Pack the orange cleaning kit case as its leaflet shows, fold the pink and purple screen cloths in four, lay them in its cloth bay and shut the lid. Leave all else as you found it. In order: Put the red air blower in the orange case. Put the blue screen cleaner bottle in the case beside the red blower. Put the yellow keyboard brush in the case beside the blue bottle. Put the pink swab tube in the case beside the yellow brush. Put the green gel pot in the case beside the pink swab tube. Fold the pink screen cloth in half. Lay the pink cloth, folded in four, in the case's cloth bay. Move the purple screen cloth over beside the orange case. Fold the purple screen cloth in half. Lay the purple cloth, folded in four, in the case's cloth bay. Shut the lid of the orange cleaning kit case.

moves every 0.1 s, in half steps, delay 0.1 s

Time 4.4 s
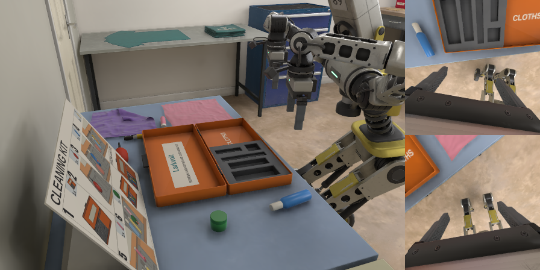C528 R567602547500600500506500600110e579558617 L565599458500600500506500600110e628553425

hold
B501500503
B503500511
B506500522
B510500534
R499500498 L501500497 B513501544
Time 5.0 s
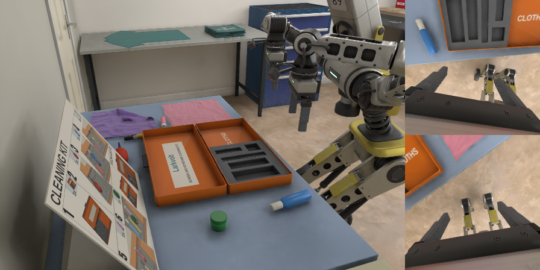C528 R564602542500600500500500600110e573558613 L567599454500600500500500600110e633553424

B516501553
B518501561
B519501568
B521501573
L502500499 B522502577
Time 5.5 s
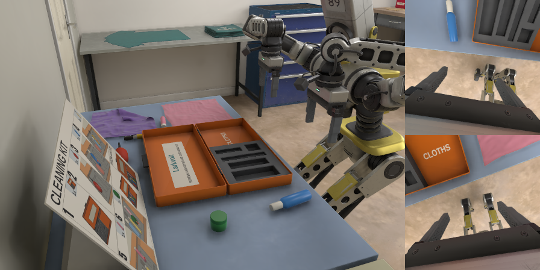C528 R557602521500600500477500597110e549558592 L581599436500600500477500597110e651553422

B523502580
B523502580
R502500499 B523501579
B522501576
B520501571
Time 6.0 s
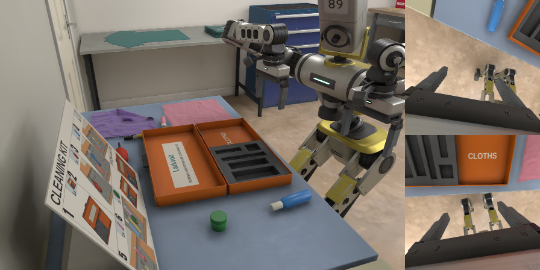C528 R555602493500600500450500586110e527558558 L603599419500600500450500586110e674553426

B518502565
B517501558
B515501550
R498500501 L498500501 B512500540
B508500529
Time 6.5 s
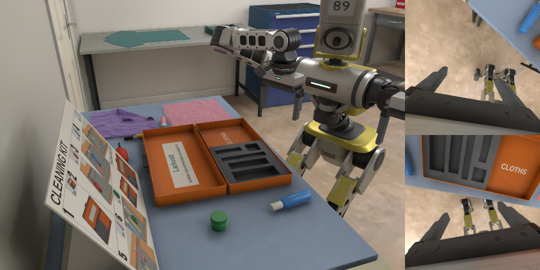C528 R559602474500600500433500574110e518558532 L621599411500600500433500574110e689553433

L498500501 B505500518
R499500503 B503500507
B509500495
L498500501 B523500483
B539499473
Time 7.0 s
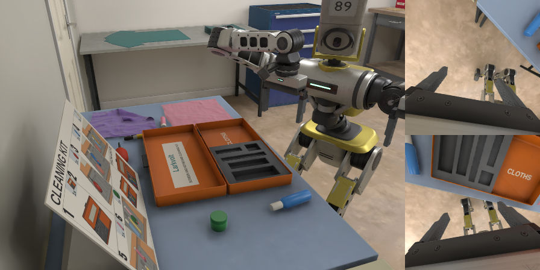C528 R556602470500600500432500574110e513558527 L618599407499600500432500573110e686553430

B550499466
L497500499 B554498463
R498500501 B551498465
B542499471
B528500480
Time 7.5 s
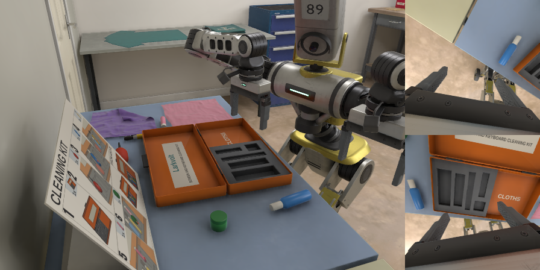C528 R528602461500600500442500581110e494558524 L582600391500600500442500581110e653553406

B512500491
R504498500
hold
hold
hold
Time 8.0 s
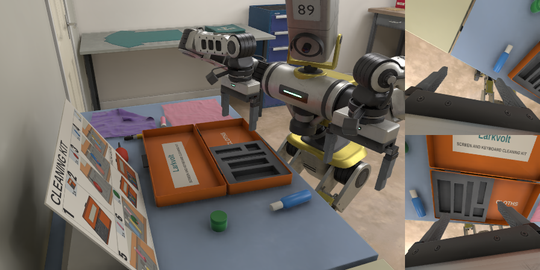C528 R525602461500600500443500582110e492558524 L578599390500600500443500582110e649553403

hold
R489502501500506500500
R474504501500516500495
R450508501498530501500
R428512502496544502494
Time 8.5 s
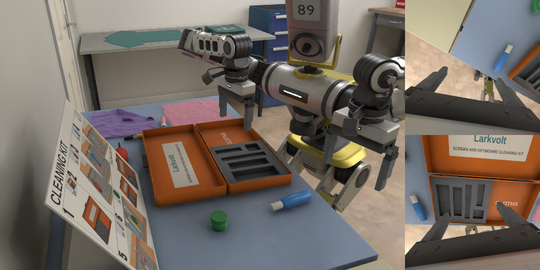C528 R520603461500600500453500588105e490559526 L578599390500600500443500582110e649553403

R411516503496554502500
R402518503496560502495
R398518503496562502500
R397518505496562502495
R397518505496564502500e491508524
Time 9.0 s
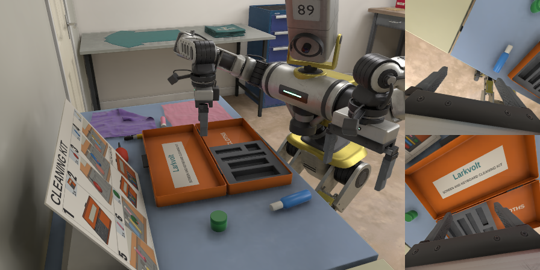C528 R494608462498600497506503600090e486563535 L578599390500600500443500582110e649553403

R396518503495564502495e494506516
R398518503495562502500
R399518504496562502495
R399518504496562502500
R398518503497562503495
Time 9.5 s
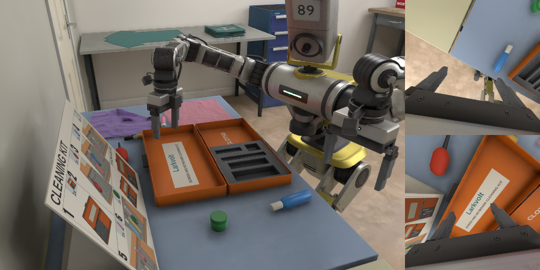C528 R466612464495600496561507579080e484566536 L578599390500600500443500582110e649553403

R398518503497562503500
R399516504497560503497
R408516505495556502500
R418514502496550502500
R441510501498536501500
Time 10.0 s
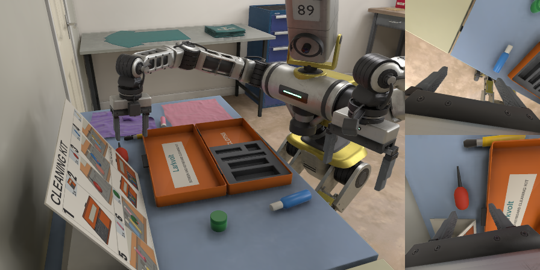C528 R441617466491600497593509537072e485571527 L578599390500600500443500582110e649553403

R464506499499522503500
R485502500
hold
hold
hold
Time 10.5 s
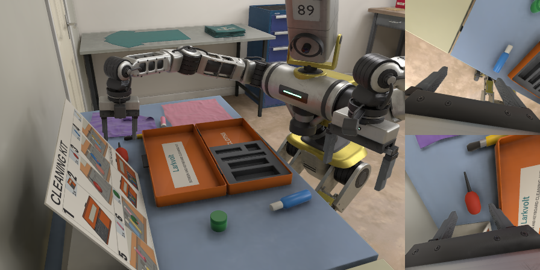C528 R436618466490599497596511527072e486573524 L578599390500600500443500582110e649553403

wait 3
R499510498500500500494
R499522498500498500486
R497538499
R497548497500498500500
R497550497
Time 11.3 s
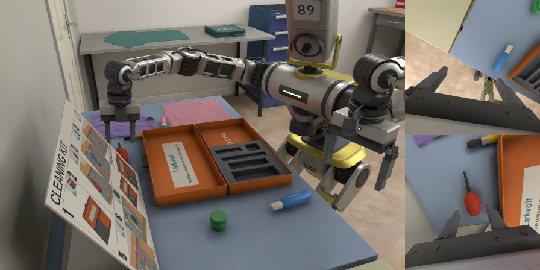C528 R436623466490599497595511528058e485576524 L578599390500600500443500582110e649553403

R495540498
R496530500
R497522499500500500497
R500514500
hold
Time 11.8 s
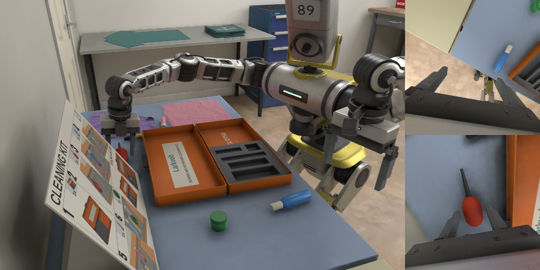C528 R435632465490599498595510529055e484580524 L578599390500600500443500582110e649553403

hold
R500500500500500500494
hold
R500500500500500500485
hold
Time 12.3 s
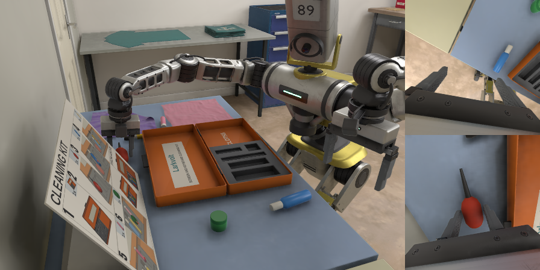C528 R435633465490599497595510529042e484580524 L578599390500600500443500582110e649553403

R500502500
R500502500500500500492
hold
hold
R500488500
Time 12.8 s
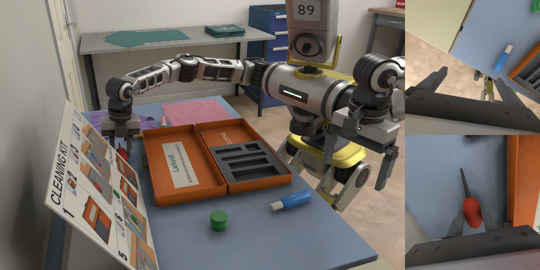C528 R435633465490599498595511529036e484580524 L578599390500600500443500582110e649553403

R500470500
R504444500498498501506
R513428499500496500500
R532426494502488499500
R556438488502478499500
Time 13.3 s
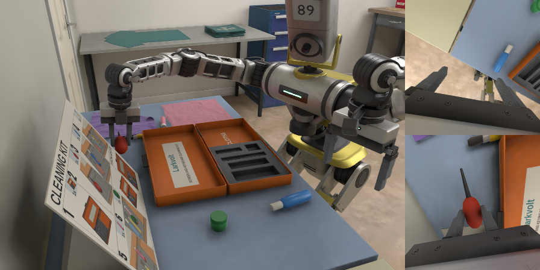C528 R438619465490599497594510533037e485573525 L578599390500600500443500582110e649553403

R578462482502470499500e503464525
R589486479503464497500
R595500477503462497500
R596500478503460497500
R597500477503460497500
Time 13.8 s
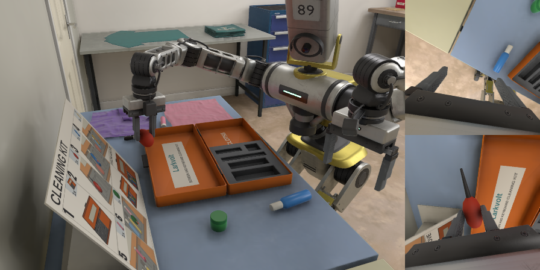C528 R459614459492600496581509558037e486567529 L578599390500600500443500582110e649553403

R597500476504462498500
R595500477502462499500
R596500478501460497500
R596500478503460497500
R595500477504462498500
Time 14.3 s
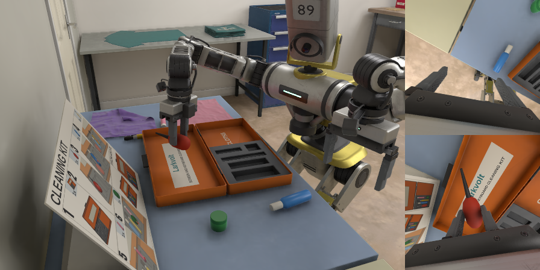C528 R487614452495600496551506586037e488565526 L578599390500600500443500582110e648553403

R595500477504462498500e518488468
R595500477503462497500e521488464
R596500478503460497500
R595500477502460499500
R596500478502462499500
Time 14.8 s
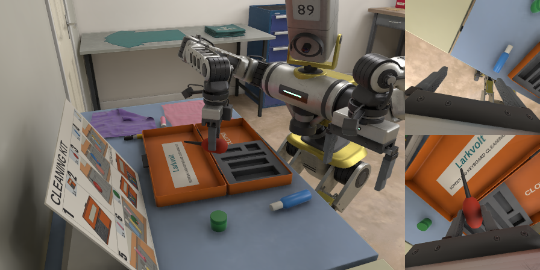C528 R512614446497600498517503598037e493563516 L578599390500600500443500582110e648553403

R595500477503462497500
R595500477503462497500
R593504477502462499500
R584516481502466499500
R568530484502472499500
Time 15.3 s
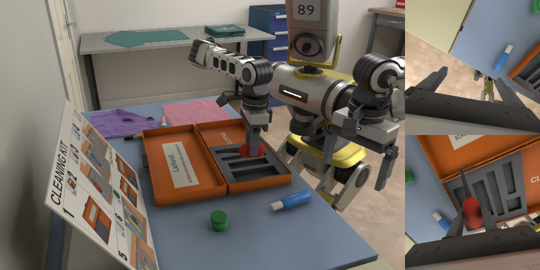C528 R537615439499600500483500598037e502563503 L578599390500600500443500582110e649553403

R540534491501482497500
R515530495
R502518499
R500508500
hold
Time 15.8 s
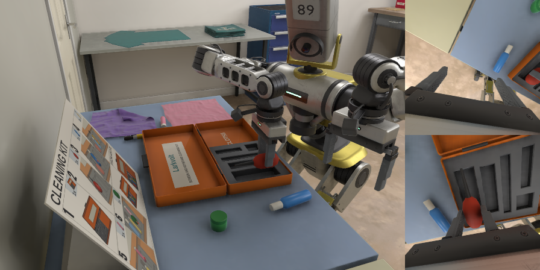C528 R542621438500600500475500597037e504567499 L578599390500600500443500582110e649553403

hold
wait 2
R500506500
R500512500
R500520500
R500522500
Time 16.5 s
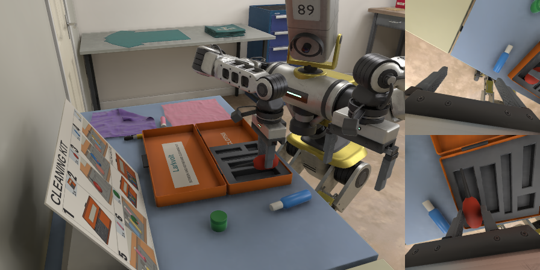C528 R542623438500600500475500597037e503568499 L578599390500600500443500582110e649553403

R501524502
R501524502
R500520500
R500514500500500500512
hold
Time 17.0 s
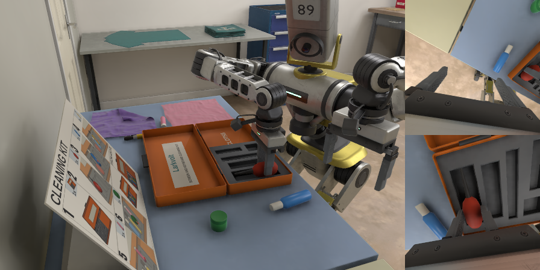C528 R542629438500600500475500597037e503570498 L578599390500600500443500582110e649553403

R500502500
hold
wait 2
R500488500
R498472501e506480504
R493448503
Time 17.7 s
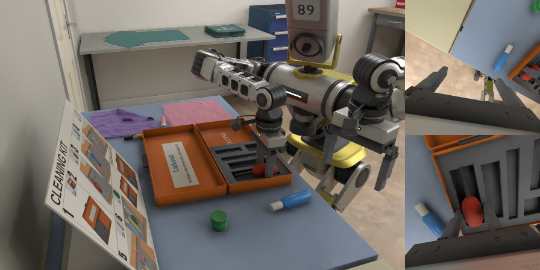C528 R542627438500600500475500597049e503569499 L578599390500600500443500582110e649553403

R481432511
R452446531
R425474547500498500500
R409494557
R408500558
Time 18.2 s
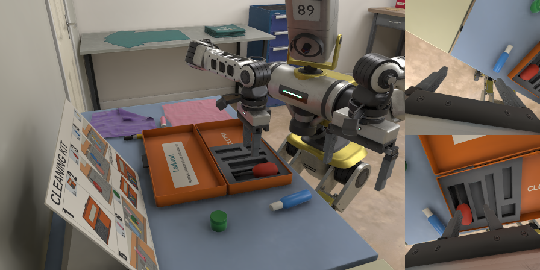C528 R528616447500600500474500597049e495565512 L578599390500600500443500582110e649553403

R408502559
R408502559
R408502558501498502500e467508577
R408502558e473508576
R409502557e478512576
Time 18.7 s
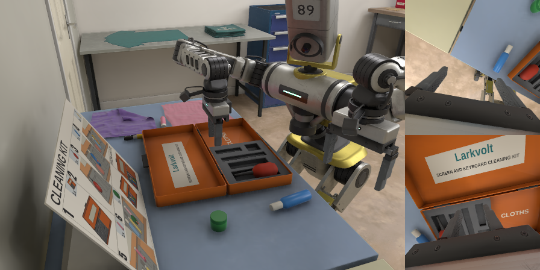C528 R503617464500600500473500596049e484568533 L578599390500600500443500582110e649553403

R408502558502498499497e482516572
R408502558
R408502558
R410502559
R409502557
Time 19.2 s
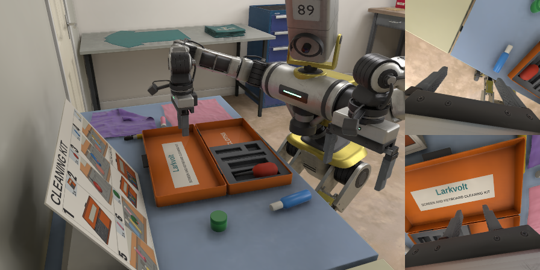C528 R479617480500600500472500596046e481573551 L578599390500600500443500582110e649553403

R408502558501498502500
R408502558
R408502559e503506536
R409506557500500500500e503506531
R416508552e500510520
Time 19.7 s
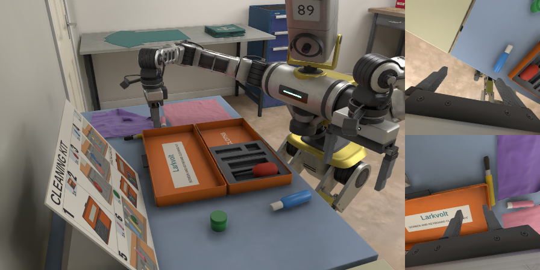C528 R455618496500600500471500596046e482576561 L578599390500600500443500582110e649553403

R427512547e500512513
R445512534e501506506
R465508520
R485502507
R496500502
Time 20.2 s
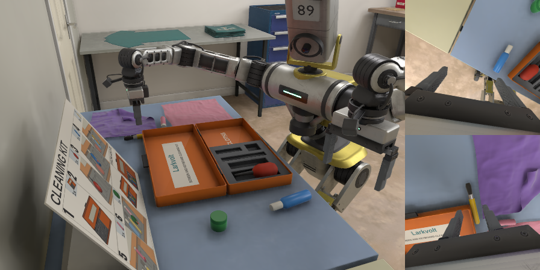C528 R442620504500600500471500596046e482578563 L578599390500600500443500582110e649553403

hold
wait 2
L500500500500502500500
L499500498499504503500
L498500496497508503500
L499500494496510506500e508502503
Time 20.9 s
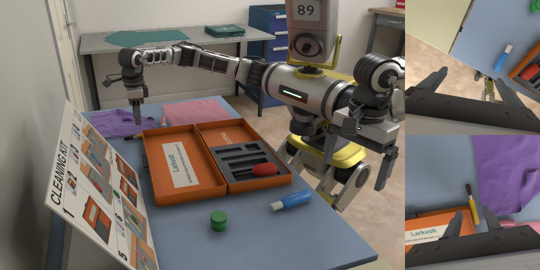C528 R442620504500600500471500596046e482578563 L578599390498600499446500584110e649554403

L498498492496514506500
L498498490494518507500e510506502
L495498489493520510500e512508503
L495498489492524510500e515510504
L494496487490528511500e517512503
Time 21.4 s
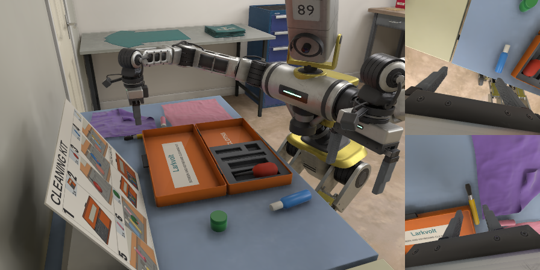C528 R442620504500600500471500596046e482578563 L577599387490599495461501592110e652555404

L493496485488530512500e516514501
L492494486486532513500e519516502
L491494484484536514500e519518502
L488492483482540513500e521522502
L486490484478542514500e518524501
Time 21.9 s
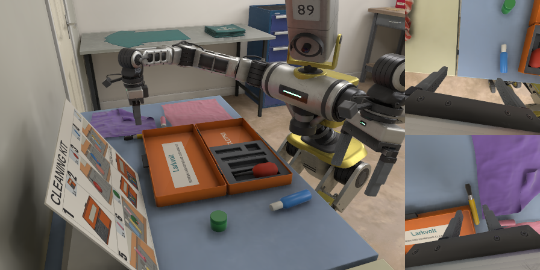C528 R442620504500600500471500596046e482577563 L574597383475596487491511599110e657560404

L484490485474544514500e521526502
L482486484471548513500e518524501
L480484485468550512500e517526499
L476482487464552512500e516530497
L475480489459552512500e514534496
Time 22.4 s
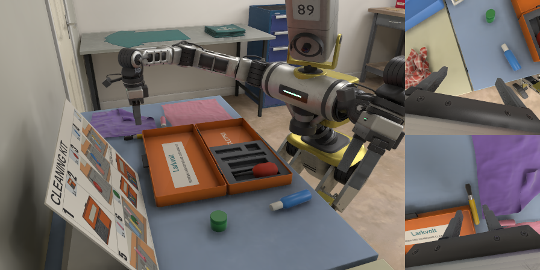C528 R442620504500600500471500596046e482577563 L569593379455586478531539587110e662567404

L474476490457554511500e512532497
L471472494452556511500e511536495
L468466497448556511500e508534494
R500500500 L466462502442556509500
L463458506436556509500
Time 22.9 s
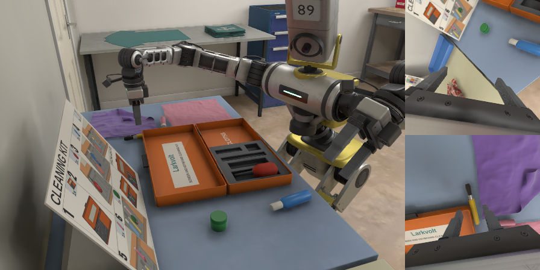C528 R442620504500600500471500596046e482577563 L561585378433568471558573536110e664576402

L463454510432554509500
L461450516427552509500e493536485
L454446510423542513500e486542478
L448452493435524521500e478538475
L449458484453506528500e477528478
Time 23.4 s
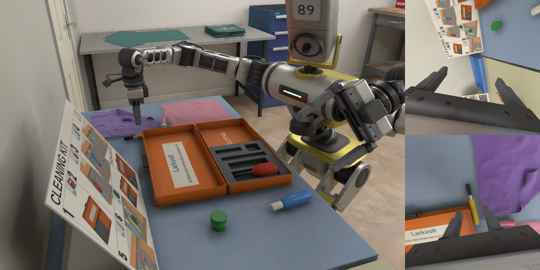C528 R442620504500600500471500596046e482577563 L550572380413537466548579462110e661586398

L449456486465500534500
L449448499466506537500
L450442516466512537500
L451442533464518536500e471518480
Re502498499 L453446552462522533500e469510481
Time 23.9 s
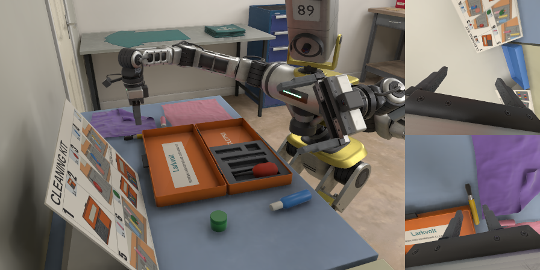C528 R442620504500600500471500596046e482577563 L536558382405495469518573434110e653591392

L456456573460526529500e470508483
Re500502500 L458462592457532526500e466506483
L461480603455536521500e465506481
Re500502500 L471488614450538516500e467502484
Re500502500 L478498629438542513500e465496485
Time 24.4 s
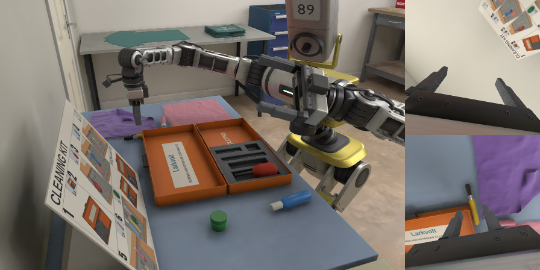C528 R442620504500600500471500596046e482577563 L526551407405469506481542411110e644593388

L488508637423544513500
L500524634414544513500
L509542621409542513500
L515560605408540511500
L518576587412540509500
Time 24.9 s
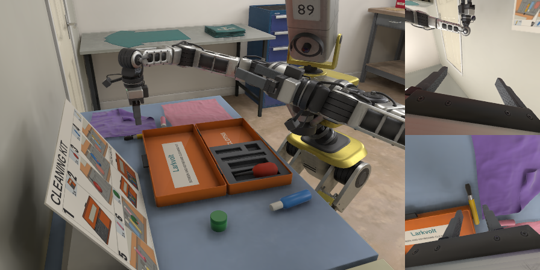C528 R442620504500600500471500596046e482578563 L526557438420481557448475418110e636590385

L522590567413538507500
L524600544414536504500e472474497
L525604521416536499500e479464498
L527602501420534497500e474468501
L527598483422532494500e478470501
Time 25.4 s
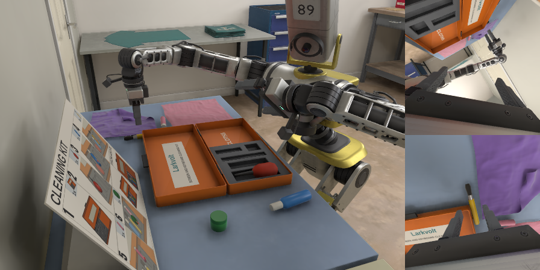C528 R442620504500600500471500596046e482578563 L533585451447539575432428489110e628582384

L528592465427530489500e479466503
L528580450431528488500e482466504
L528568441435526488500e485470505
L529552434439524486500e487470506
L532536435446526487500e490472507
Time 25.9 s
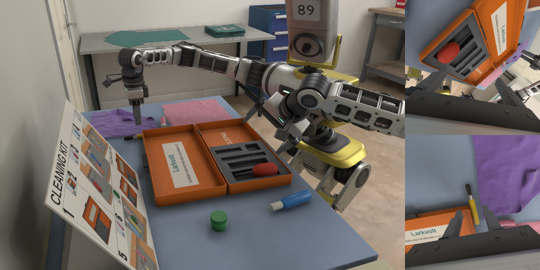C528 R442620504500600500471500596046e482578563 L541605437469583547431447549110e624574385

L533520437453526488500e492478506
L531508442459528488500e494478505
L531500448466528487500e494476507
L529494454470524487500e497478508
L528492456473522488500e499482507
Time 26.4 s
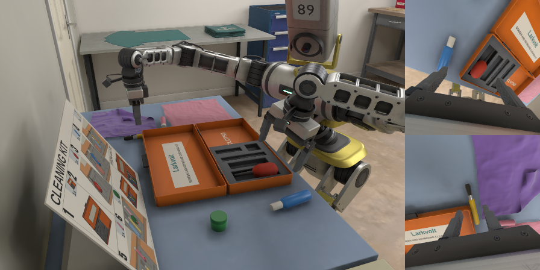C528 R442620504500600500471500596046e481578563 L549607422486597519443477579110e623568387

L525490462476520487500e498484505
L523490468482516489500e498486505
L521490473484514490500
L517492479487510491500
L512492483490508493500
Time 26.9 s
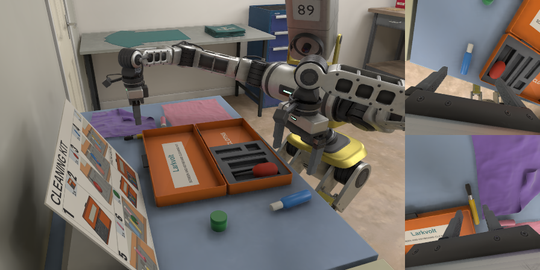C528 R442620504500600500471500596046e482578563 L554604413497600503454496589110e622565388

L508494488494506496500
L505496491497504497500
L503498497
hold
hold
hold
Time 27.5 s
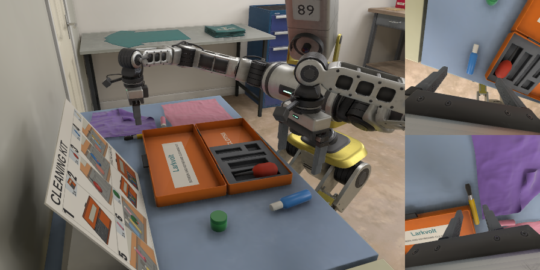C528 R442620504500600500471500596046e482578563 L556603411500600500457500590110e622565388

L500512500500500500492
L500528500500500500468
L500552500e502516495
L498574501500498500473e504520494
L497590499e502528490
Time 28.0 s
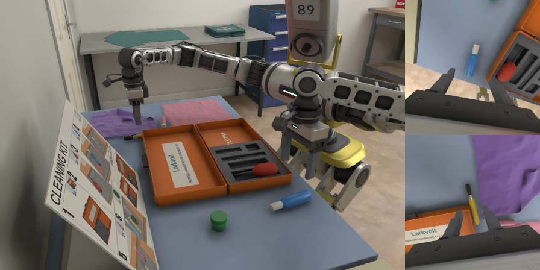C528 R442620504500600500471500596046e482578563 L556614411500600500457500590051e623568387

L499592498502498499492e499532489
L500578500e498524492
L500560500500500500500
L500540500
L500528500
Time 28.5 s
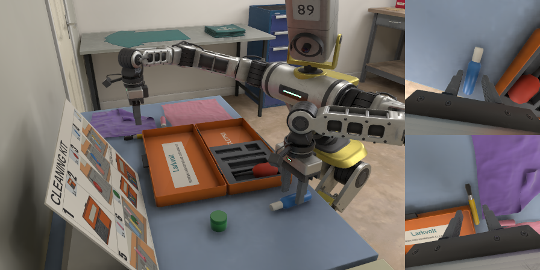C528 R442620504500600500471500596046e482578563 L555633411501600500456500590043e622574385

L500514500
hold
L500500500
L500500500500500500492
hold
hold
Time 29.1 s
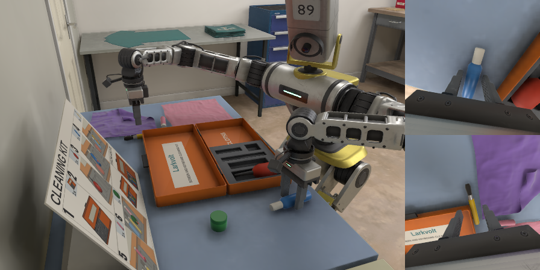C528 R442620504500600500471500596046e482578563 L555635411500600500456500590035e622575385

hold
L500500500500500500489
hold
L500502500500500500493
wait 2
L500492500500500500504
L500476500
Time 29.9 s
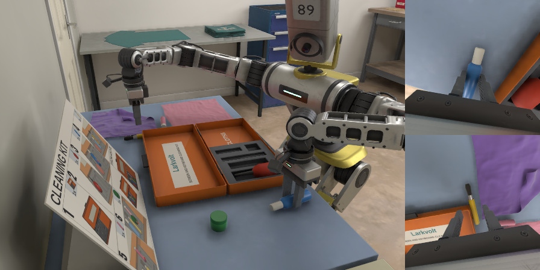C528 R442620504500600500471500596046e482578563 L556635411501600500456500590028e622575385

L498454501
L497436503
L489430518500502500500
L479434536500506500500e468458512
L466456560500510500500e447456513
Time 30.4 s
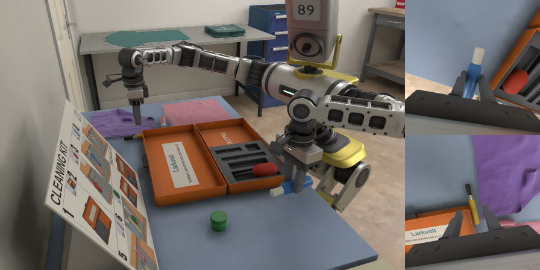C528 R442620504500600500471500596046e482578563 L554620414500600500457500590029e619568387

L456478577500512500500e429458517
L451494586500512500500e417462520
L448498588500512500500e413468526
L449500589502514499500e413472531
L451504586503514501500e417478536
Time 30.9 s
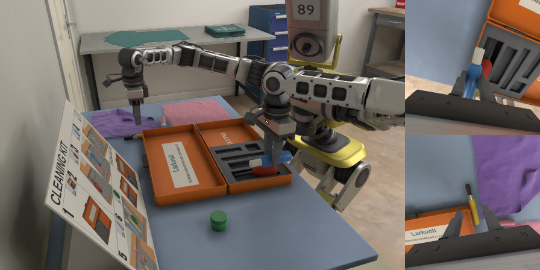C528 R442620504500600500471500596046e482578563 L542616435501600499467501594029e597558394

L460518571501510502500
L469534552501508502500
L483536530
L494528511
L500516500
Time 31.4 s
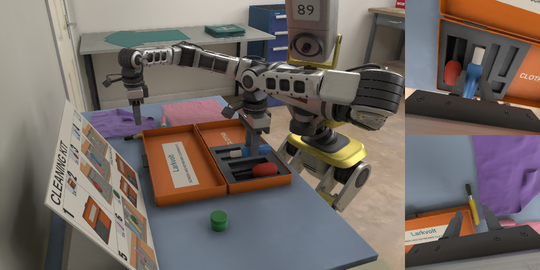C528 R442620504500600500471500596046e482578563 L534622450500600500474500597029e585558399

hold
hold
hold
L500508500
L500516500
L500522500
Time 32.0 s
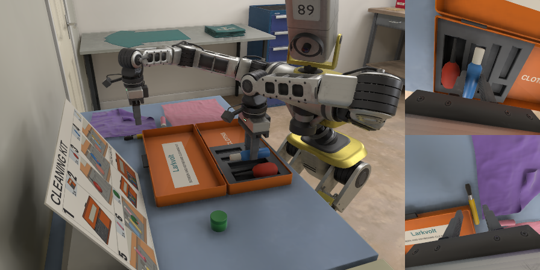C528 R442620504500600500471500596046e482578563 L534625450500600500474500597029e584559399

L500522500
L500520500
L501516502500500500510
L501508502500500500506
hold
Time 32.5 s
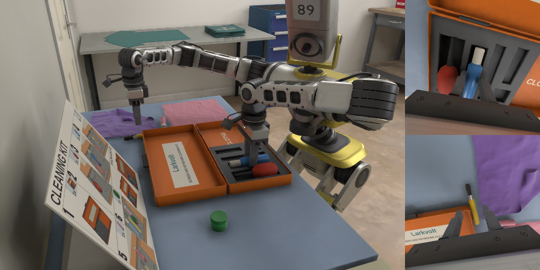C528 R442620504500600500471500596046e482578563 L534629450500600500474500597039e583561398

L500502500
hold
hold
R497510499500498500494 L500492500
R496520495500498500487 L500478500e507484506
R496536495500500500500 L498454496500498500500
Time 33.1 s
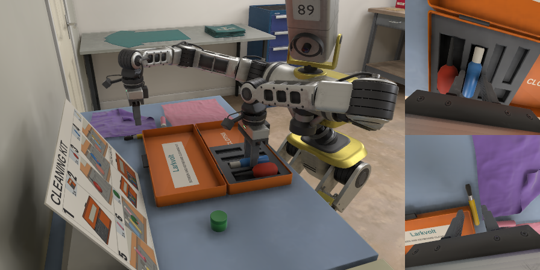C528 R442622503500600500471500596033e481579563 L534627450500600500474500597035e584560399

R496548495 L495438489500494500509
R497550499 L484446465500484500500
R498544501 L473466440500474500515
R500534500 L468486425499468498500
R500524500500500500492 L466498421499466498508e509508491
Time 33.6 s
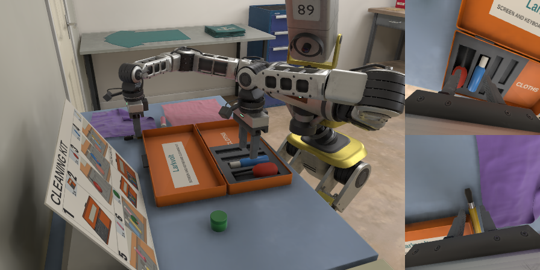C528 R441634503500600500471500596033e481583563 L529616438500600500458500591051e588558397

R500512500 L466504421500464500500e506508493
R500504500500500500484 L467504423500466500506e502508495
R500502500 L468504431500470500500
R500502500500500500493 L473502440498474501500
L480502456498480501500
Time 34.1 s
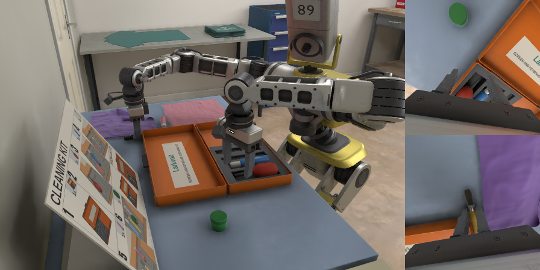C528 R441635503500600500471500596016e481584563 L520617419501600501433500575065e588560396

L488500475498488501500
L495500489
L498500496500498500503
hold
hold
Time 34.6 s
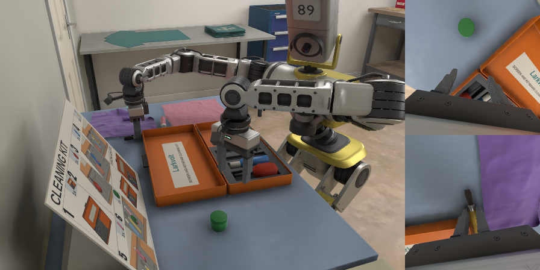C528 R441635503500600500471500596016e481584563 L519617416501600500429500571068e588561396

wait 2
R500490500 L495500489
R500474500 L488500475
R501450497 L478502451
R505432498 L471504432
R525428487 L467504423
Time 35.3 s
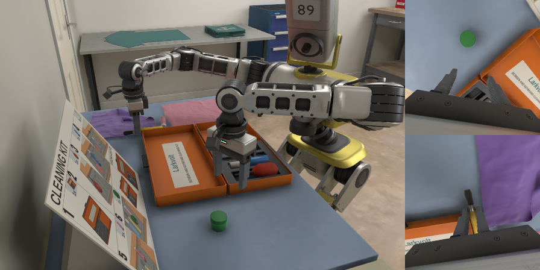C528 R442628503500600500471500596016e481582563 L515617408501600500429500571068e586562396

R546436477 L467502423
R571460463e505476496 L473502442
R587482456500502500500e503480492 L484502465
R595496452e500490487 L493500485
R597500452e500492480
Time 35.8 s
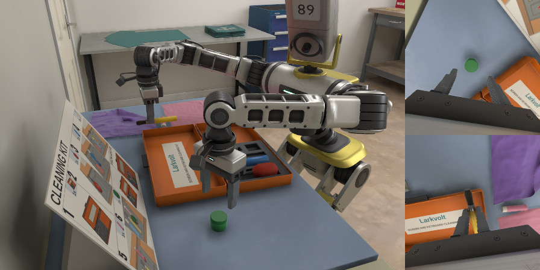C528 R458617494499600500472499596016e482575561 L508618394501600501429500571068e580566397

R598502449e500488471
R596500450499502498500 L500500500
R597500452
R597500452
R596500450
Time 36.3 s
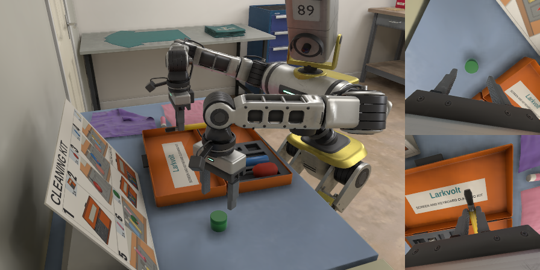C528 R486617479500600500472500596016e482572550 L508618393501600500429500571068e580567397

R596500450e509480439
R597500452499502498500e514478434
R597500452e517480431
R596500450e521482426
R592502451
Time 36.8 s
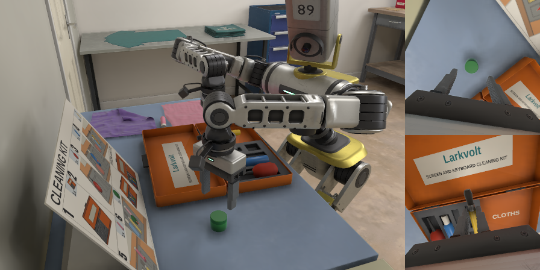C528 R512617465500600500473500596016e485566532 L508618394501600500429500571068e580567397

R580516459500502500500
R563530469
R536536482
R515530493
R502518499
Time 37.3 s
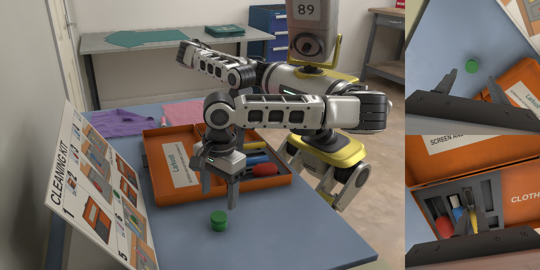C528 R526624458500600500474500597016e489567520 L508618393501600500429500571068e580567397

hold
hold
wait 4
R498500501
hold
hold
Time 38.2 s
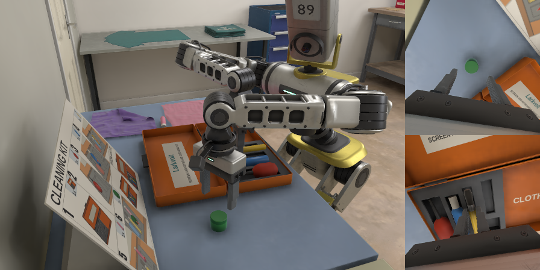C528 R525624458500600500474500597016e489568520 L508618393501600500429500571068e580567397

hold
R502508499
R502514499499500498500
R502518499
R499520498
R500518500
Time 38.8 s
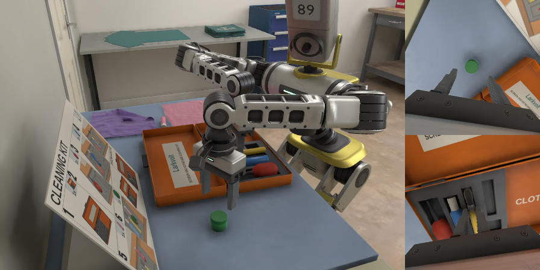C528 R526628458501600500474500597016e488570520 L508618393501600500429500571068e580567397

R500512500500500500510
R500506500500500500507
hold
hold
hold
hold
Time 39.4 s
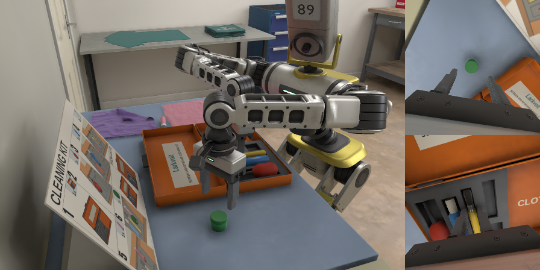C528 R526629458500600500474500597024e488571519 L508618394501600500429500571068e580567397

R501488497
R500472500500502500500
R493448508500506500500
R482432519500512500503e502464532
R460448542500528500500e490470560
R440476567500544500505e476488588
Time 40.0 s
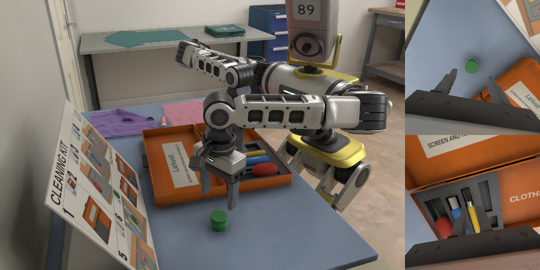C528 R523618461500600500481500598026e488564526 L508618393501600500429500571068e580567397

R426498580500552500500e472502603
R425504582500554500503
R425506582500554500500
R427506582502554499503
R426506580502554499500
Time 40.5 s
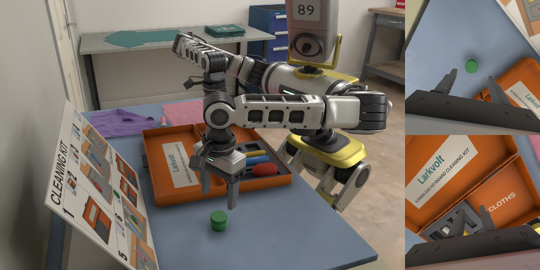C528 R504618482501600499529501596036e483567554 L508618393501600500429500571068e580567397

R425504581503554501503e507518593
R425506582501554502500e516516592
R427504582500554500503
R426506580500554500500
R425506581503554501500
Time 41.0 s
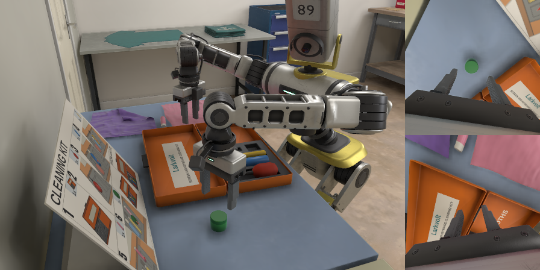C528 R485619504501600499572500569042e488574578 L508618393501600500429500571068e580567397

R425506581503552501500
R426504580500552500505
R431504575500550500500
R439504568501544502500
R456504549503532501500
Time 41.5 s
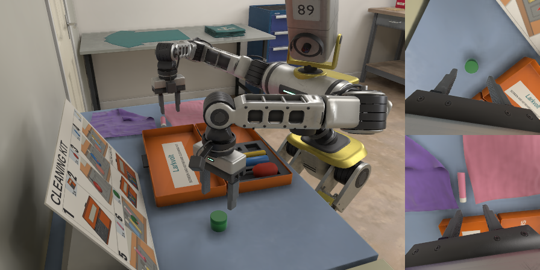C528 R466620526501600499596499528047e494581592 L508618394501600500429500571068e580567397

R473502528500520500500
R488500512500510500500
R495500504
hold
hold
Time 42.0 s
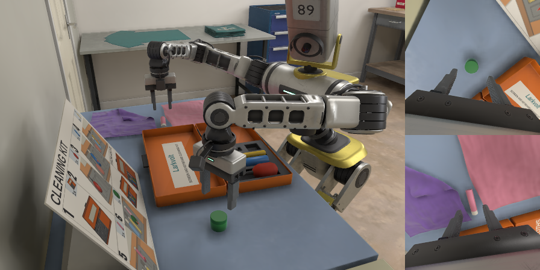C528 R461621532501600500599500515047e495582593 L508618393501600500429500571068e580567397

hold
hold
hold
R501500497
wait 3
R500508500500500500497
R500518500
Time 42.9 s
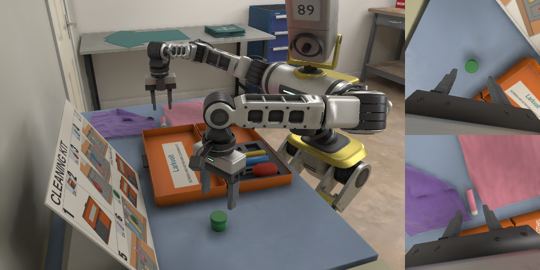C528 R461621531500600500599500515044e494582593 L508618393501600500429500571068e580567397

R500536500501500502493e501504502
R499548498501498502490e501506502
R499550498e502508504
R500544500
R500532500
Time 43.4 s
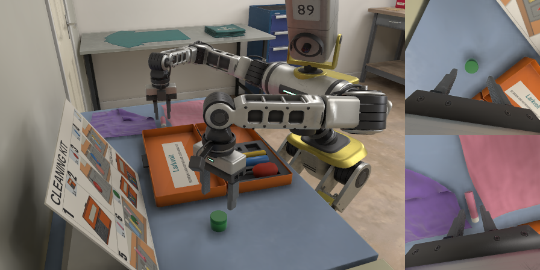C528 R461632531500600500599500516034e495584594 L508618393501600500429500571068e580567397

R500522500
hold
hold
R500500500500500500493
hold
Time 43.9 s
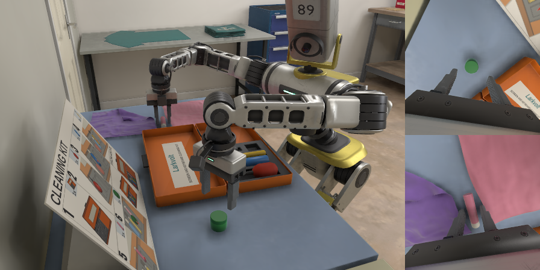C528 R461635531500600500599500516027e495585594 L508618393501600500429500571068e580567397

hold
hold
R500500500500500500488
R500502500
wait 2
R500490500500500500494
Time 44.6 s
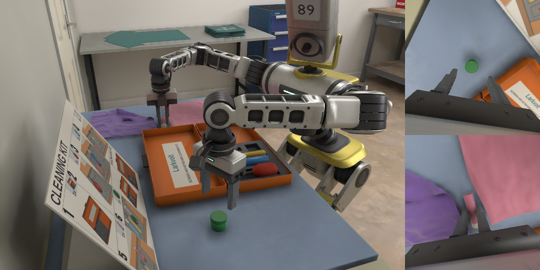C528 R461635531500600500599500516019e495585594 L508618393501600500429500571068e580567397

R500474500
R501448497500502500500
R506430493500504500500
R519426478500514500500
R537436461500526500500
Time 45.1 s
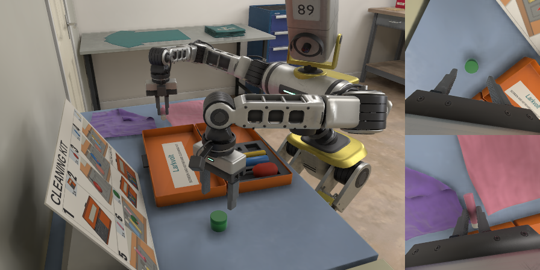C528 R463622529500600500599500511018e494581592 L508618394501600500429500571068e580567397

R557460441502540499500e484466465
R571484428500550500500e483464457
R576498421499554498500e482464451
R578502420499554498500
R577502419499554498500
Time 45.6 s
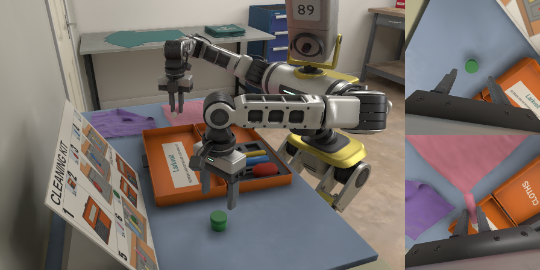C528 R480617510500600501595500468018e489572580 L508618394501600500429500571068e580567397

R577500419498556501500
R576500421498556501500
R576500421499556498500e496456418
R576500421499556498500
R575500419498556501500
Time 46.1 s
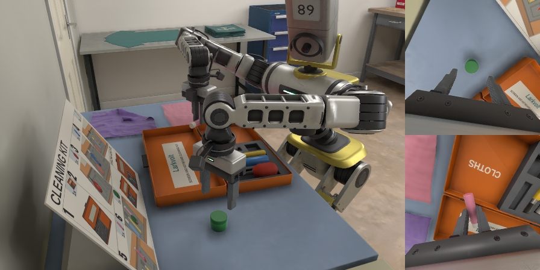C528 R498617490500600501571501430018e486564564 L508618393501600500429500571068e580567397

R577500419498556501500
R574502422499554498500
R564516433499546498500
R550530446498538501500e522484433
R530536469498522501500
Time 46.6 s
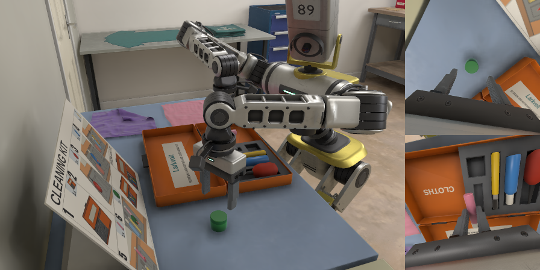C528 R518620469500600501529501404018e491554535 L508618393501600500429500571068e580567397

R512530488
R502518499499502498500
R498506501
hold
hold
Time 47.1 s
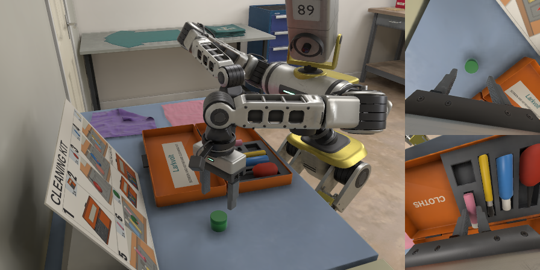C528 R520624468500600500525500403018e491555532 L508618393501600500429500571068e580567397

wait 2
R500508500
R500514500
R500520500
R500520500
R501518502
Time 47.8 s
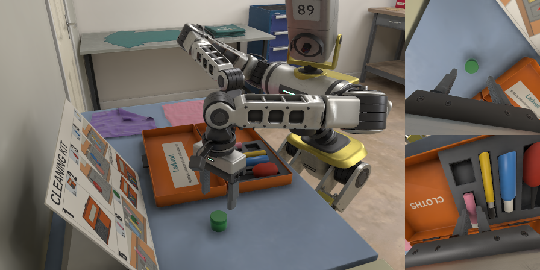C528 R519627467500600500525500403018e490556532 L508618393501600500429500571068e580567397

R500514500500500500510
R500508500500500500507
hold
hold
hold
hold
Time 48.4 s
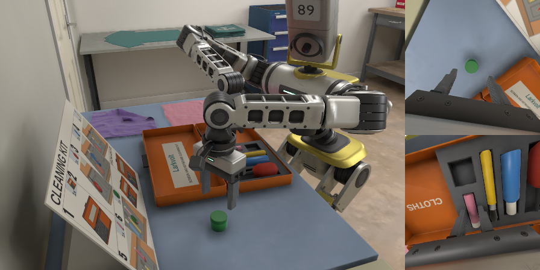C528 R519629468500600500525500403026e490557531 L508618393501600500429500571068e580567397

R500492500 L499510498500500500495
R500478500 L500522496500500500487
R496452502500498500500 L502540495e502510495
R491436509500496500503 L502550495
R469444528500486500500 L501548497
R444460545500474500500 L499540498500500500497
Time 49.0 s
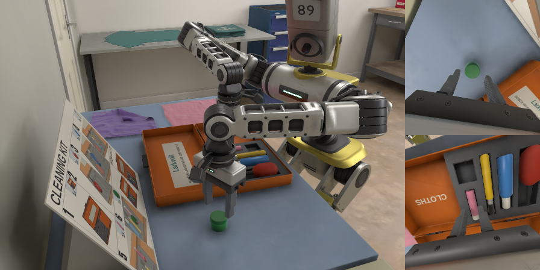C528 R518619469500600500528500404028e491554537 L508627392501600500429500571055e580570396

R428478559500468500500 L498532501
R425490563500466500503 L500524500500500500494
R425496563501464502500e487526576 L500512500
R427496562503464501500e494522573 L500504500500500500488
R432494558502468499500
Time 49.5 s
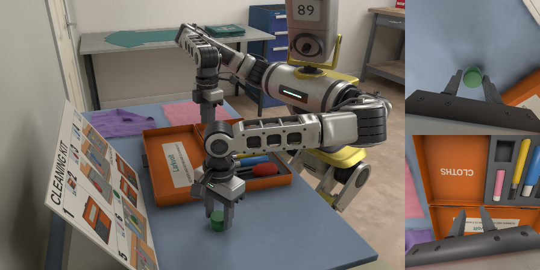C528 R501615483500600500553500415031e487559554 L508633392501600500429500571046e580573395

R441496549500474500500 L500502500
R459498534501480502500
R474498521501488502503 L500502500500500500494
R488498508500494500500
R495500502
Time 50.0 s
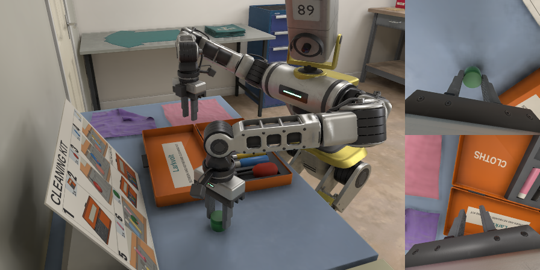C528 R488614495500600500570500429034e487565567 L508633392501600500429500571039e580573395

hold
R500500500
hold
hold
R495500504500492500500 L500490500
R487500510500482500500 L500474500
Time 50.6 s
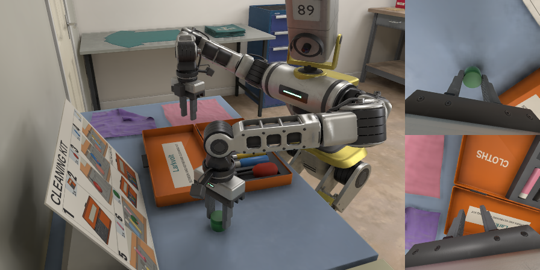C528 R487614496500600500572500431034e487565568 L508633392501600500429500571039e580572395

R476498520500468500500 L501446502
R466496527500454500500 L502430508500502500500
R459496534500442500500 L508426527500506500500
R454498539500434500500 L517436552500510500500
R453498541500432500500e505516531 L529460577500514500500e528464503
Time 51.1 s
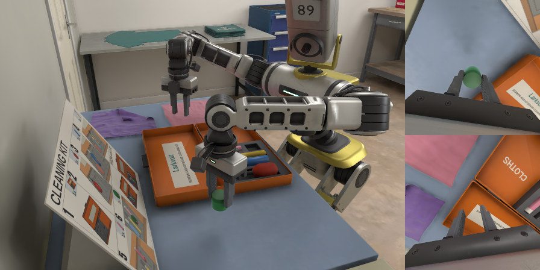C528 R478613503500600500595500468034e487570574 L510616398500600500432500573039e582565397

R453496541500430500500e506514528 L534484594500518500500
R450496540501430502500e505516526 L538496602500518500500
R450496540501430502500e505514522 L537500604502518499500
R450498540500430500500e505514520 L537500604502520499500
R452496539500432500500e506510517 L537500604502520499500
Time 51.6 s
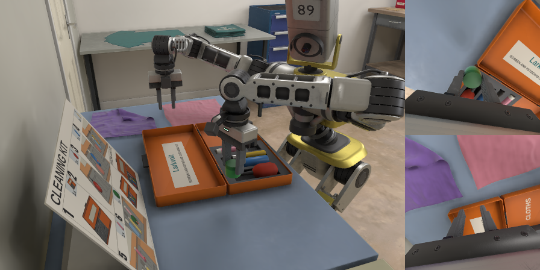C528 R465612515500600500595500531034e489574581 L520614424500600500446500584039e587559397

R458498537500438500500 L537500604502520499500
R462496533501444502500 L537500604502520499500
R471498524501460502500 L538498603500518500500
R482498515500476500500 L538500603500518500500e477474530
R494500505500488500500 L537500604502520499500e472472535
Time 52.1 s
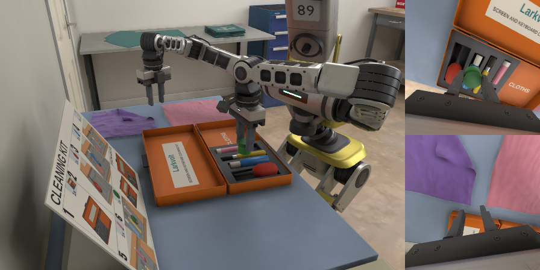C528 R457611522500600500574500568034e489576583 L531614452500600499461501592039e583553403

R498500501 L536502602502520499500e467478539
L532516589502516499500e466486535
L524530568500512500500
L514534540502508499500
L505530515
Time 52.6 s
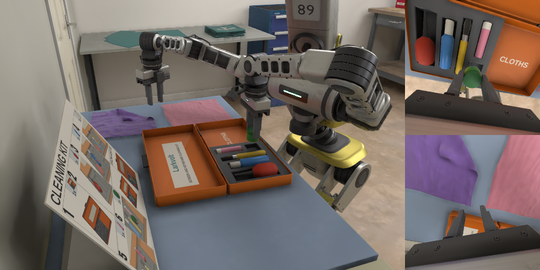C528 R456611523500600500572500569034e489576584 L539619472501600500474501597039e575550412

L501518502
L500506500
hold
hold
L499506498
L499512498
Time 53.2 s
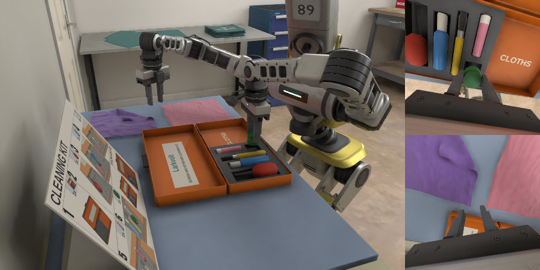C528 R456611522500600500572500569034e489576584 L539622473501600500474500597039e574551412

L500518500
L501522502
L500524500
L500522500
L500518500
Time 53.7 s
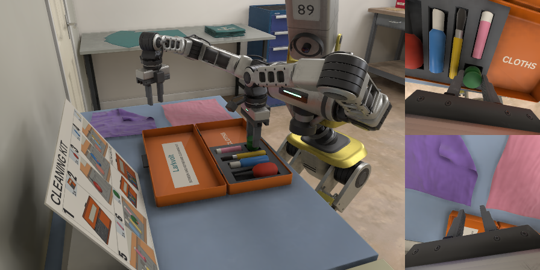C528 R456611522500600500572500569034e489576584 L539627473501600500474500597039e572554412

L500512500501502502510
L500506500500502500507
L500502500500500500500
hold
hold
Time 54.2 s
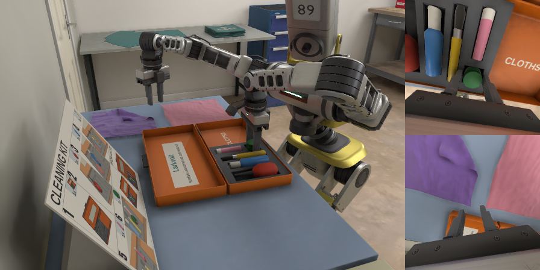C528 R456611522500600500572500569034e489576584 L539629473501600500475500597046e571554411

hold
L500490500
L500474500
L496450500500496500500e518476505
L490434502500488500500
L474444505500466500500
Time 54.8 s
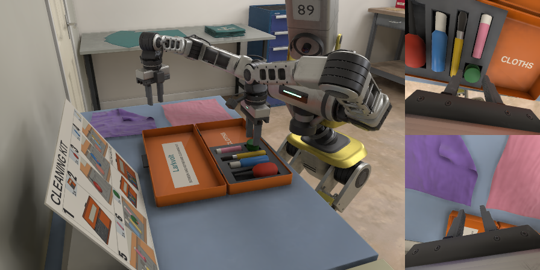C528 R456611522500600500572500569034e489576584 L538620473500600500471500596046e574550412

L458464508500444500497
L450482510499434498500e484478538
L450492510498432501500e483480541
L450496510498432501500e483484541
L448496511500432500497e481488540
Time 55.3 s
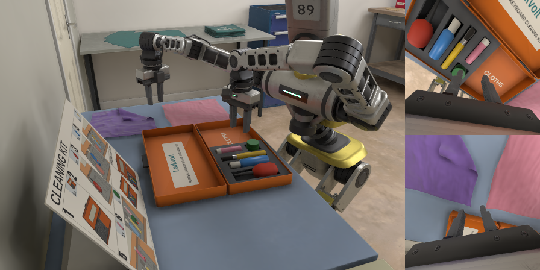C528 R456611522500600500572500569034e489576584 L526615476501600500423501564043e571545422

L448494511500432500500e481490540
L450496510501432502500e481492540
L450496510499432503500
L448496511498432501497
L448494511500432500500
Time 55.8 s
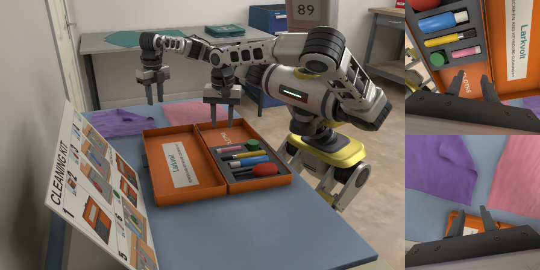C528 R456611522500600500572500569034e489576584 L513613478500600500401500512037e567544431

L450494510500432500500
L450496510500432500500
L450496512500434500500e479508549
L453496508500438500500
L459496508499446503497
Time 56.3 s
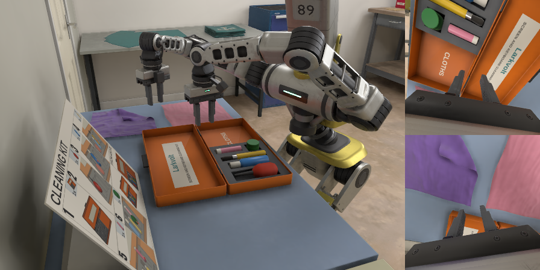C528 R456611522500600500572500569034e489576584 L498612482501600500415501447037e559546445

L469498505499462503500
L482498504500476500500
L492500502500488500500
hold
hold
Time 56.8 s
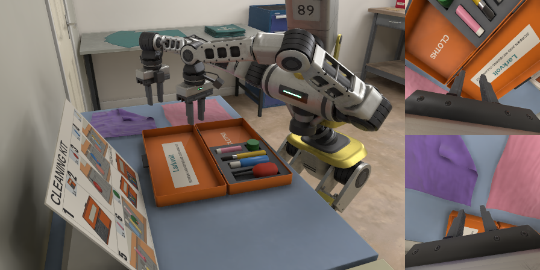C528 R456611522500600500572500569034e489576584 L494612483500600500428500430034e557548449

hold
Le495508489
Le490518478
Le488522475
Le489522476
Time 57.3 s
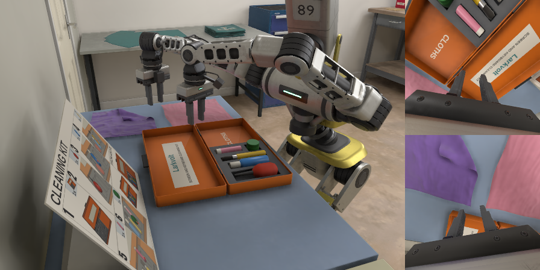C528 R456611522500600500572500569034e489576584 L494612483500600500428500431034e556551446

hold
L500500500
hold
hold
B499500497
B498500487
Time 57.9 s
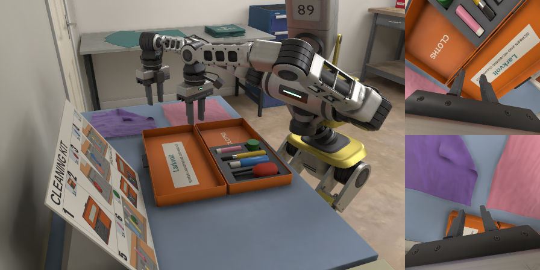C528 R456611523500600500573500569034e490576584 L494612483500600500428500431034e555553444

B496500472
R499500503 B494500456
R500500504 L499500503 B493500444
B492501435
L501500502 B491501430
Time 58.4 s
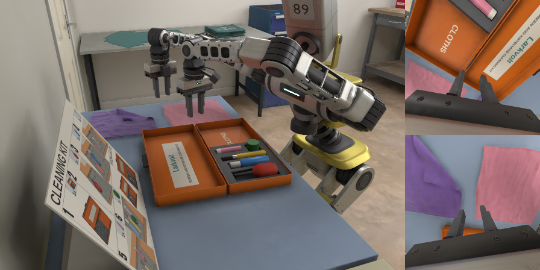C528 R463611548500600500583500556034e506576602 L493612502500600500417500444034e547553454

B490501428
B491500430
B492500437
B493500447
B495501460
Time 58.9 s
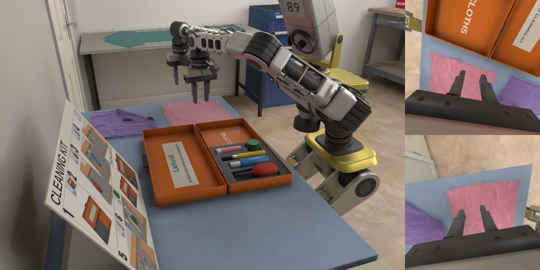C528 R480611581500600500594500534034e536576623 L499612529500600500406500466034e539553469

L499500498 B497500475
R498500496
hold
L499500498
hold
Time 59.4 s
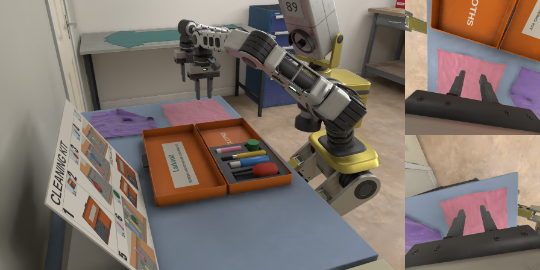C528 R484611586500600500595500530034e541576626 L500611533500600500405500470034e538553472

hold
R500502500 L500502500
R500514500 L500512500
R500530500 L499530498
R498558501 L501558497
R496580502 L500580496
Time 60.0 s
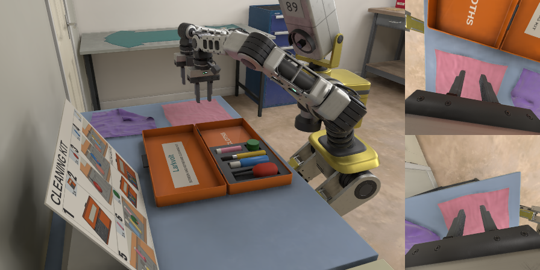C528 R484618586500600500595500530034e541578627 L500618533500600500405500470034e536555471

R496590502 L500588496
R498584501 L500582496
R500562500 L501560497
R500538500 L500538500
R500520500 L501522502
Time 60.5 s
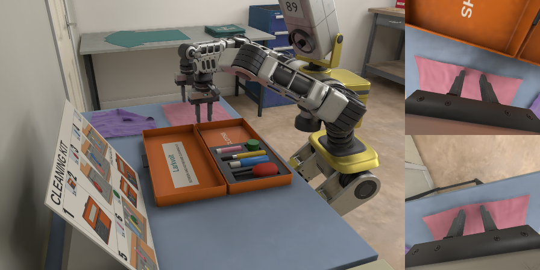C528 R484636586500600500595500530034e542584628 L500636532500600500405500470034e532562471

R500514500 L500514500
R500510500500500500497 L500510500500502500500
R500510500499500498490 L500510500500502500490
L500508500500500500490
R498508501500500500490 L500508500499500498490
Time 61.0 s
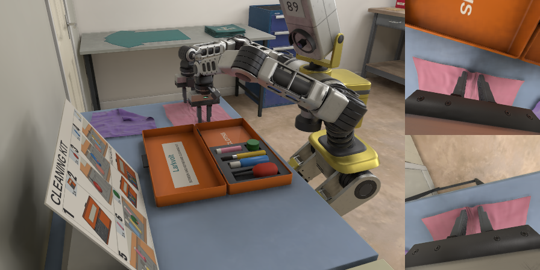C528 R484637586500600500595500530025e542584628 L500637533500600500405500470024e532562471

R498508501500500500490 L500508500499500498490
R501510502500500500492 L500510500500500500493
R501508502500500500493
R500508500500500500495 L500508500499500498495
R498506501 L500506500
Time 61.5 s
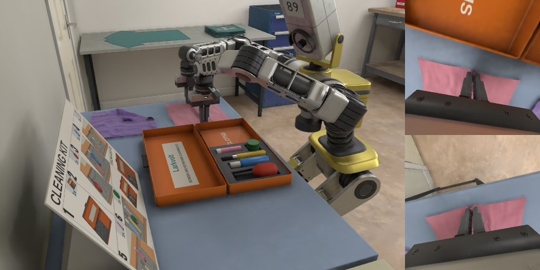C528 R484637586499600500595501530004e542585628 L500637533500600500405500470002e532562471

hold
hold
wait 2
R497494499 L497494497500502500500
R494478496499502498500 L492478493
R489452490e488476488 L485452487
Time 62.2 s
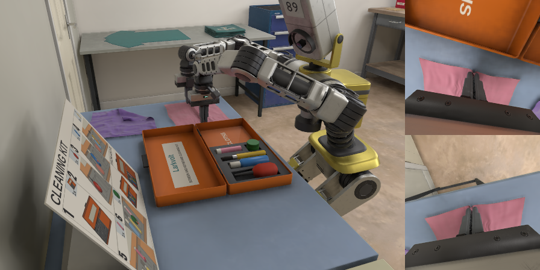C528 R483635586500600500596500529002e541584628 L499635532500600500404500471002e532562470

R486430484500502500500 L481430482500502500500
R484420483503504501500 L479420479
R483418481 L477418480500504500500e515472495
R483416481500502500500 L477416480
R488424483500502500500 L483426481498504501500
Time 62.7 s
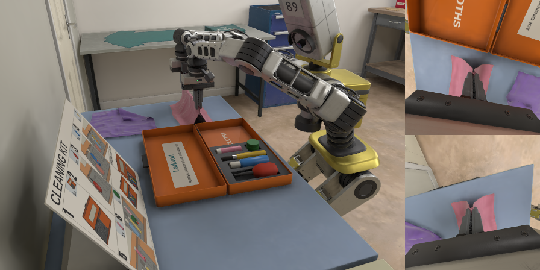C528 R479615581500600500596500527002e536576622 L494615527500600501404500473002e536555468

R509468491500502500500 L504468489
R532516503500502500500 L529514502
R545546512 L545544512
R551552514 L551552514
R553554515 L552554513
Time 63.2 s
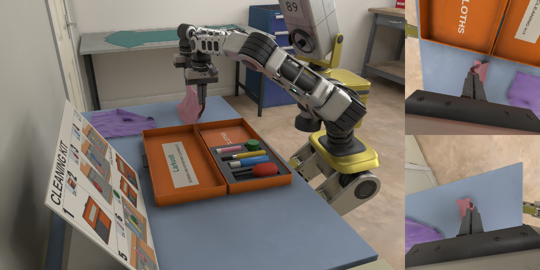C528 R487617582500600500597500526002e541578627 L501617527499600500403499474002e537552465

R553554515 L553552515
R551550516 L553550515
R551546514 L551546514
R548540513 L545538512
R543532513 L543532513e505494511
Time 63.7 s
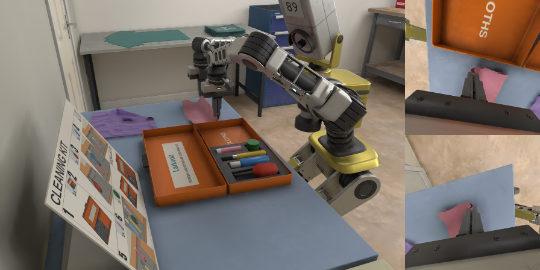C528 R500630585500600500597500526002e552586634 L515630531499600500403499474002e537552466

R541526512 L543528511e507494515
R540524510 L540526510e506496513
R533522509 L533520509e503498512
R526516508500500500520 L526514508501500497520e502498510
R515508504 L515508504e502500504
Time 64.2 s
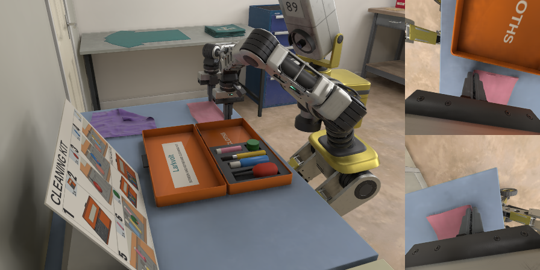C528 R510636588500600500597501526004e561590638 L524636534500600500403500474019e538551469

L504504500500500500500
L500500500
R500498500 L500498500
R505492502 L505492502
R508482503500500500505 L508482503500500500505
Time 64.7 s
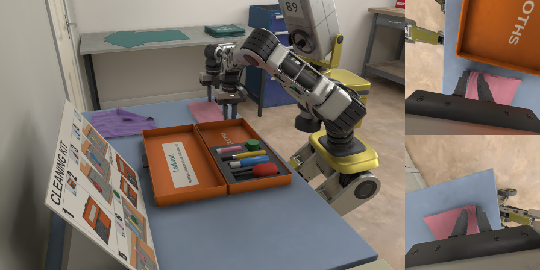C528 R511636588500600500597500526022e562590638 L525636534500600500403500474022e539550470

R497464499 L497462499
R480446494500500500508 L480446494500500500508
R462432489e459462482 L462434489
R450428488500500500505e449456475 L452428487500500500505
R450432488 L449432486
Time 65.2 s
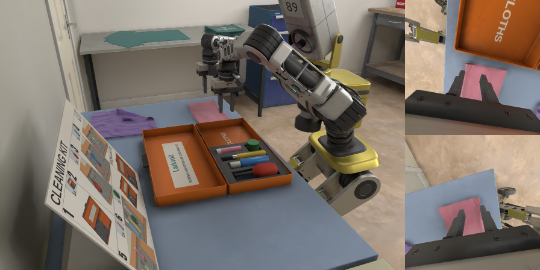C528 R504621586499600500597501526040e555584635 L519621532500600500403500474040e540547466

R457444487 L457444487
R470460492 L470460492
R482476495 L482474495
R492488497 L491488500
R497496499500500500503 L497498499500500500503
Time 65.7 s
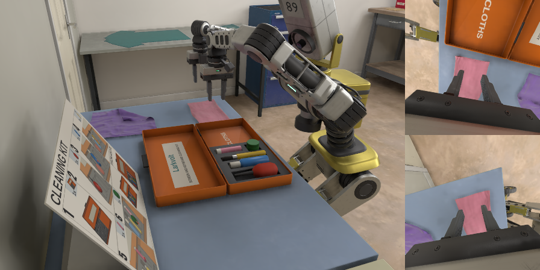C528 R497611584500600500597500526040e548579631 L512611530500600500403500474040e540547464

R500500500 L500502500
hold
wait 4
R498502501
hold
hold
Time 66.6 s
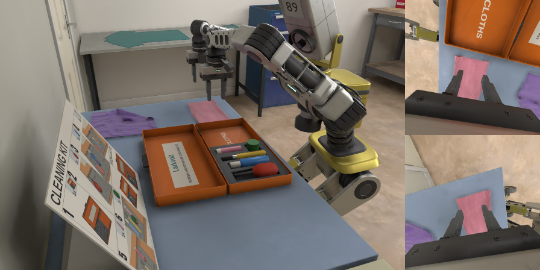C528 R497611584500600500597500526043e548579631 L512611530500600500403500474043e540547464

hold
L494500492
L487498482500500500497
R500502496500492500500 L477498464
R502504490500482500503 L469496451
R506508480500466500500 L460496437
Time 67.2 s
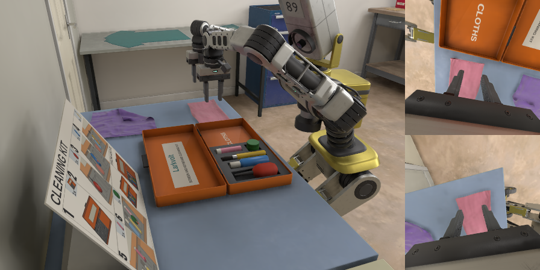C528 R497612584500600500595500532044e548579631 L507611523500600500403500474040e539548459

R508512470500452500503 L457496430
R509514463502440499500 L454496424
R510516460502434499503 L452496423500500500497e501504458
R511518457500432500500 L450494424
R512516459498430501500 L452494423
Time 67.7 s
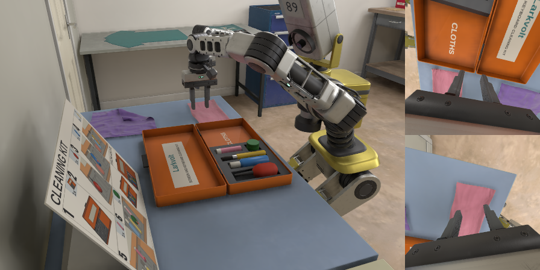C528 R500616574500600500565500576050e543579628 L494609504500600501403500474037e539549447

R512516459500430500500e483494488 L452496423
R511518457500430500505e482490484 L452496423
R510518458500432500500 L453494425
R510516460500432500500 L453494427498500501497
R509514463500436500500 L459496435
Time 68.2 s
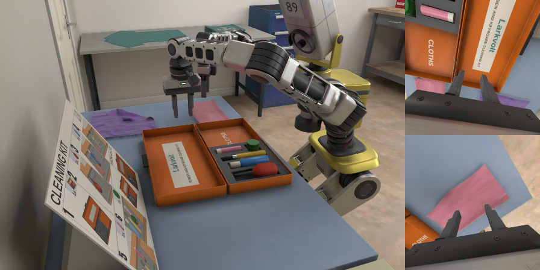C528 R502620564500600500512500599055e539578625 L482608485500600501403500474037e538553440

R509514467500444500503 L465498443
R507510477499460498500 L475498459
R504506485499476498500 L484498474
R501502493500490500500 L492498488
hold
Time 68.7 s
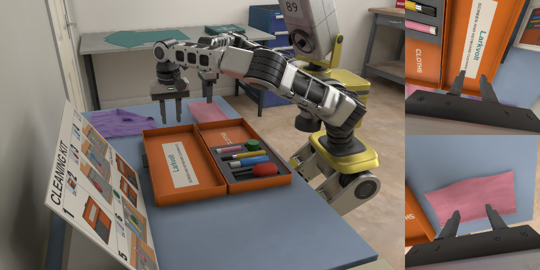C528 R504623557500600500473500596058e534578621 L475608474500600500403500474034e537556437

R500500500
hold
R500502500
R500512500
R498526501
R496546502500498500500
R496560500
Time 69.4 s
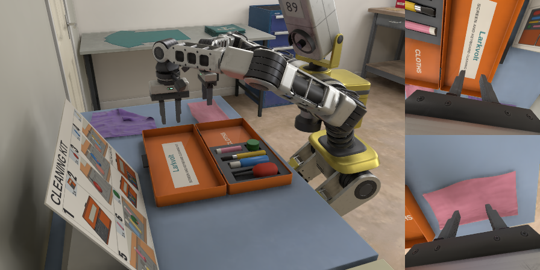C528 R503626557500600500473500596058e534580622 L475608474500600500403500474034e537556437

R498556501e499516503
R500540500e502506505
R500526500
R500518500
hold
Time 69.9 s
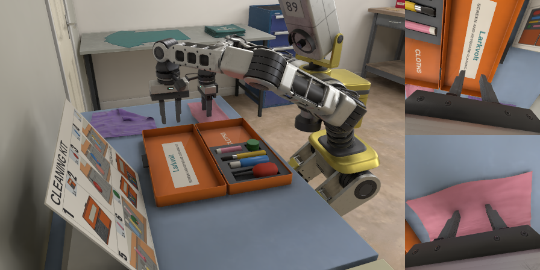C528 R503637557500600500473500596058e534582622 L475608474500600500403500474034e537556437

R500512500500500500490 L498502501
hold
R501512502499500498490
hold
R501512502502500499490
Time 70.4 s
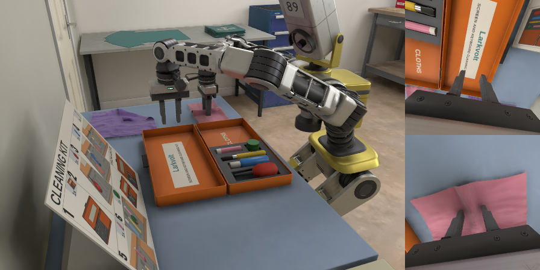C528 R503637557500600499473500596039e534583622 L475608474500600500403500474034e537556437

hold
R501512502499500498490
R501512502
R501512502502500499490
R501512502502500499500
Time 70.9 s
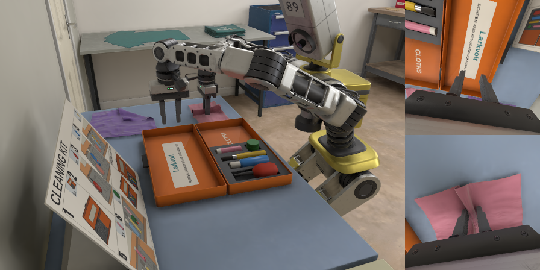C528 R503637557500600500473500596012e534583622 L475608474500600500403500474034e537556437

R503510501499500498494
R501510502499500498494
hold
R503508501
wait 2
R500500500
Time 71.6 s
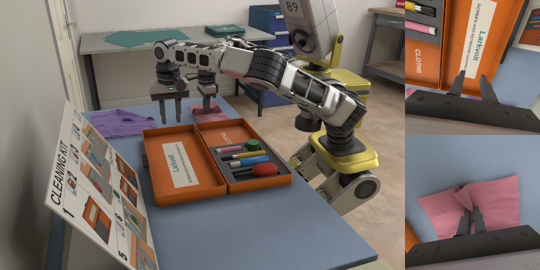C528 R503637557500600500473500596009e534583622 L475608474500600500403500474034e537556437

R501488502
R501470502
R500456500
R501458497
R500472500
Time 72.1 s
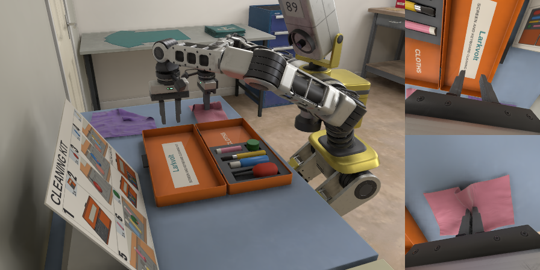C528 R503631557500600500473500596003e534581622 L475608474500600500403500474034e537556437

R500488500
hold
R500500500
hold
R500498500
R500490496
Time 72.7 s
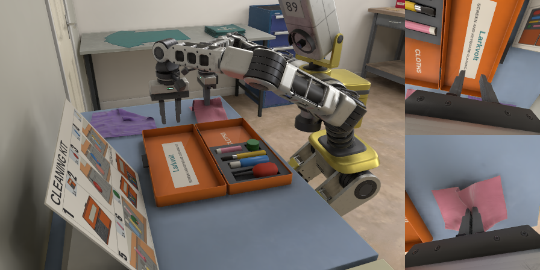C528 R503627557500600500473500596003e534580622 L475608474500600500403500474034e537556437

R504476489
R507454481
R509436472500502500500
R511424466e487456471
R513422461500502500500
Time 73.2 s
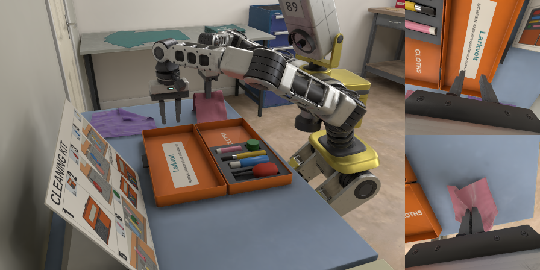C528 R505614551500600500473500596003e532573617 L475608474500600500403500474034e537556437

R519436450
R521460435
R523494426
R523522421e469482442
R523538421
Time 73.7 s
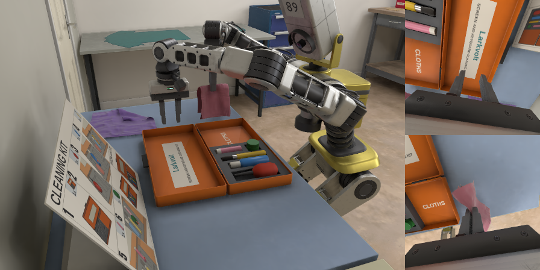C528 R510607534500600500474500597003e524565604 L475608474500600500403500474034e537556437

R522540424
R522540428
R521536431
R519536432
R518536434e484498435
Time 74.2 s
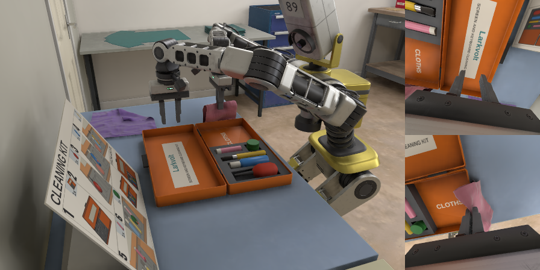C528 R515616516500600500474500597003e518565590 L475608474500600500403500474034e537556437

R517534437
R516530440
R516530444
R517528446
R514526449
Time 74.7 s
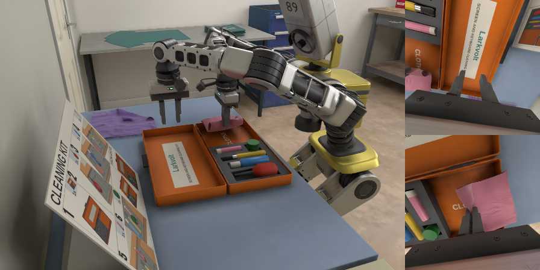C528 R520626499500600500474500597003e513566570 L475608474500600500403500474034e537556437

R512526453
R511528462
R510530469
R507528477
R504522485500500500517
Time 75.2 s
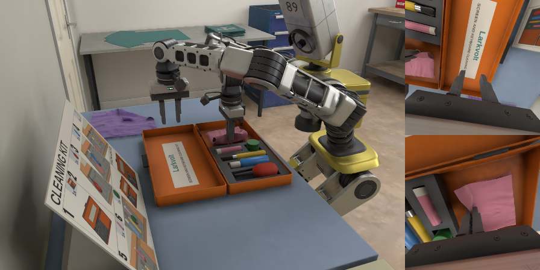C528 R522633489500600500474500597003e512570560 L475608474500600500403500474034e537556437

R503512492
hold
hold
R500498500
R500488500
R498476501500500500507
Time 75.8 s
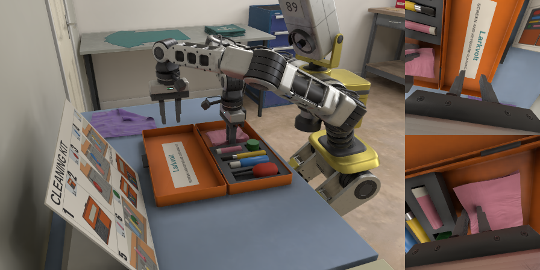C528 R523634488500600500474500597020e512570559 L475608474500600500403500474034e537556437

R498456505e509472509
R497438512500500500517
R495428518
R493432519500500500503
R496450515
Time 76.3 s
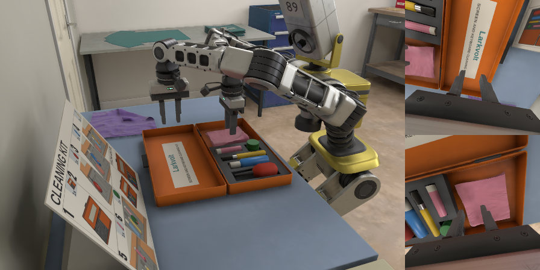C528 R522620490500600500474500597040e514563563 L475608474500600500403500474034e537556437

R498470510
R498486505
hold
R500500500
hold
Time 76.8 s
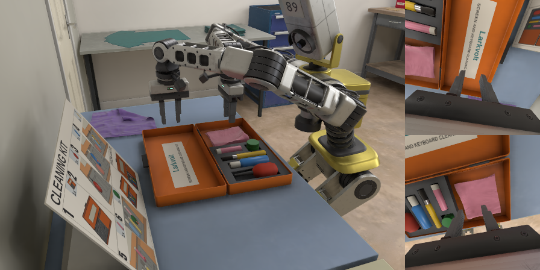C528 R521614492500600500474500597040e515561564 L475608474500600500403500474034e537556437

R498500501
R487502506
R474502514499500503506
R449504528498500505500
R428504540499498507506
R411506550499498507500
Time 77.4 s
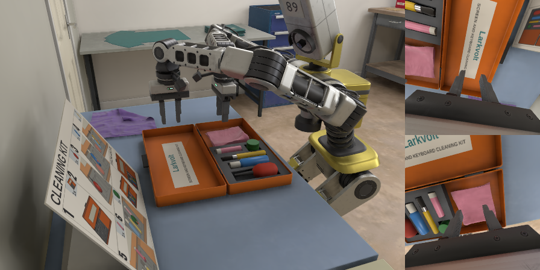C528 R511615498497600499474500596052e514563571 L475608474500600500403500474034e537556437

R403506553497498508505e499514551
R400506555497498508500e502510548
R401506552498498510506e501514541
R401506554498498510500
R401506554498498510505
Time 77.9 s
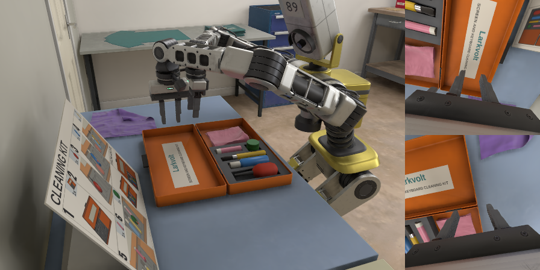C528 R485616513490599497472500596063e514568583 L475608474500600500403500474034e537556437

R400506555498498510500
R399506553498498510506
R401506554498498510500
R403506553498496510505
R408504549498498510500
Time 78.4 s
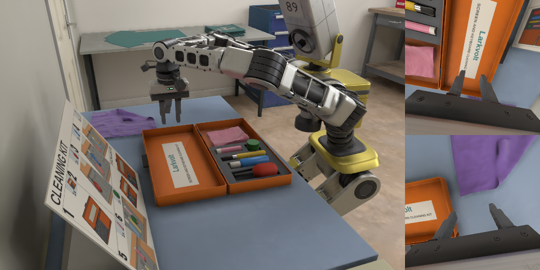C528 R459618528482598494469500595079e514573587 L475608474500600500403500474034e537556437

R417504544497498508500
R440502532498498505500
R463502519500500504500
R483500506500500504500
R494500501
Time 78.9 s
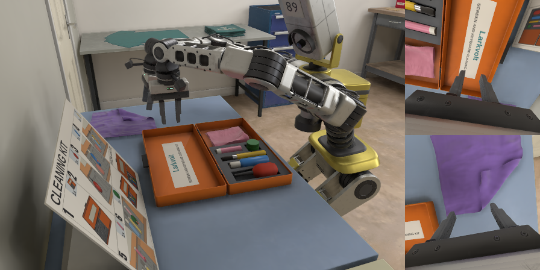C528 R445619536477597493468500595079e512575585 L475608474500600500403500474034e537556437

hold
hold
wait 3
R502498499
hold
hold
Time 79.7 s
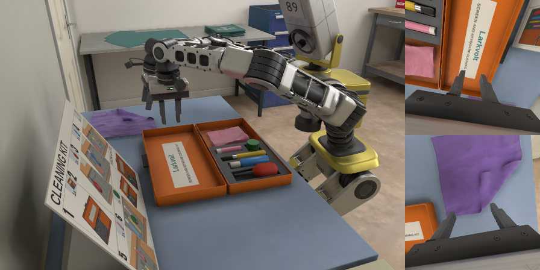C528 R445619535477597493468500595079e513575585 L475608474500600500403500474034e537556437

hold
R497510499500498500500
R497520497500494500500
R492540493499488498500
R490554492499484498500
R490562493500488500500
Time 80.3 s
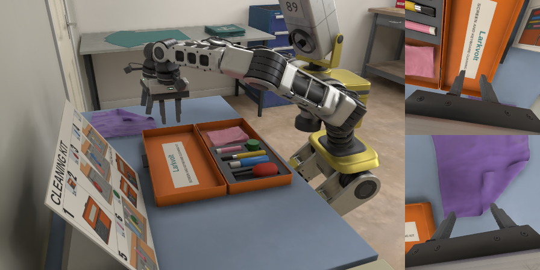C528 R443626534479597490461500592079e511579585 L475608474500600500403500474034e537556437

R494556496500494500500
R497542499
R500526500500498500500
R500516500
R501512502
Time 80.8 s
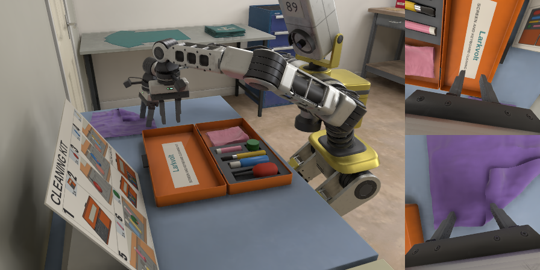C528 R443636534479597490458500591079e511584585 L475608474500600500403500474034e537556437

R512508503e503492512
R527506507501500497500e510490526
R551506516502500495500
R572506522503500492500
R584506525503502492500
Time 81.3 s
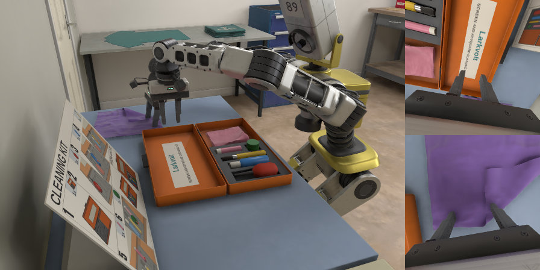C528 R452637536480598491457500591079e514582593 L475608474500600500403500474034e537556437

R589506526502502490500
R591506527504500489500
R591506527504500489500
R591506527504500489500
R591506527504500489500
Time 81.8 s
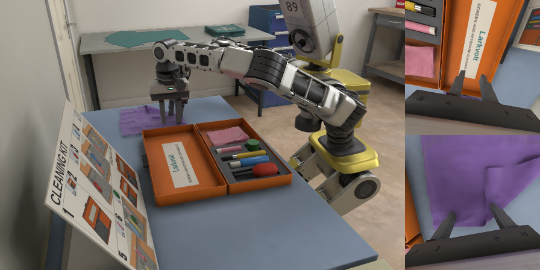C528 R475637543487599494458500591079e521581607 L475608474500600500403500474034e537556437

R593506526504500489500e530494541
R591506527504500489500
R591506527504500489500
R591504527502500490500
R589504526503502492500
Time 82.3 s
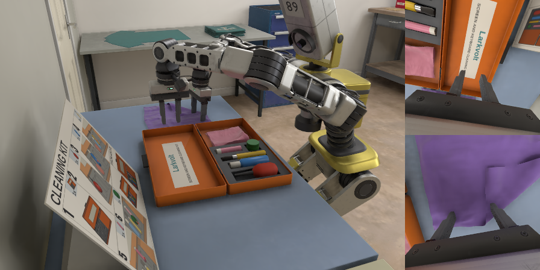C528 R499637549494600497458500591079e529581617 L475608474500600500403500474034e537556437

R581504524503502492500
R563504517503500492500
R543502511
R522492505500500496500
R508476503501502497497e505486502
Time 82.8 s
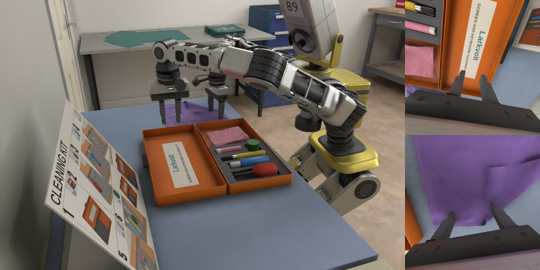C528 R513636552498600499458500591079e534581622 L475608474500600500403500474034e537556437

R495454502501506497500e504476498
R487438506499510498490e505474498
R476444511500522500500
R467458515500532500490
R461466516501536497500
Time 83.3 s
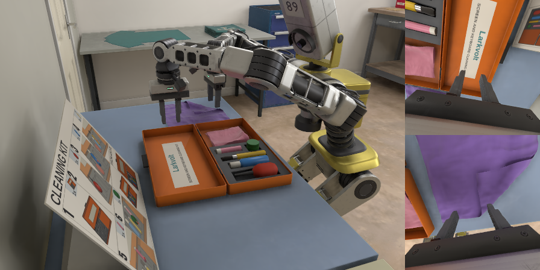C528 R509623555499600499473500596056e536576622 L475608474500600500403500474034e537556437

R459468516501538497489
R459468516502538499500
R459470516500536500492
R463472515500534500500
R468476512500530500497
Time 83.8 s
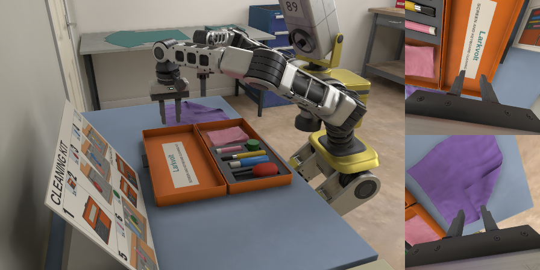C528 R498615559501600500506500600037e534574620 L475608474500600500403500474034e537556437

R476482509500522500500
R485488507500514500500
R493494503
hold
hold
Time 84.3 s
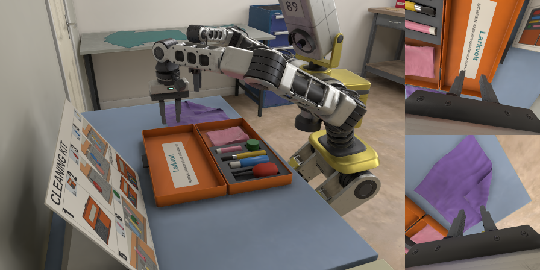C528 R494612561501600500518500598034e534573619 L475608474500600500403500474034e537556437

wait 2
R498506495500504500496
R493512490500510500485
R486522480502520499500e486494484
R480530470502528499474
R476538462501534502500
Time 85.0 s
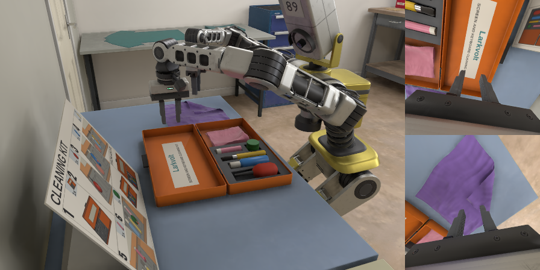C528 R491616557501600500531499595032e531572616 L475608474500600500403500474034e537556437

R474546463500536500468
R480562472505528498500
R488576483511518495500
R498570495511510495500
R500550500507504497500
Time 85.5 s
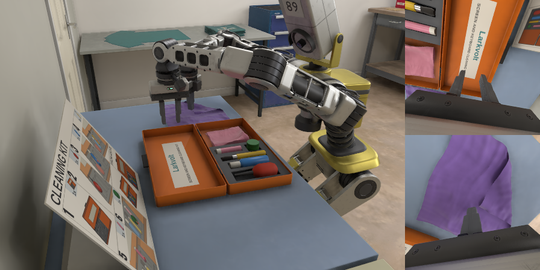C528 R487633551504600506551492586000e523576608 L475608474500600500403500474034e537556437

R500530500504500498500e495504494
R501518502500498500518
R504506509496500502500
R509506516493500503520
R511506519495500502500
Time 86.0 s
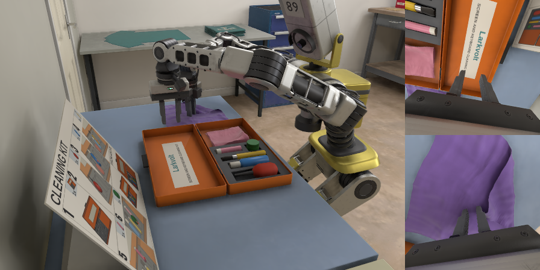C528 R488637552503600505551494586037e524577610 L475608474500600500403500474034e537556437

R513506518496500502518
R514506520
R512506521500500500518
R513504523
R512504521501498497519
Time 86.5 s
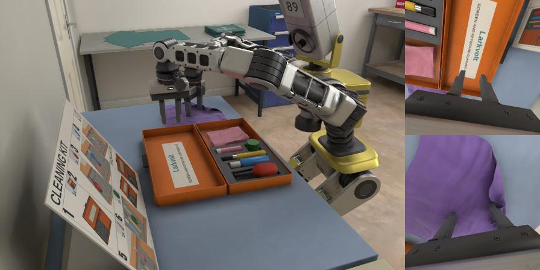C528 R491637557501600502552498586073e529579616 L475608474500600500403500474034e537556437

R513504523501498497500
R512504521502500499518
R514504522502500499500
R514504520501500497490
R510500517498500501500
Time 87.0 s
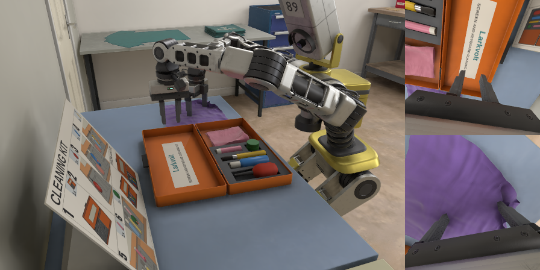C528 R494637562501600501551498586105e533580621 L475608474500600500403500474034e537556437

R509496516495500502490
R513496525495500502461
R520498535498500501460
R523498540498500501460
R522498538498500501465
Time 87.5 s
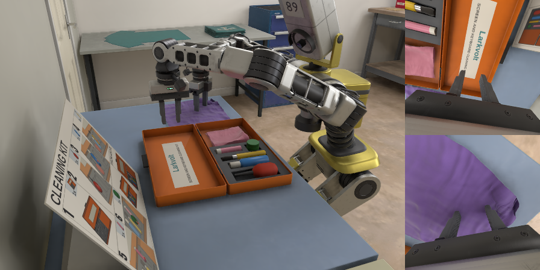C528 R498636569499600498551502586026e542583628 L475608474500600500403500474034e537556437

R513498525505500498500
R504500509514500492500
R500504500512498492500
R501510502505500498518
R504508509
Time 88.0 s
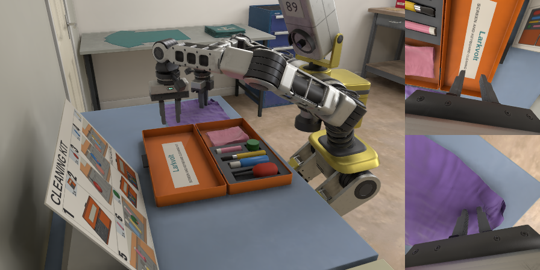C528 R500637572503600504551495586028e542583628 L475608474500600500403500474034e537556437

R508504514498500501528
R510504517
R511504519500500500518
R511504519500500500500
R511504519500500500518
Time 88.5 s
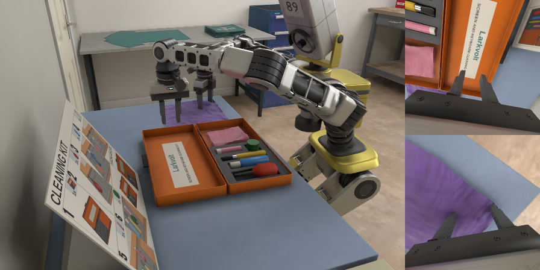C528 R503637576501600502551497586074e547584631 L475608474500600500403500474034e537556437

R512504521
R512504521501500497518
R512504521
R510502517502500499500
R508490512
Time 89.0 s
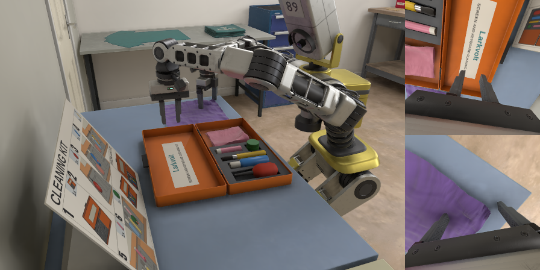C528 R505637581501600502551498586110e552586634 L475608474500600500403500474034e537556437

R502474505502500499495 L501500502
R494448501502506499500 L505500511
R487432500500512500486e487476491 L509502524
R475442498500524500500e484472490 L518504549
R466462498500534500486 L528504571
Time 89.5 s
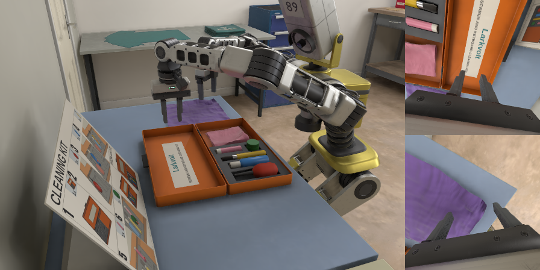C528 R504625582502600502556497582091e551584633 L476608478500600500403500474034e537556437

R462474500500538500500 L534504588
R462476498499538503486 L537506595
R462476498499538503500 L540508598e497488552
R462476498498538501486 L540508598e500488557
R462474498498538501500 L539506599e500492562
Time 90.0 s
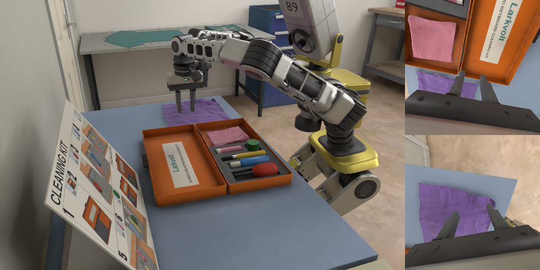C528 R493617581502600501584498555049e544578628 L487610504500600499403500474034e536552451

R462476498501536502489 L538506597
R464478499501534502500 L536506589
R469480499499532503496 L531506578
R478484499499524503500 L522504558
R487490500501514502500 L514502535
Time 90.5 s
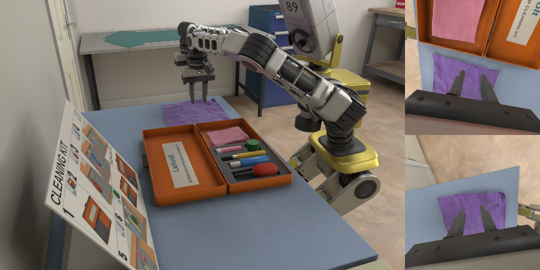C528 R484612581501600500596499528034e539574624 L496611526500600500403500474034e536553466

R493496499 L507500516
hold
hold
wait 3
R499500503 L499500498
hold
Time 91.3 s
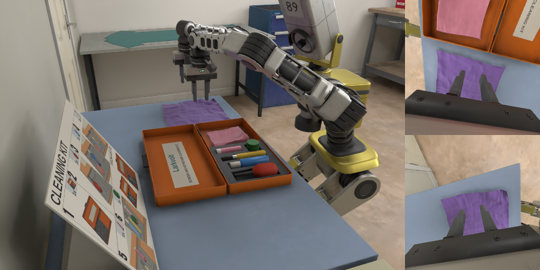C528 R483611581500600500597500526034e538574624 L497611528500600500403500474034e537553467

hold
hold
R501514502 L498514501
R501532502500502500500 L498532501
R502560505 L500560500500502500500
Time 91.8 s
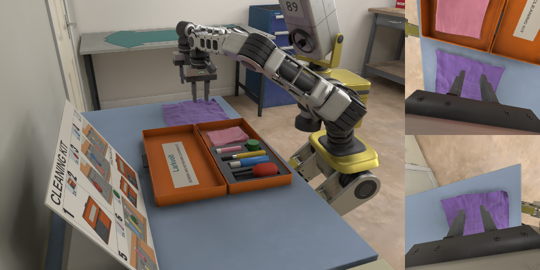C528 R483614581500600500597500525034e539575624 L497614528500600500403500474034e536554467

R504580509499502498500e511522515 L500580500500504500500
R504588509499502498500 L498588501500504500500
R502582505500502500500 L499582503
R503562503 L501562502e491522504
R503540501 L500540500e495512504
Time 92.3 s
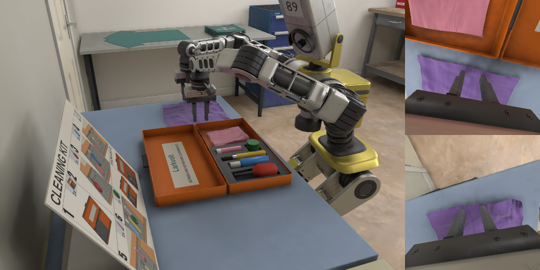C528 R484635583501600500597499524034e541582627 L497635528500600500403500476034e532562467

R500522500 L502522499e498506501
R500514500 L500514500
R500510500 L500510500
R500510500500502500490 L500510500499502498490
R500508500499502498490 L500508500499502498490
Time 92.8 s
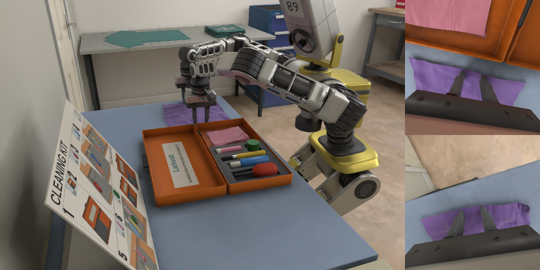C528 R484637583500600500597500523032e541582627 L497637528500600500403500477029e531563468

R500508500499500498490 L500508500500500500490
R499508503500500500490 L500508500500500500490
R501508502500500500490 L500510500500500500490
R499508503499500498493 L499508498499500498493
R498508501499500498494 L499508498499500498494
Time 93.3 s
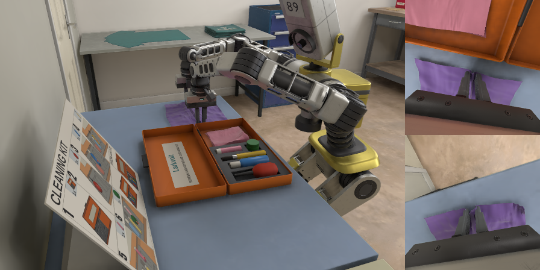C528 R484637583500600500597500523006e541583628 L497637528500600500403500477005e531563468

R498506501 L499506498
L500506500500500500495
R501504502
hold
R499504503502500499495
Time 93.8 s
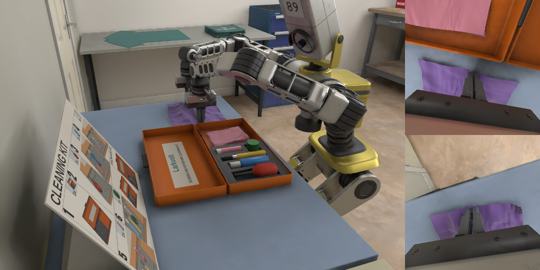C528 R484637583500600499597500523005e541583628 L497637528500600501403500477002e531563468

hold
hold
R498498501 L499498498
R495486498 L496486495
R489462496500498500500 L490462493
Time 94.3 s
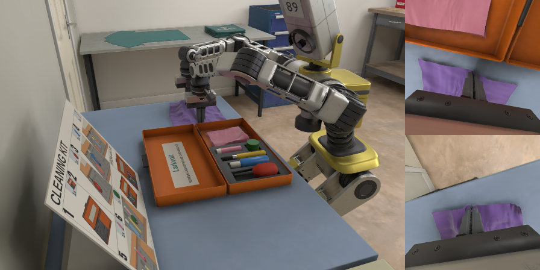C528 R484636583501600500597499523002e541582627 L497636528500600501403500477002e531562467

R483436492 L487436491498498501500
R481422491 L486422489
R480418489500498500500e482460475 L483418488499498498500
R480416489e481462473 L483416488
R480414489e483464473 L484416490500498500500
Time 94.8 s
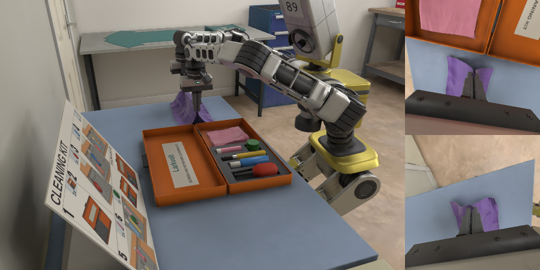C528 R479616580501600499597500525002e536574622 L493616526500600500403501475002e534556467

R498450495502498499500 L502450495
R524502504 L526502504
R543542513 L545540512
R550554517 L551552514
R553554515 L552554513e505492496
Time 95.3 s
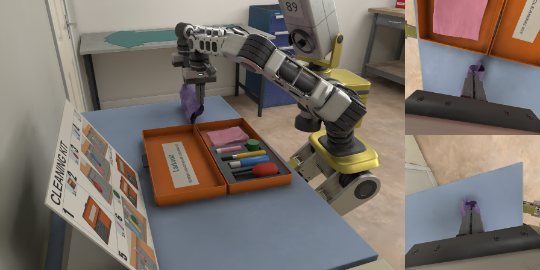C528 R485616581501600500597499526002e540576625 L500616527500600500403500475002e536553465

R553554515 L552552513
R554554517500500500500 L552550513
R551552516 L551548514
R551544514 L548542513
R546536514 L545534512
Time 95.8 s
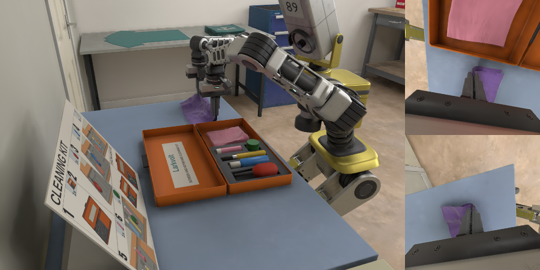C528 R499629585500600500597500526002e551584633 L513629530500600500403500475002e537552465

R543532513 L543530511
R541528512 L543526511
R538524511 L537522509
R530518508500500500520 L529518506500498500520
R518512505 L518512505
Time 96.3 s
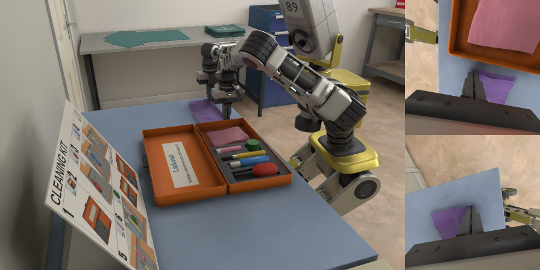C528 R509635588500600500597500526002e560589637 L523636533500600500403500474013e538552468

R508506503
L503500501
hold
R504494500 L503494501
R507486501500500500505 L508488503500500500505
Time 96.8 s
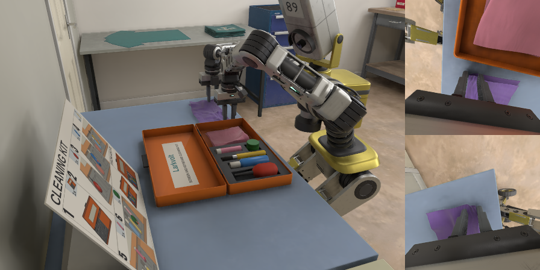C528 R510636588500600500597500526022e562590638 L525636533500600500403500474022e538551468

R503470501 L503470501
R488452497500500500507 L488452497500502500508
R469438490 L467438491
R454430486500500500506e452456476 L452430487499500498505
R449430486 L449430486
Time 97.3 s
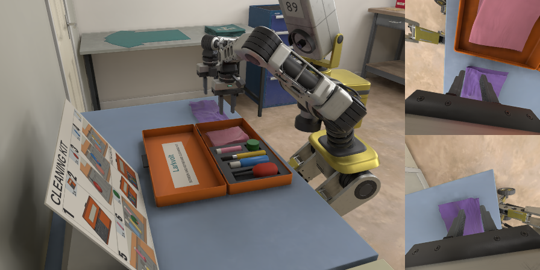C528 R505623586500600500597500526040e555584635 L519623532500600500403500474040e539549465

R453436488 L454436486
R465454490 L465452490
R477470493 L477470493
R488484497 L489486496
R495494498500500500503 L496494500501500502503
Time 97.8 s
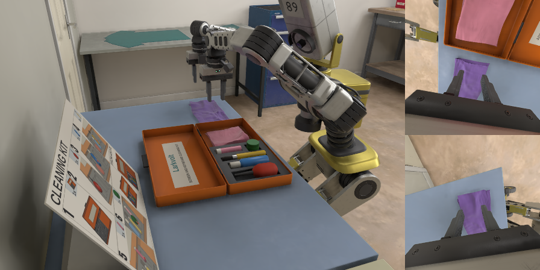C528 R497611584500600500597500526040e548578631 L511611530501600500403501474040e539548464

hold
hold
hold
hold
L493502490498506501500
L485504476496512502505
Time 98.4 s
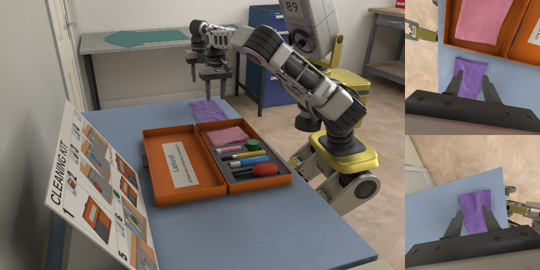C528 R497611584501600500597500526043e548577630 L511611529500600500403500476043e539548463

R501502497500494500500 L470506454495524502500e495502476
R503504492500484500500 L458508438493536503511e495506465
R506506484500472500500 L449510422491544504500
R507510477500462500504 L443510414489550505506
R509512472500452500500 L441510410488552508500
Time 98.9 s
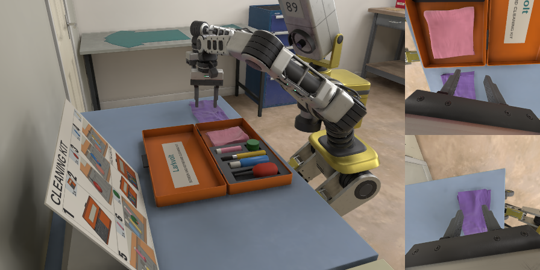C528 R498613581500600500590500543047e547578630 L499613512495600494401495510060e537550453

R510514469500444500500 L441512410488552508506
R511514466500440500500 L440510411488552508500
R510516465500440500504 L440510411487552506506
R510516465500440500500e487494491 L440510411487550506500e503514453
R511514466500440500500e487492491 L440512411490550507506e504514452
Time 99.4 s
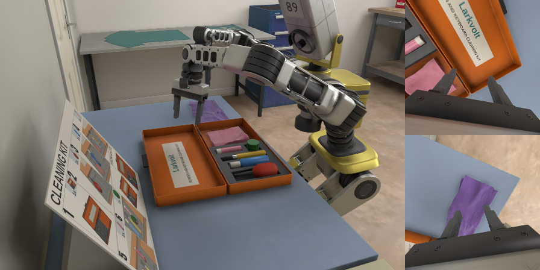C528 R500617572500600500555500584051e543577628 L482616488484598488417493555072e536555439

R511514466499440498500e487494491 L440510413490552507500
R510516465499440498505 L440510413488552508506
R511516466500440500500 L439510416488552508500
R511514466498442501500 L441510415487552506505
R509512472498448501500 L445510422489548505500
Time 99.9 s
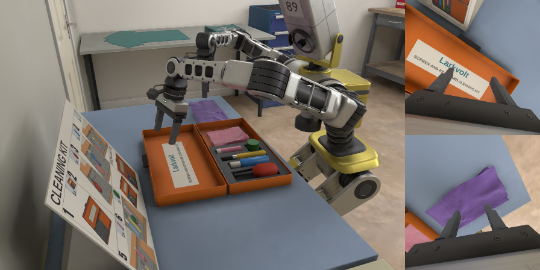C528 R503621563500600500502500600056e539577625 L466619465473596489452496587089e537562427

R508510474500456500500 L451508432491542504500
R507508481500468500500 L466504450494530505500
R503506488500478500503 L480504470495518504500
L490500487496508502500
hold
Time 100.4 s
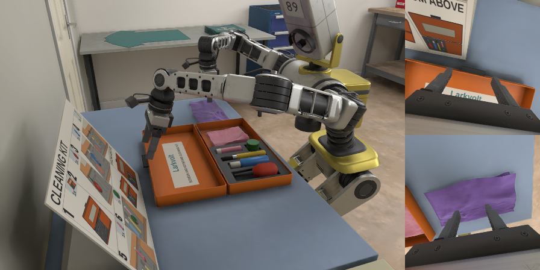C528 R504622559500600500475500597059e536577622 L457620454467594491474500597089e538566422

L501500502500500500500
hold
hold
L500500500
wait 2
R500512500
R498526501500498500500
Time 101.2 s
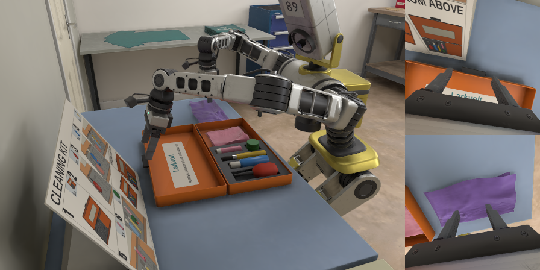C528 R504623559500600500476500597059e536577623 L457620454467594491474500597089e538566422

R496548500
R496560500500498500500e499514503
R498556501
R498540501
R500526500
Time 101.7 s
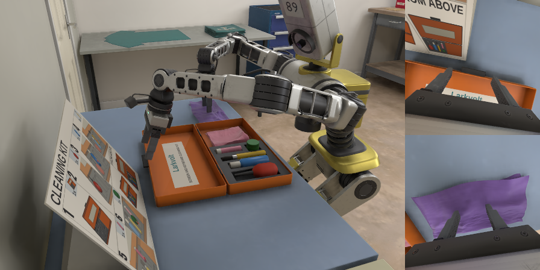C528 R503635559500600500474500597059e536581623 L457621454467594491474500597089e538566422

R500516500
R500512500500500500497
R500510500499500498490
hold
R502510499500500500490
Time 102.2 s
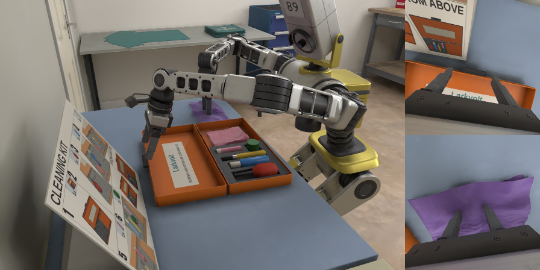C528 R503637559500600500474500597049e536582623 L458620454467594491474500597089e538566422

hold
R501510502499500498490
R501510502
R501510502501500497490
hold
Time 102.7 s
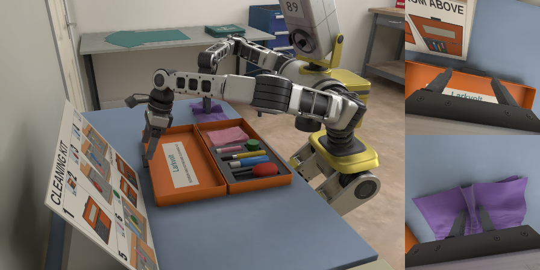C528 R503637559500600500474500597021e536582623 L458620454467594491474500597089e538566422

R502510499500500500490
hold
R503508501499500498494
R503508501499500498494
hold
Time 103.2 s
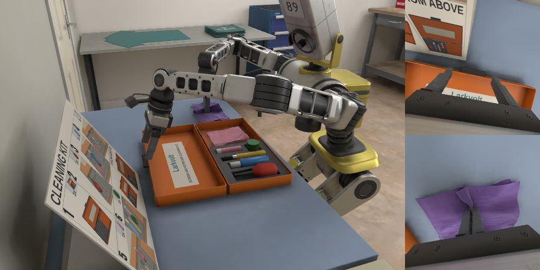C528 R503637559500600500474500597003e536582623 L458620454467594491474500597089e538566422

R502506499
R502506499501500497500
hold
hold
R503494497
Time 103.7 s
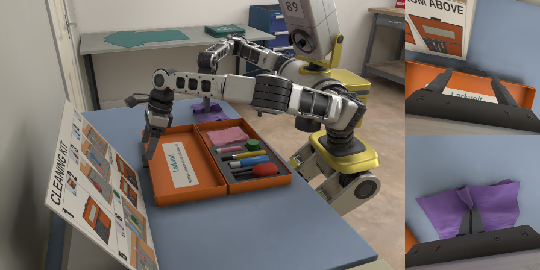C528 R503637559500600500474500597003e535582623 L458620454467594491474500597089e538566422

R505478491
R505450482
R506426475
R508412470e490454478
R510408469
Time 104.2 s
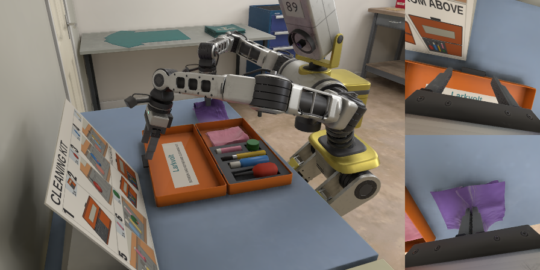C528 R505623554500600500474500597003e533575619 L457621454467594491474500597089e538566422

R510408469
R511416462
R516444444
R523478426
R525510416e468474440
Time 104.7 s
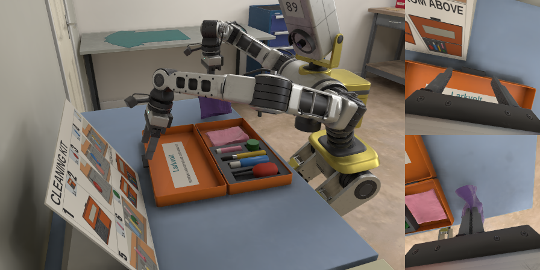C528 R509605540501600500474500597003e527565608 L457620454467594491474500597089e538566422

R525532416e469482437
R524540419
R523540421
R522536422
R521536426
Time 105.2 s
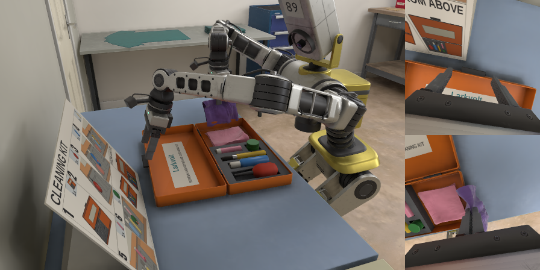C528 R515614518501600501474500597003e519562590 L457620454467594491474500597089e538566422

R520534429e482498431
R519532432
R518530434
R518528439
R516526444
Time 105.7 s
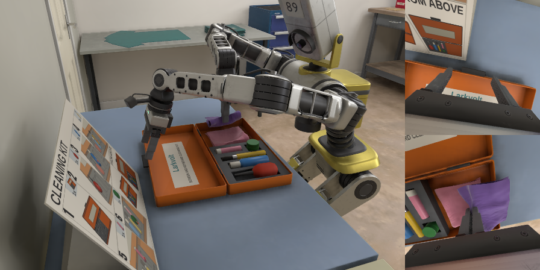C528 R519623500501600501474500597003e514563572 L457620454467594491474500597089e538566422

R515526447
R512528455
R509530463
R507526473
R506522480498500501517
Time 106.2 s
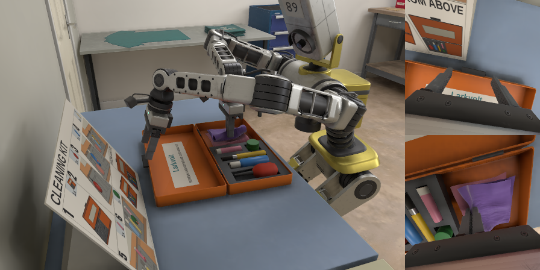C528 R522630489501600500474500597003e513567560 L457621454467594491474500597089e538566422

R504512489
hold
R500500500
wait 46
R500498500
R500490500e504488498
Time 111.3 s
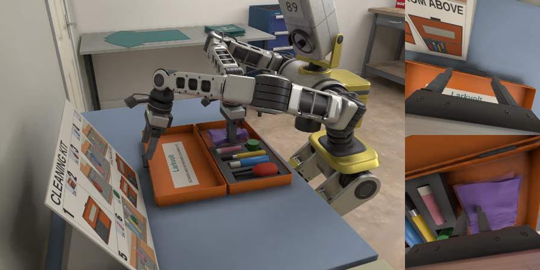C528 R523632488500600500474500597020e513567559 L457621454467594491474500597089e538566422

R500480500500500500506
R498462505
R496446511500500500510
R494436516
R496442520502500499504
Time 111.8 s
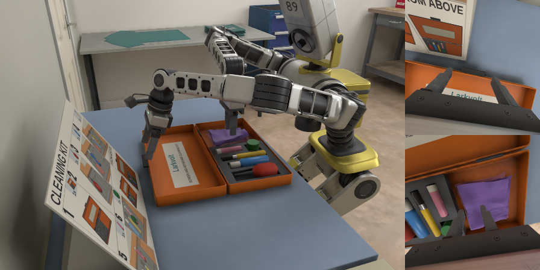C528 R522621490500600500474501597036e515562562 L457621454467594491474500597089e538566422

R497456517
R496472511
hold
hold
R502500499
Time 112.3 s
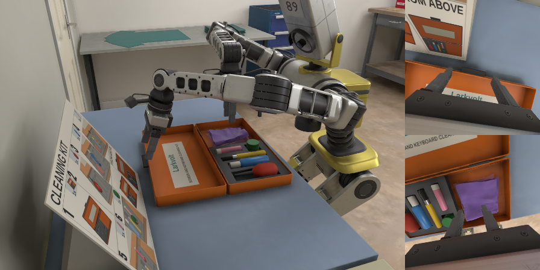C528 R522614492501600500474500597040e516559564 L457621454467594491474500597089e538566422

hold
R500500500
hold
R504504500500500500497
R512508501
R525518502500500500491
R540532501
R545544502500500500496e499502494
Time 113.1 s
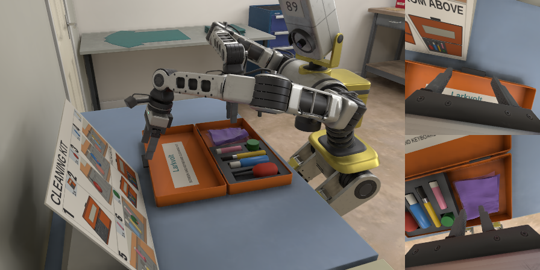C528 R525617492501600500474500597028e515560563 L457621454467594491474500597089e538566422

R537550503
R523550503
R512548501
R504540500
R500532500
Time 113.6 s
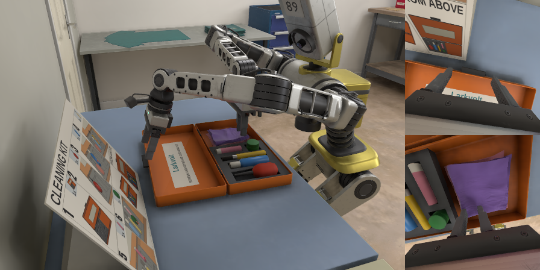C528 R532628493501600500474500597024e514563561 L457621454467594491474500597089e538566422

R500514500
R500490500
R496464500500500500503
R487442500
R472434497500500500510
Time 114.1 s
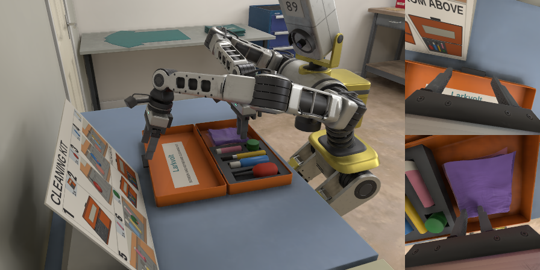C528 R532629493501600500474500597027e514563562 L457621454467594491474500597089e538566422

R454436497
R453450497500500500503e508484512
R464468499
R479482498
hold
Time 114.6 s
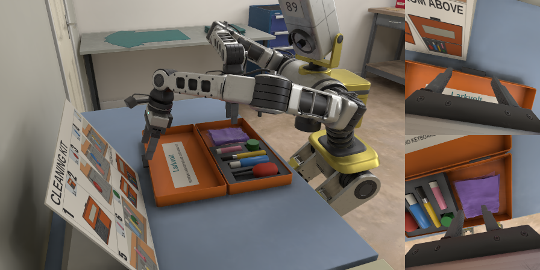C528 R522614492501600500474500597040e516559564 L458621454467594491474500597089e538566422

hold
hold
R499500512 L494512501501500497500
R494500525500500500506 L487524500502500495496
R488500547 L482540499501500493500
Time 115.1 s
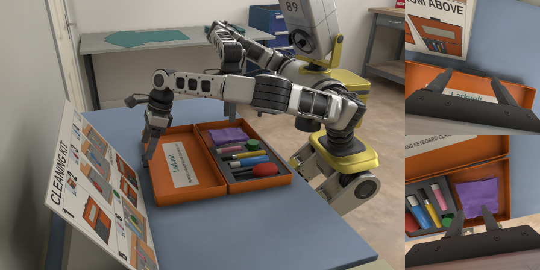C528 R521614494500600500474500597042e516559567 L457622454468594492474500597087e536568424

R487500568500500500506 L481546498502500495500
R482500585 L484542499
R480498595500500500506e514510597 L488528499502500499494
R479498600e521512598 L496514500
R479498600500500500506e526516596 L500504500500500500494
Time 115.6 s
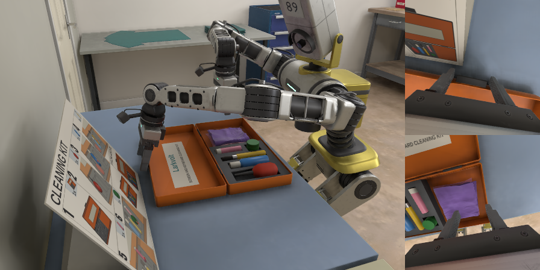C528 R517613514500600500474500597058e519562589 L453632454472596493474499597079e533574426

R479498600e530524594
R479498598502500499504e535524587 L500500500498500501494
R482500590e537524576
R485500577e535522563 L499500498499500498494
R488498556
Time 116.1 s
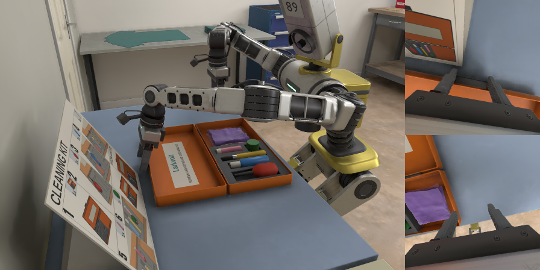C528 R512613540501600500474501597068e528568611 L453632454471596493474500597069e533573426

R492498535
R496500515
R499500503500500500503
hold
hold
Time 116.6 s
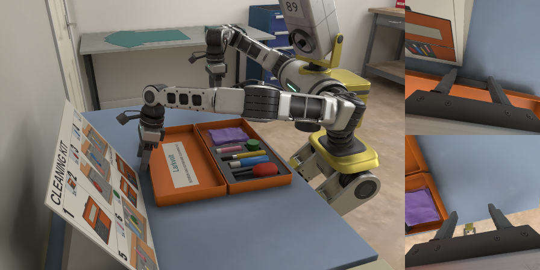C528 R511613546501600500474500597071e531570615 L453632454472596493474500597069e533573426

hold
hold
L499492498
L499480498
L499458498
L499440498
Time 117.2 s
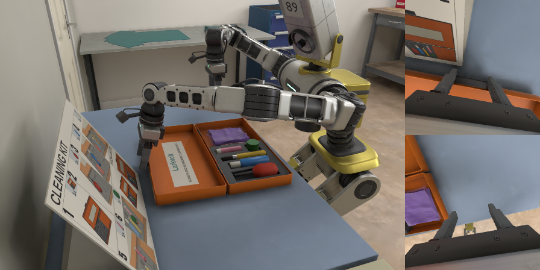C528 R511613546501600500474500597071e531570615 L453628454472596493475499597069e533572427

L506426499498500501500
L512416501e514456507
L520412506
L528412509
L538416511500500500500
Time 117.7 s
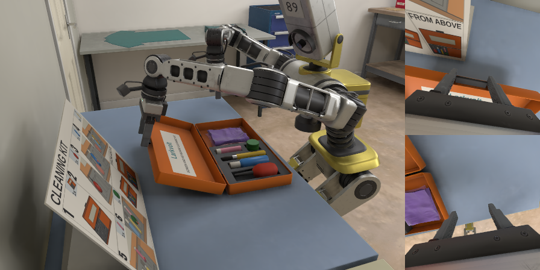C528 R511613546501600500474500597071e531570615 L458607455472596493474500597069e537562427

L545420512501500497500
L553426515502500495500
L558430517502500490500
L564436519505500487500
L571442520504500485500
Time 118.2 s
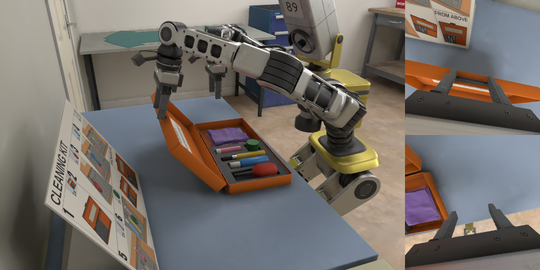C528 R511613546501600500474500597071e531570615 L472590458478597494474500597069e544553425

L576448522505500487500e530468493
L580456525503500488500e531470490
L584464525505502487500e529476487
L587466526504500485500e528482485
L587476526504500485500e527486483
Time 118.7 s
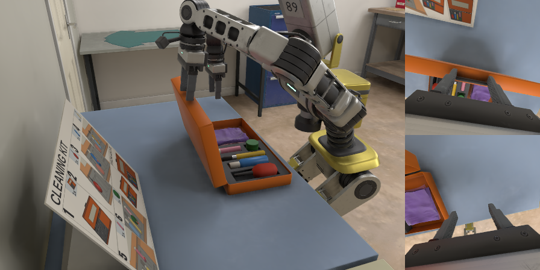C528 R511613546501600500474500597071e531570615 L490581463488599497475500597069e550547422

L587488526504500485500e527490481
L579498523504502485500e523494483
L566502520504500489500e519496485
L546504514502500490500e513498490
L528502509503500492500
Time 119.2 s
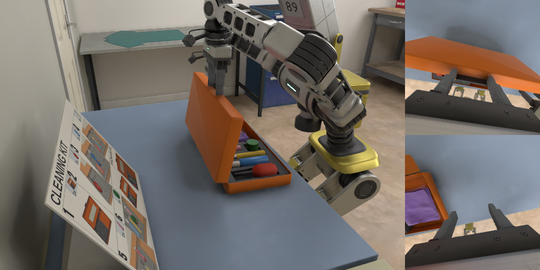C528 R511613546501600500474500597071e531570615 L510580469497600499475500597069e557545417

L517500503
hold
hold
hold
L504502500499496494510
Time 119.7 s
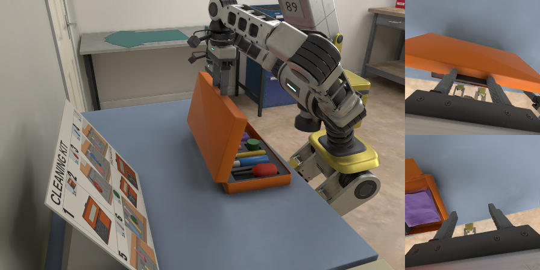C528 R511613546501600500474500597071e531570615 L512580469498600500476499597069e558545416

L504502500500496496507
L504500498
hold
hold
hold
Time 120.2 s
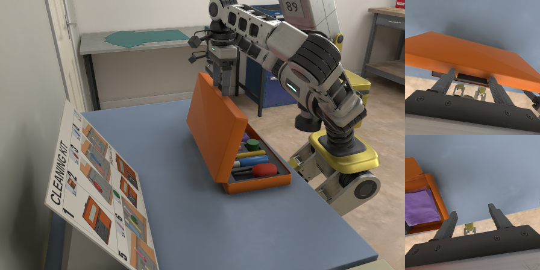C528 R511613546501600500474500597071e531570615 L513580469499600500475500597076e558545416

L501502502
L511500504
L518502505
L514500502
hold
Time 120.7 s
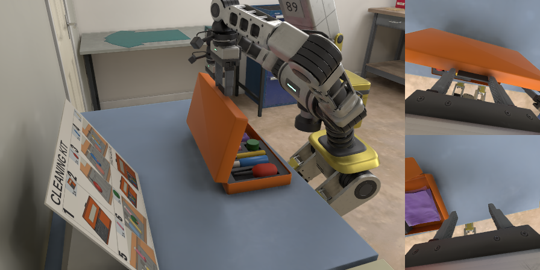C528 R511613546501600500474500597071e531570615 L515581470500600500474500597076e558545416

hold
L500500500499500498494
hold
L500500500500500500494
R500500500
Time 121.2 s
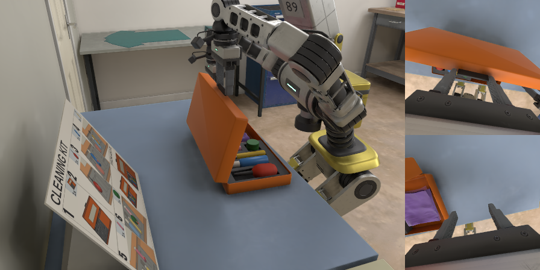C528 R511613546501600500474500597071e531570615 L515581470500600500475500597069e558545416

L501500497500500500494
hold
hold
L509502500
L521504503501500497500
L541512508501500493500
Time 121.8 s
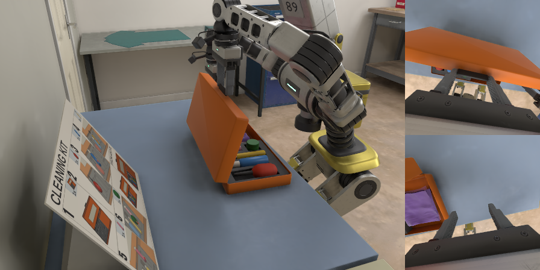C528 R511613546501600500474500597071e531570615 L517581471500600500475500597069e559545415

L557518514500500491500e517498488
L570530519500498491500e521498484
L577540520502496490500e520502482
L577550520503498488500e514508483
L573556520503498488500e507510486
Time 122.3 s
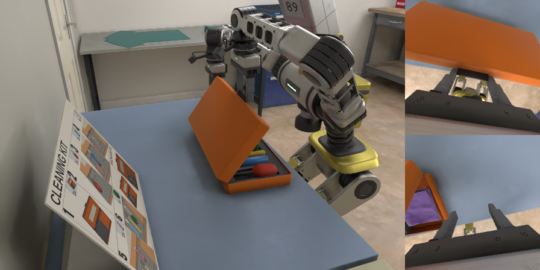C528 R511613546501600500474500597071e531570615 L535590475507600502476500597069e563546411

L566562518503496488500e500512487
L558568517504498489500e497514488
L551574514e491512495
L543578513498498496500e487510500
L535580510498498496500e480512505
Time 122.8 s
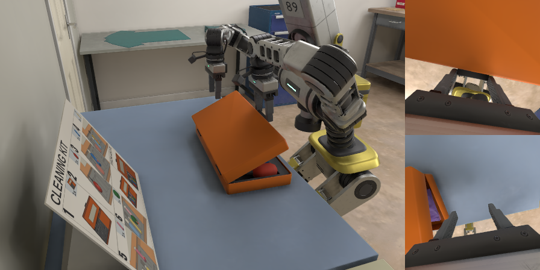C528 R511613546501600500474500597071e531570615 L549609479512599504475499597069e563549407

L526580510e474512510
L519568507e473510512
L511554504e475508512
L506538504
L503526503
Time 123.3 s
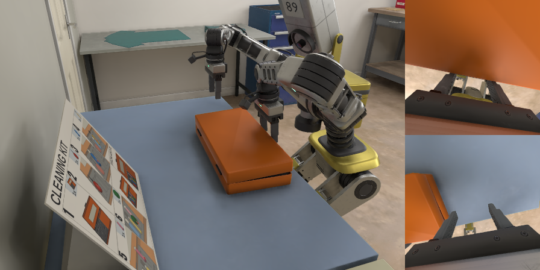C528 R511613546501600500474500597071e531570615 L553626480512599504476499597069e558553409

L503516503
hold
hold
L502506504498498496514
L501504502
L498490501499498498500
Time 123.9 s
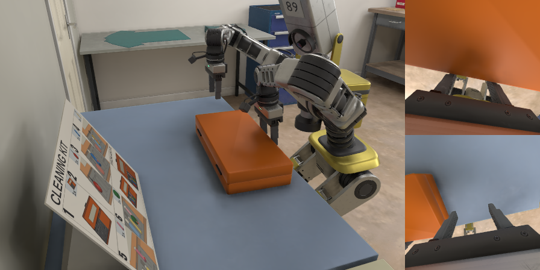C528 R511613546501600500474500597071e531570615 L554627480513599503475500597083e556553410

L497468499500498500503
L495440498
L493418499500500500510e532478494
L490406498e532474498
L490408498500500500504e527476501
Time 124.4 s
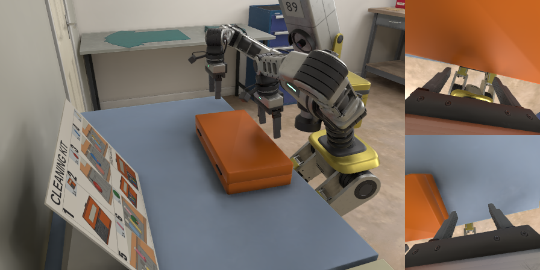C528 R511613546501600500474500597071e531570615 L552613480513599504474500597096e563549408

L492430497e517484503
L495456498e511490504
L497480499
hold
hold
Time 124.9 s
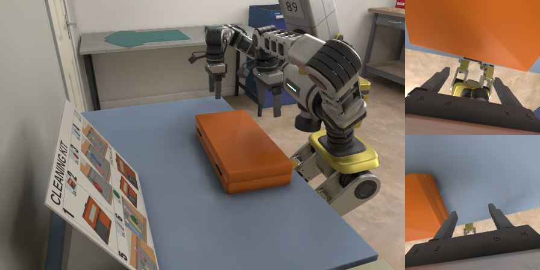C528 R511613546501600500474500597071e531570615 L551600479513599504474500597100e565546408

hold
hold
hold
hold
hold
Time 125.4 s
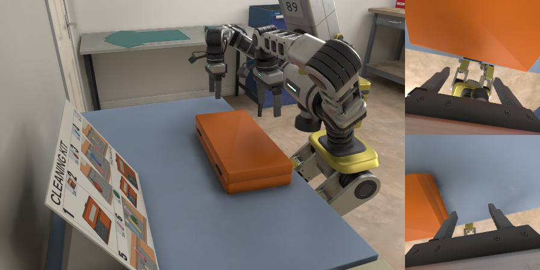C528 R511613546501600500474500597071e531570615 L551600479513599504474500597100e565546408

hold
hold
hold
hold
hold
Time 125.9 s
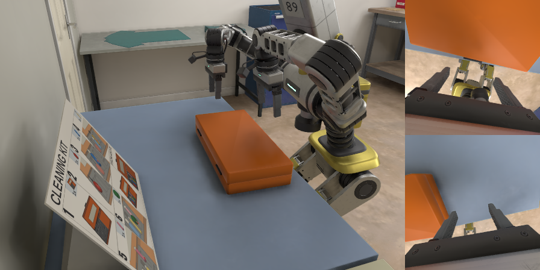C528 R511613546501600500474500597071e531570615 L551600479513599504474500597100e565546408

done
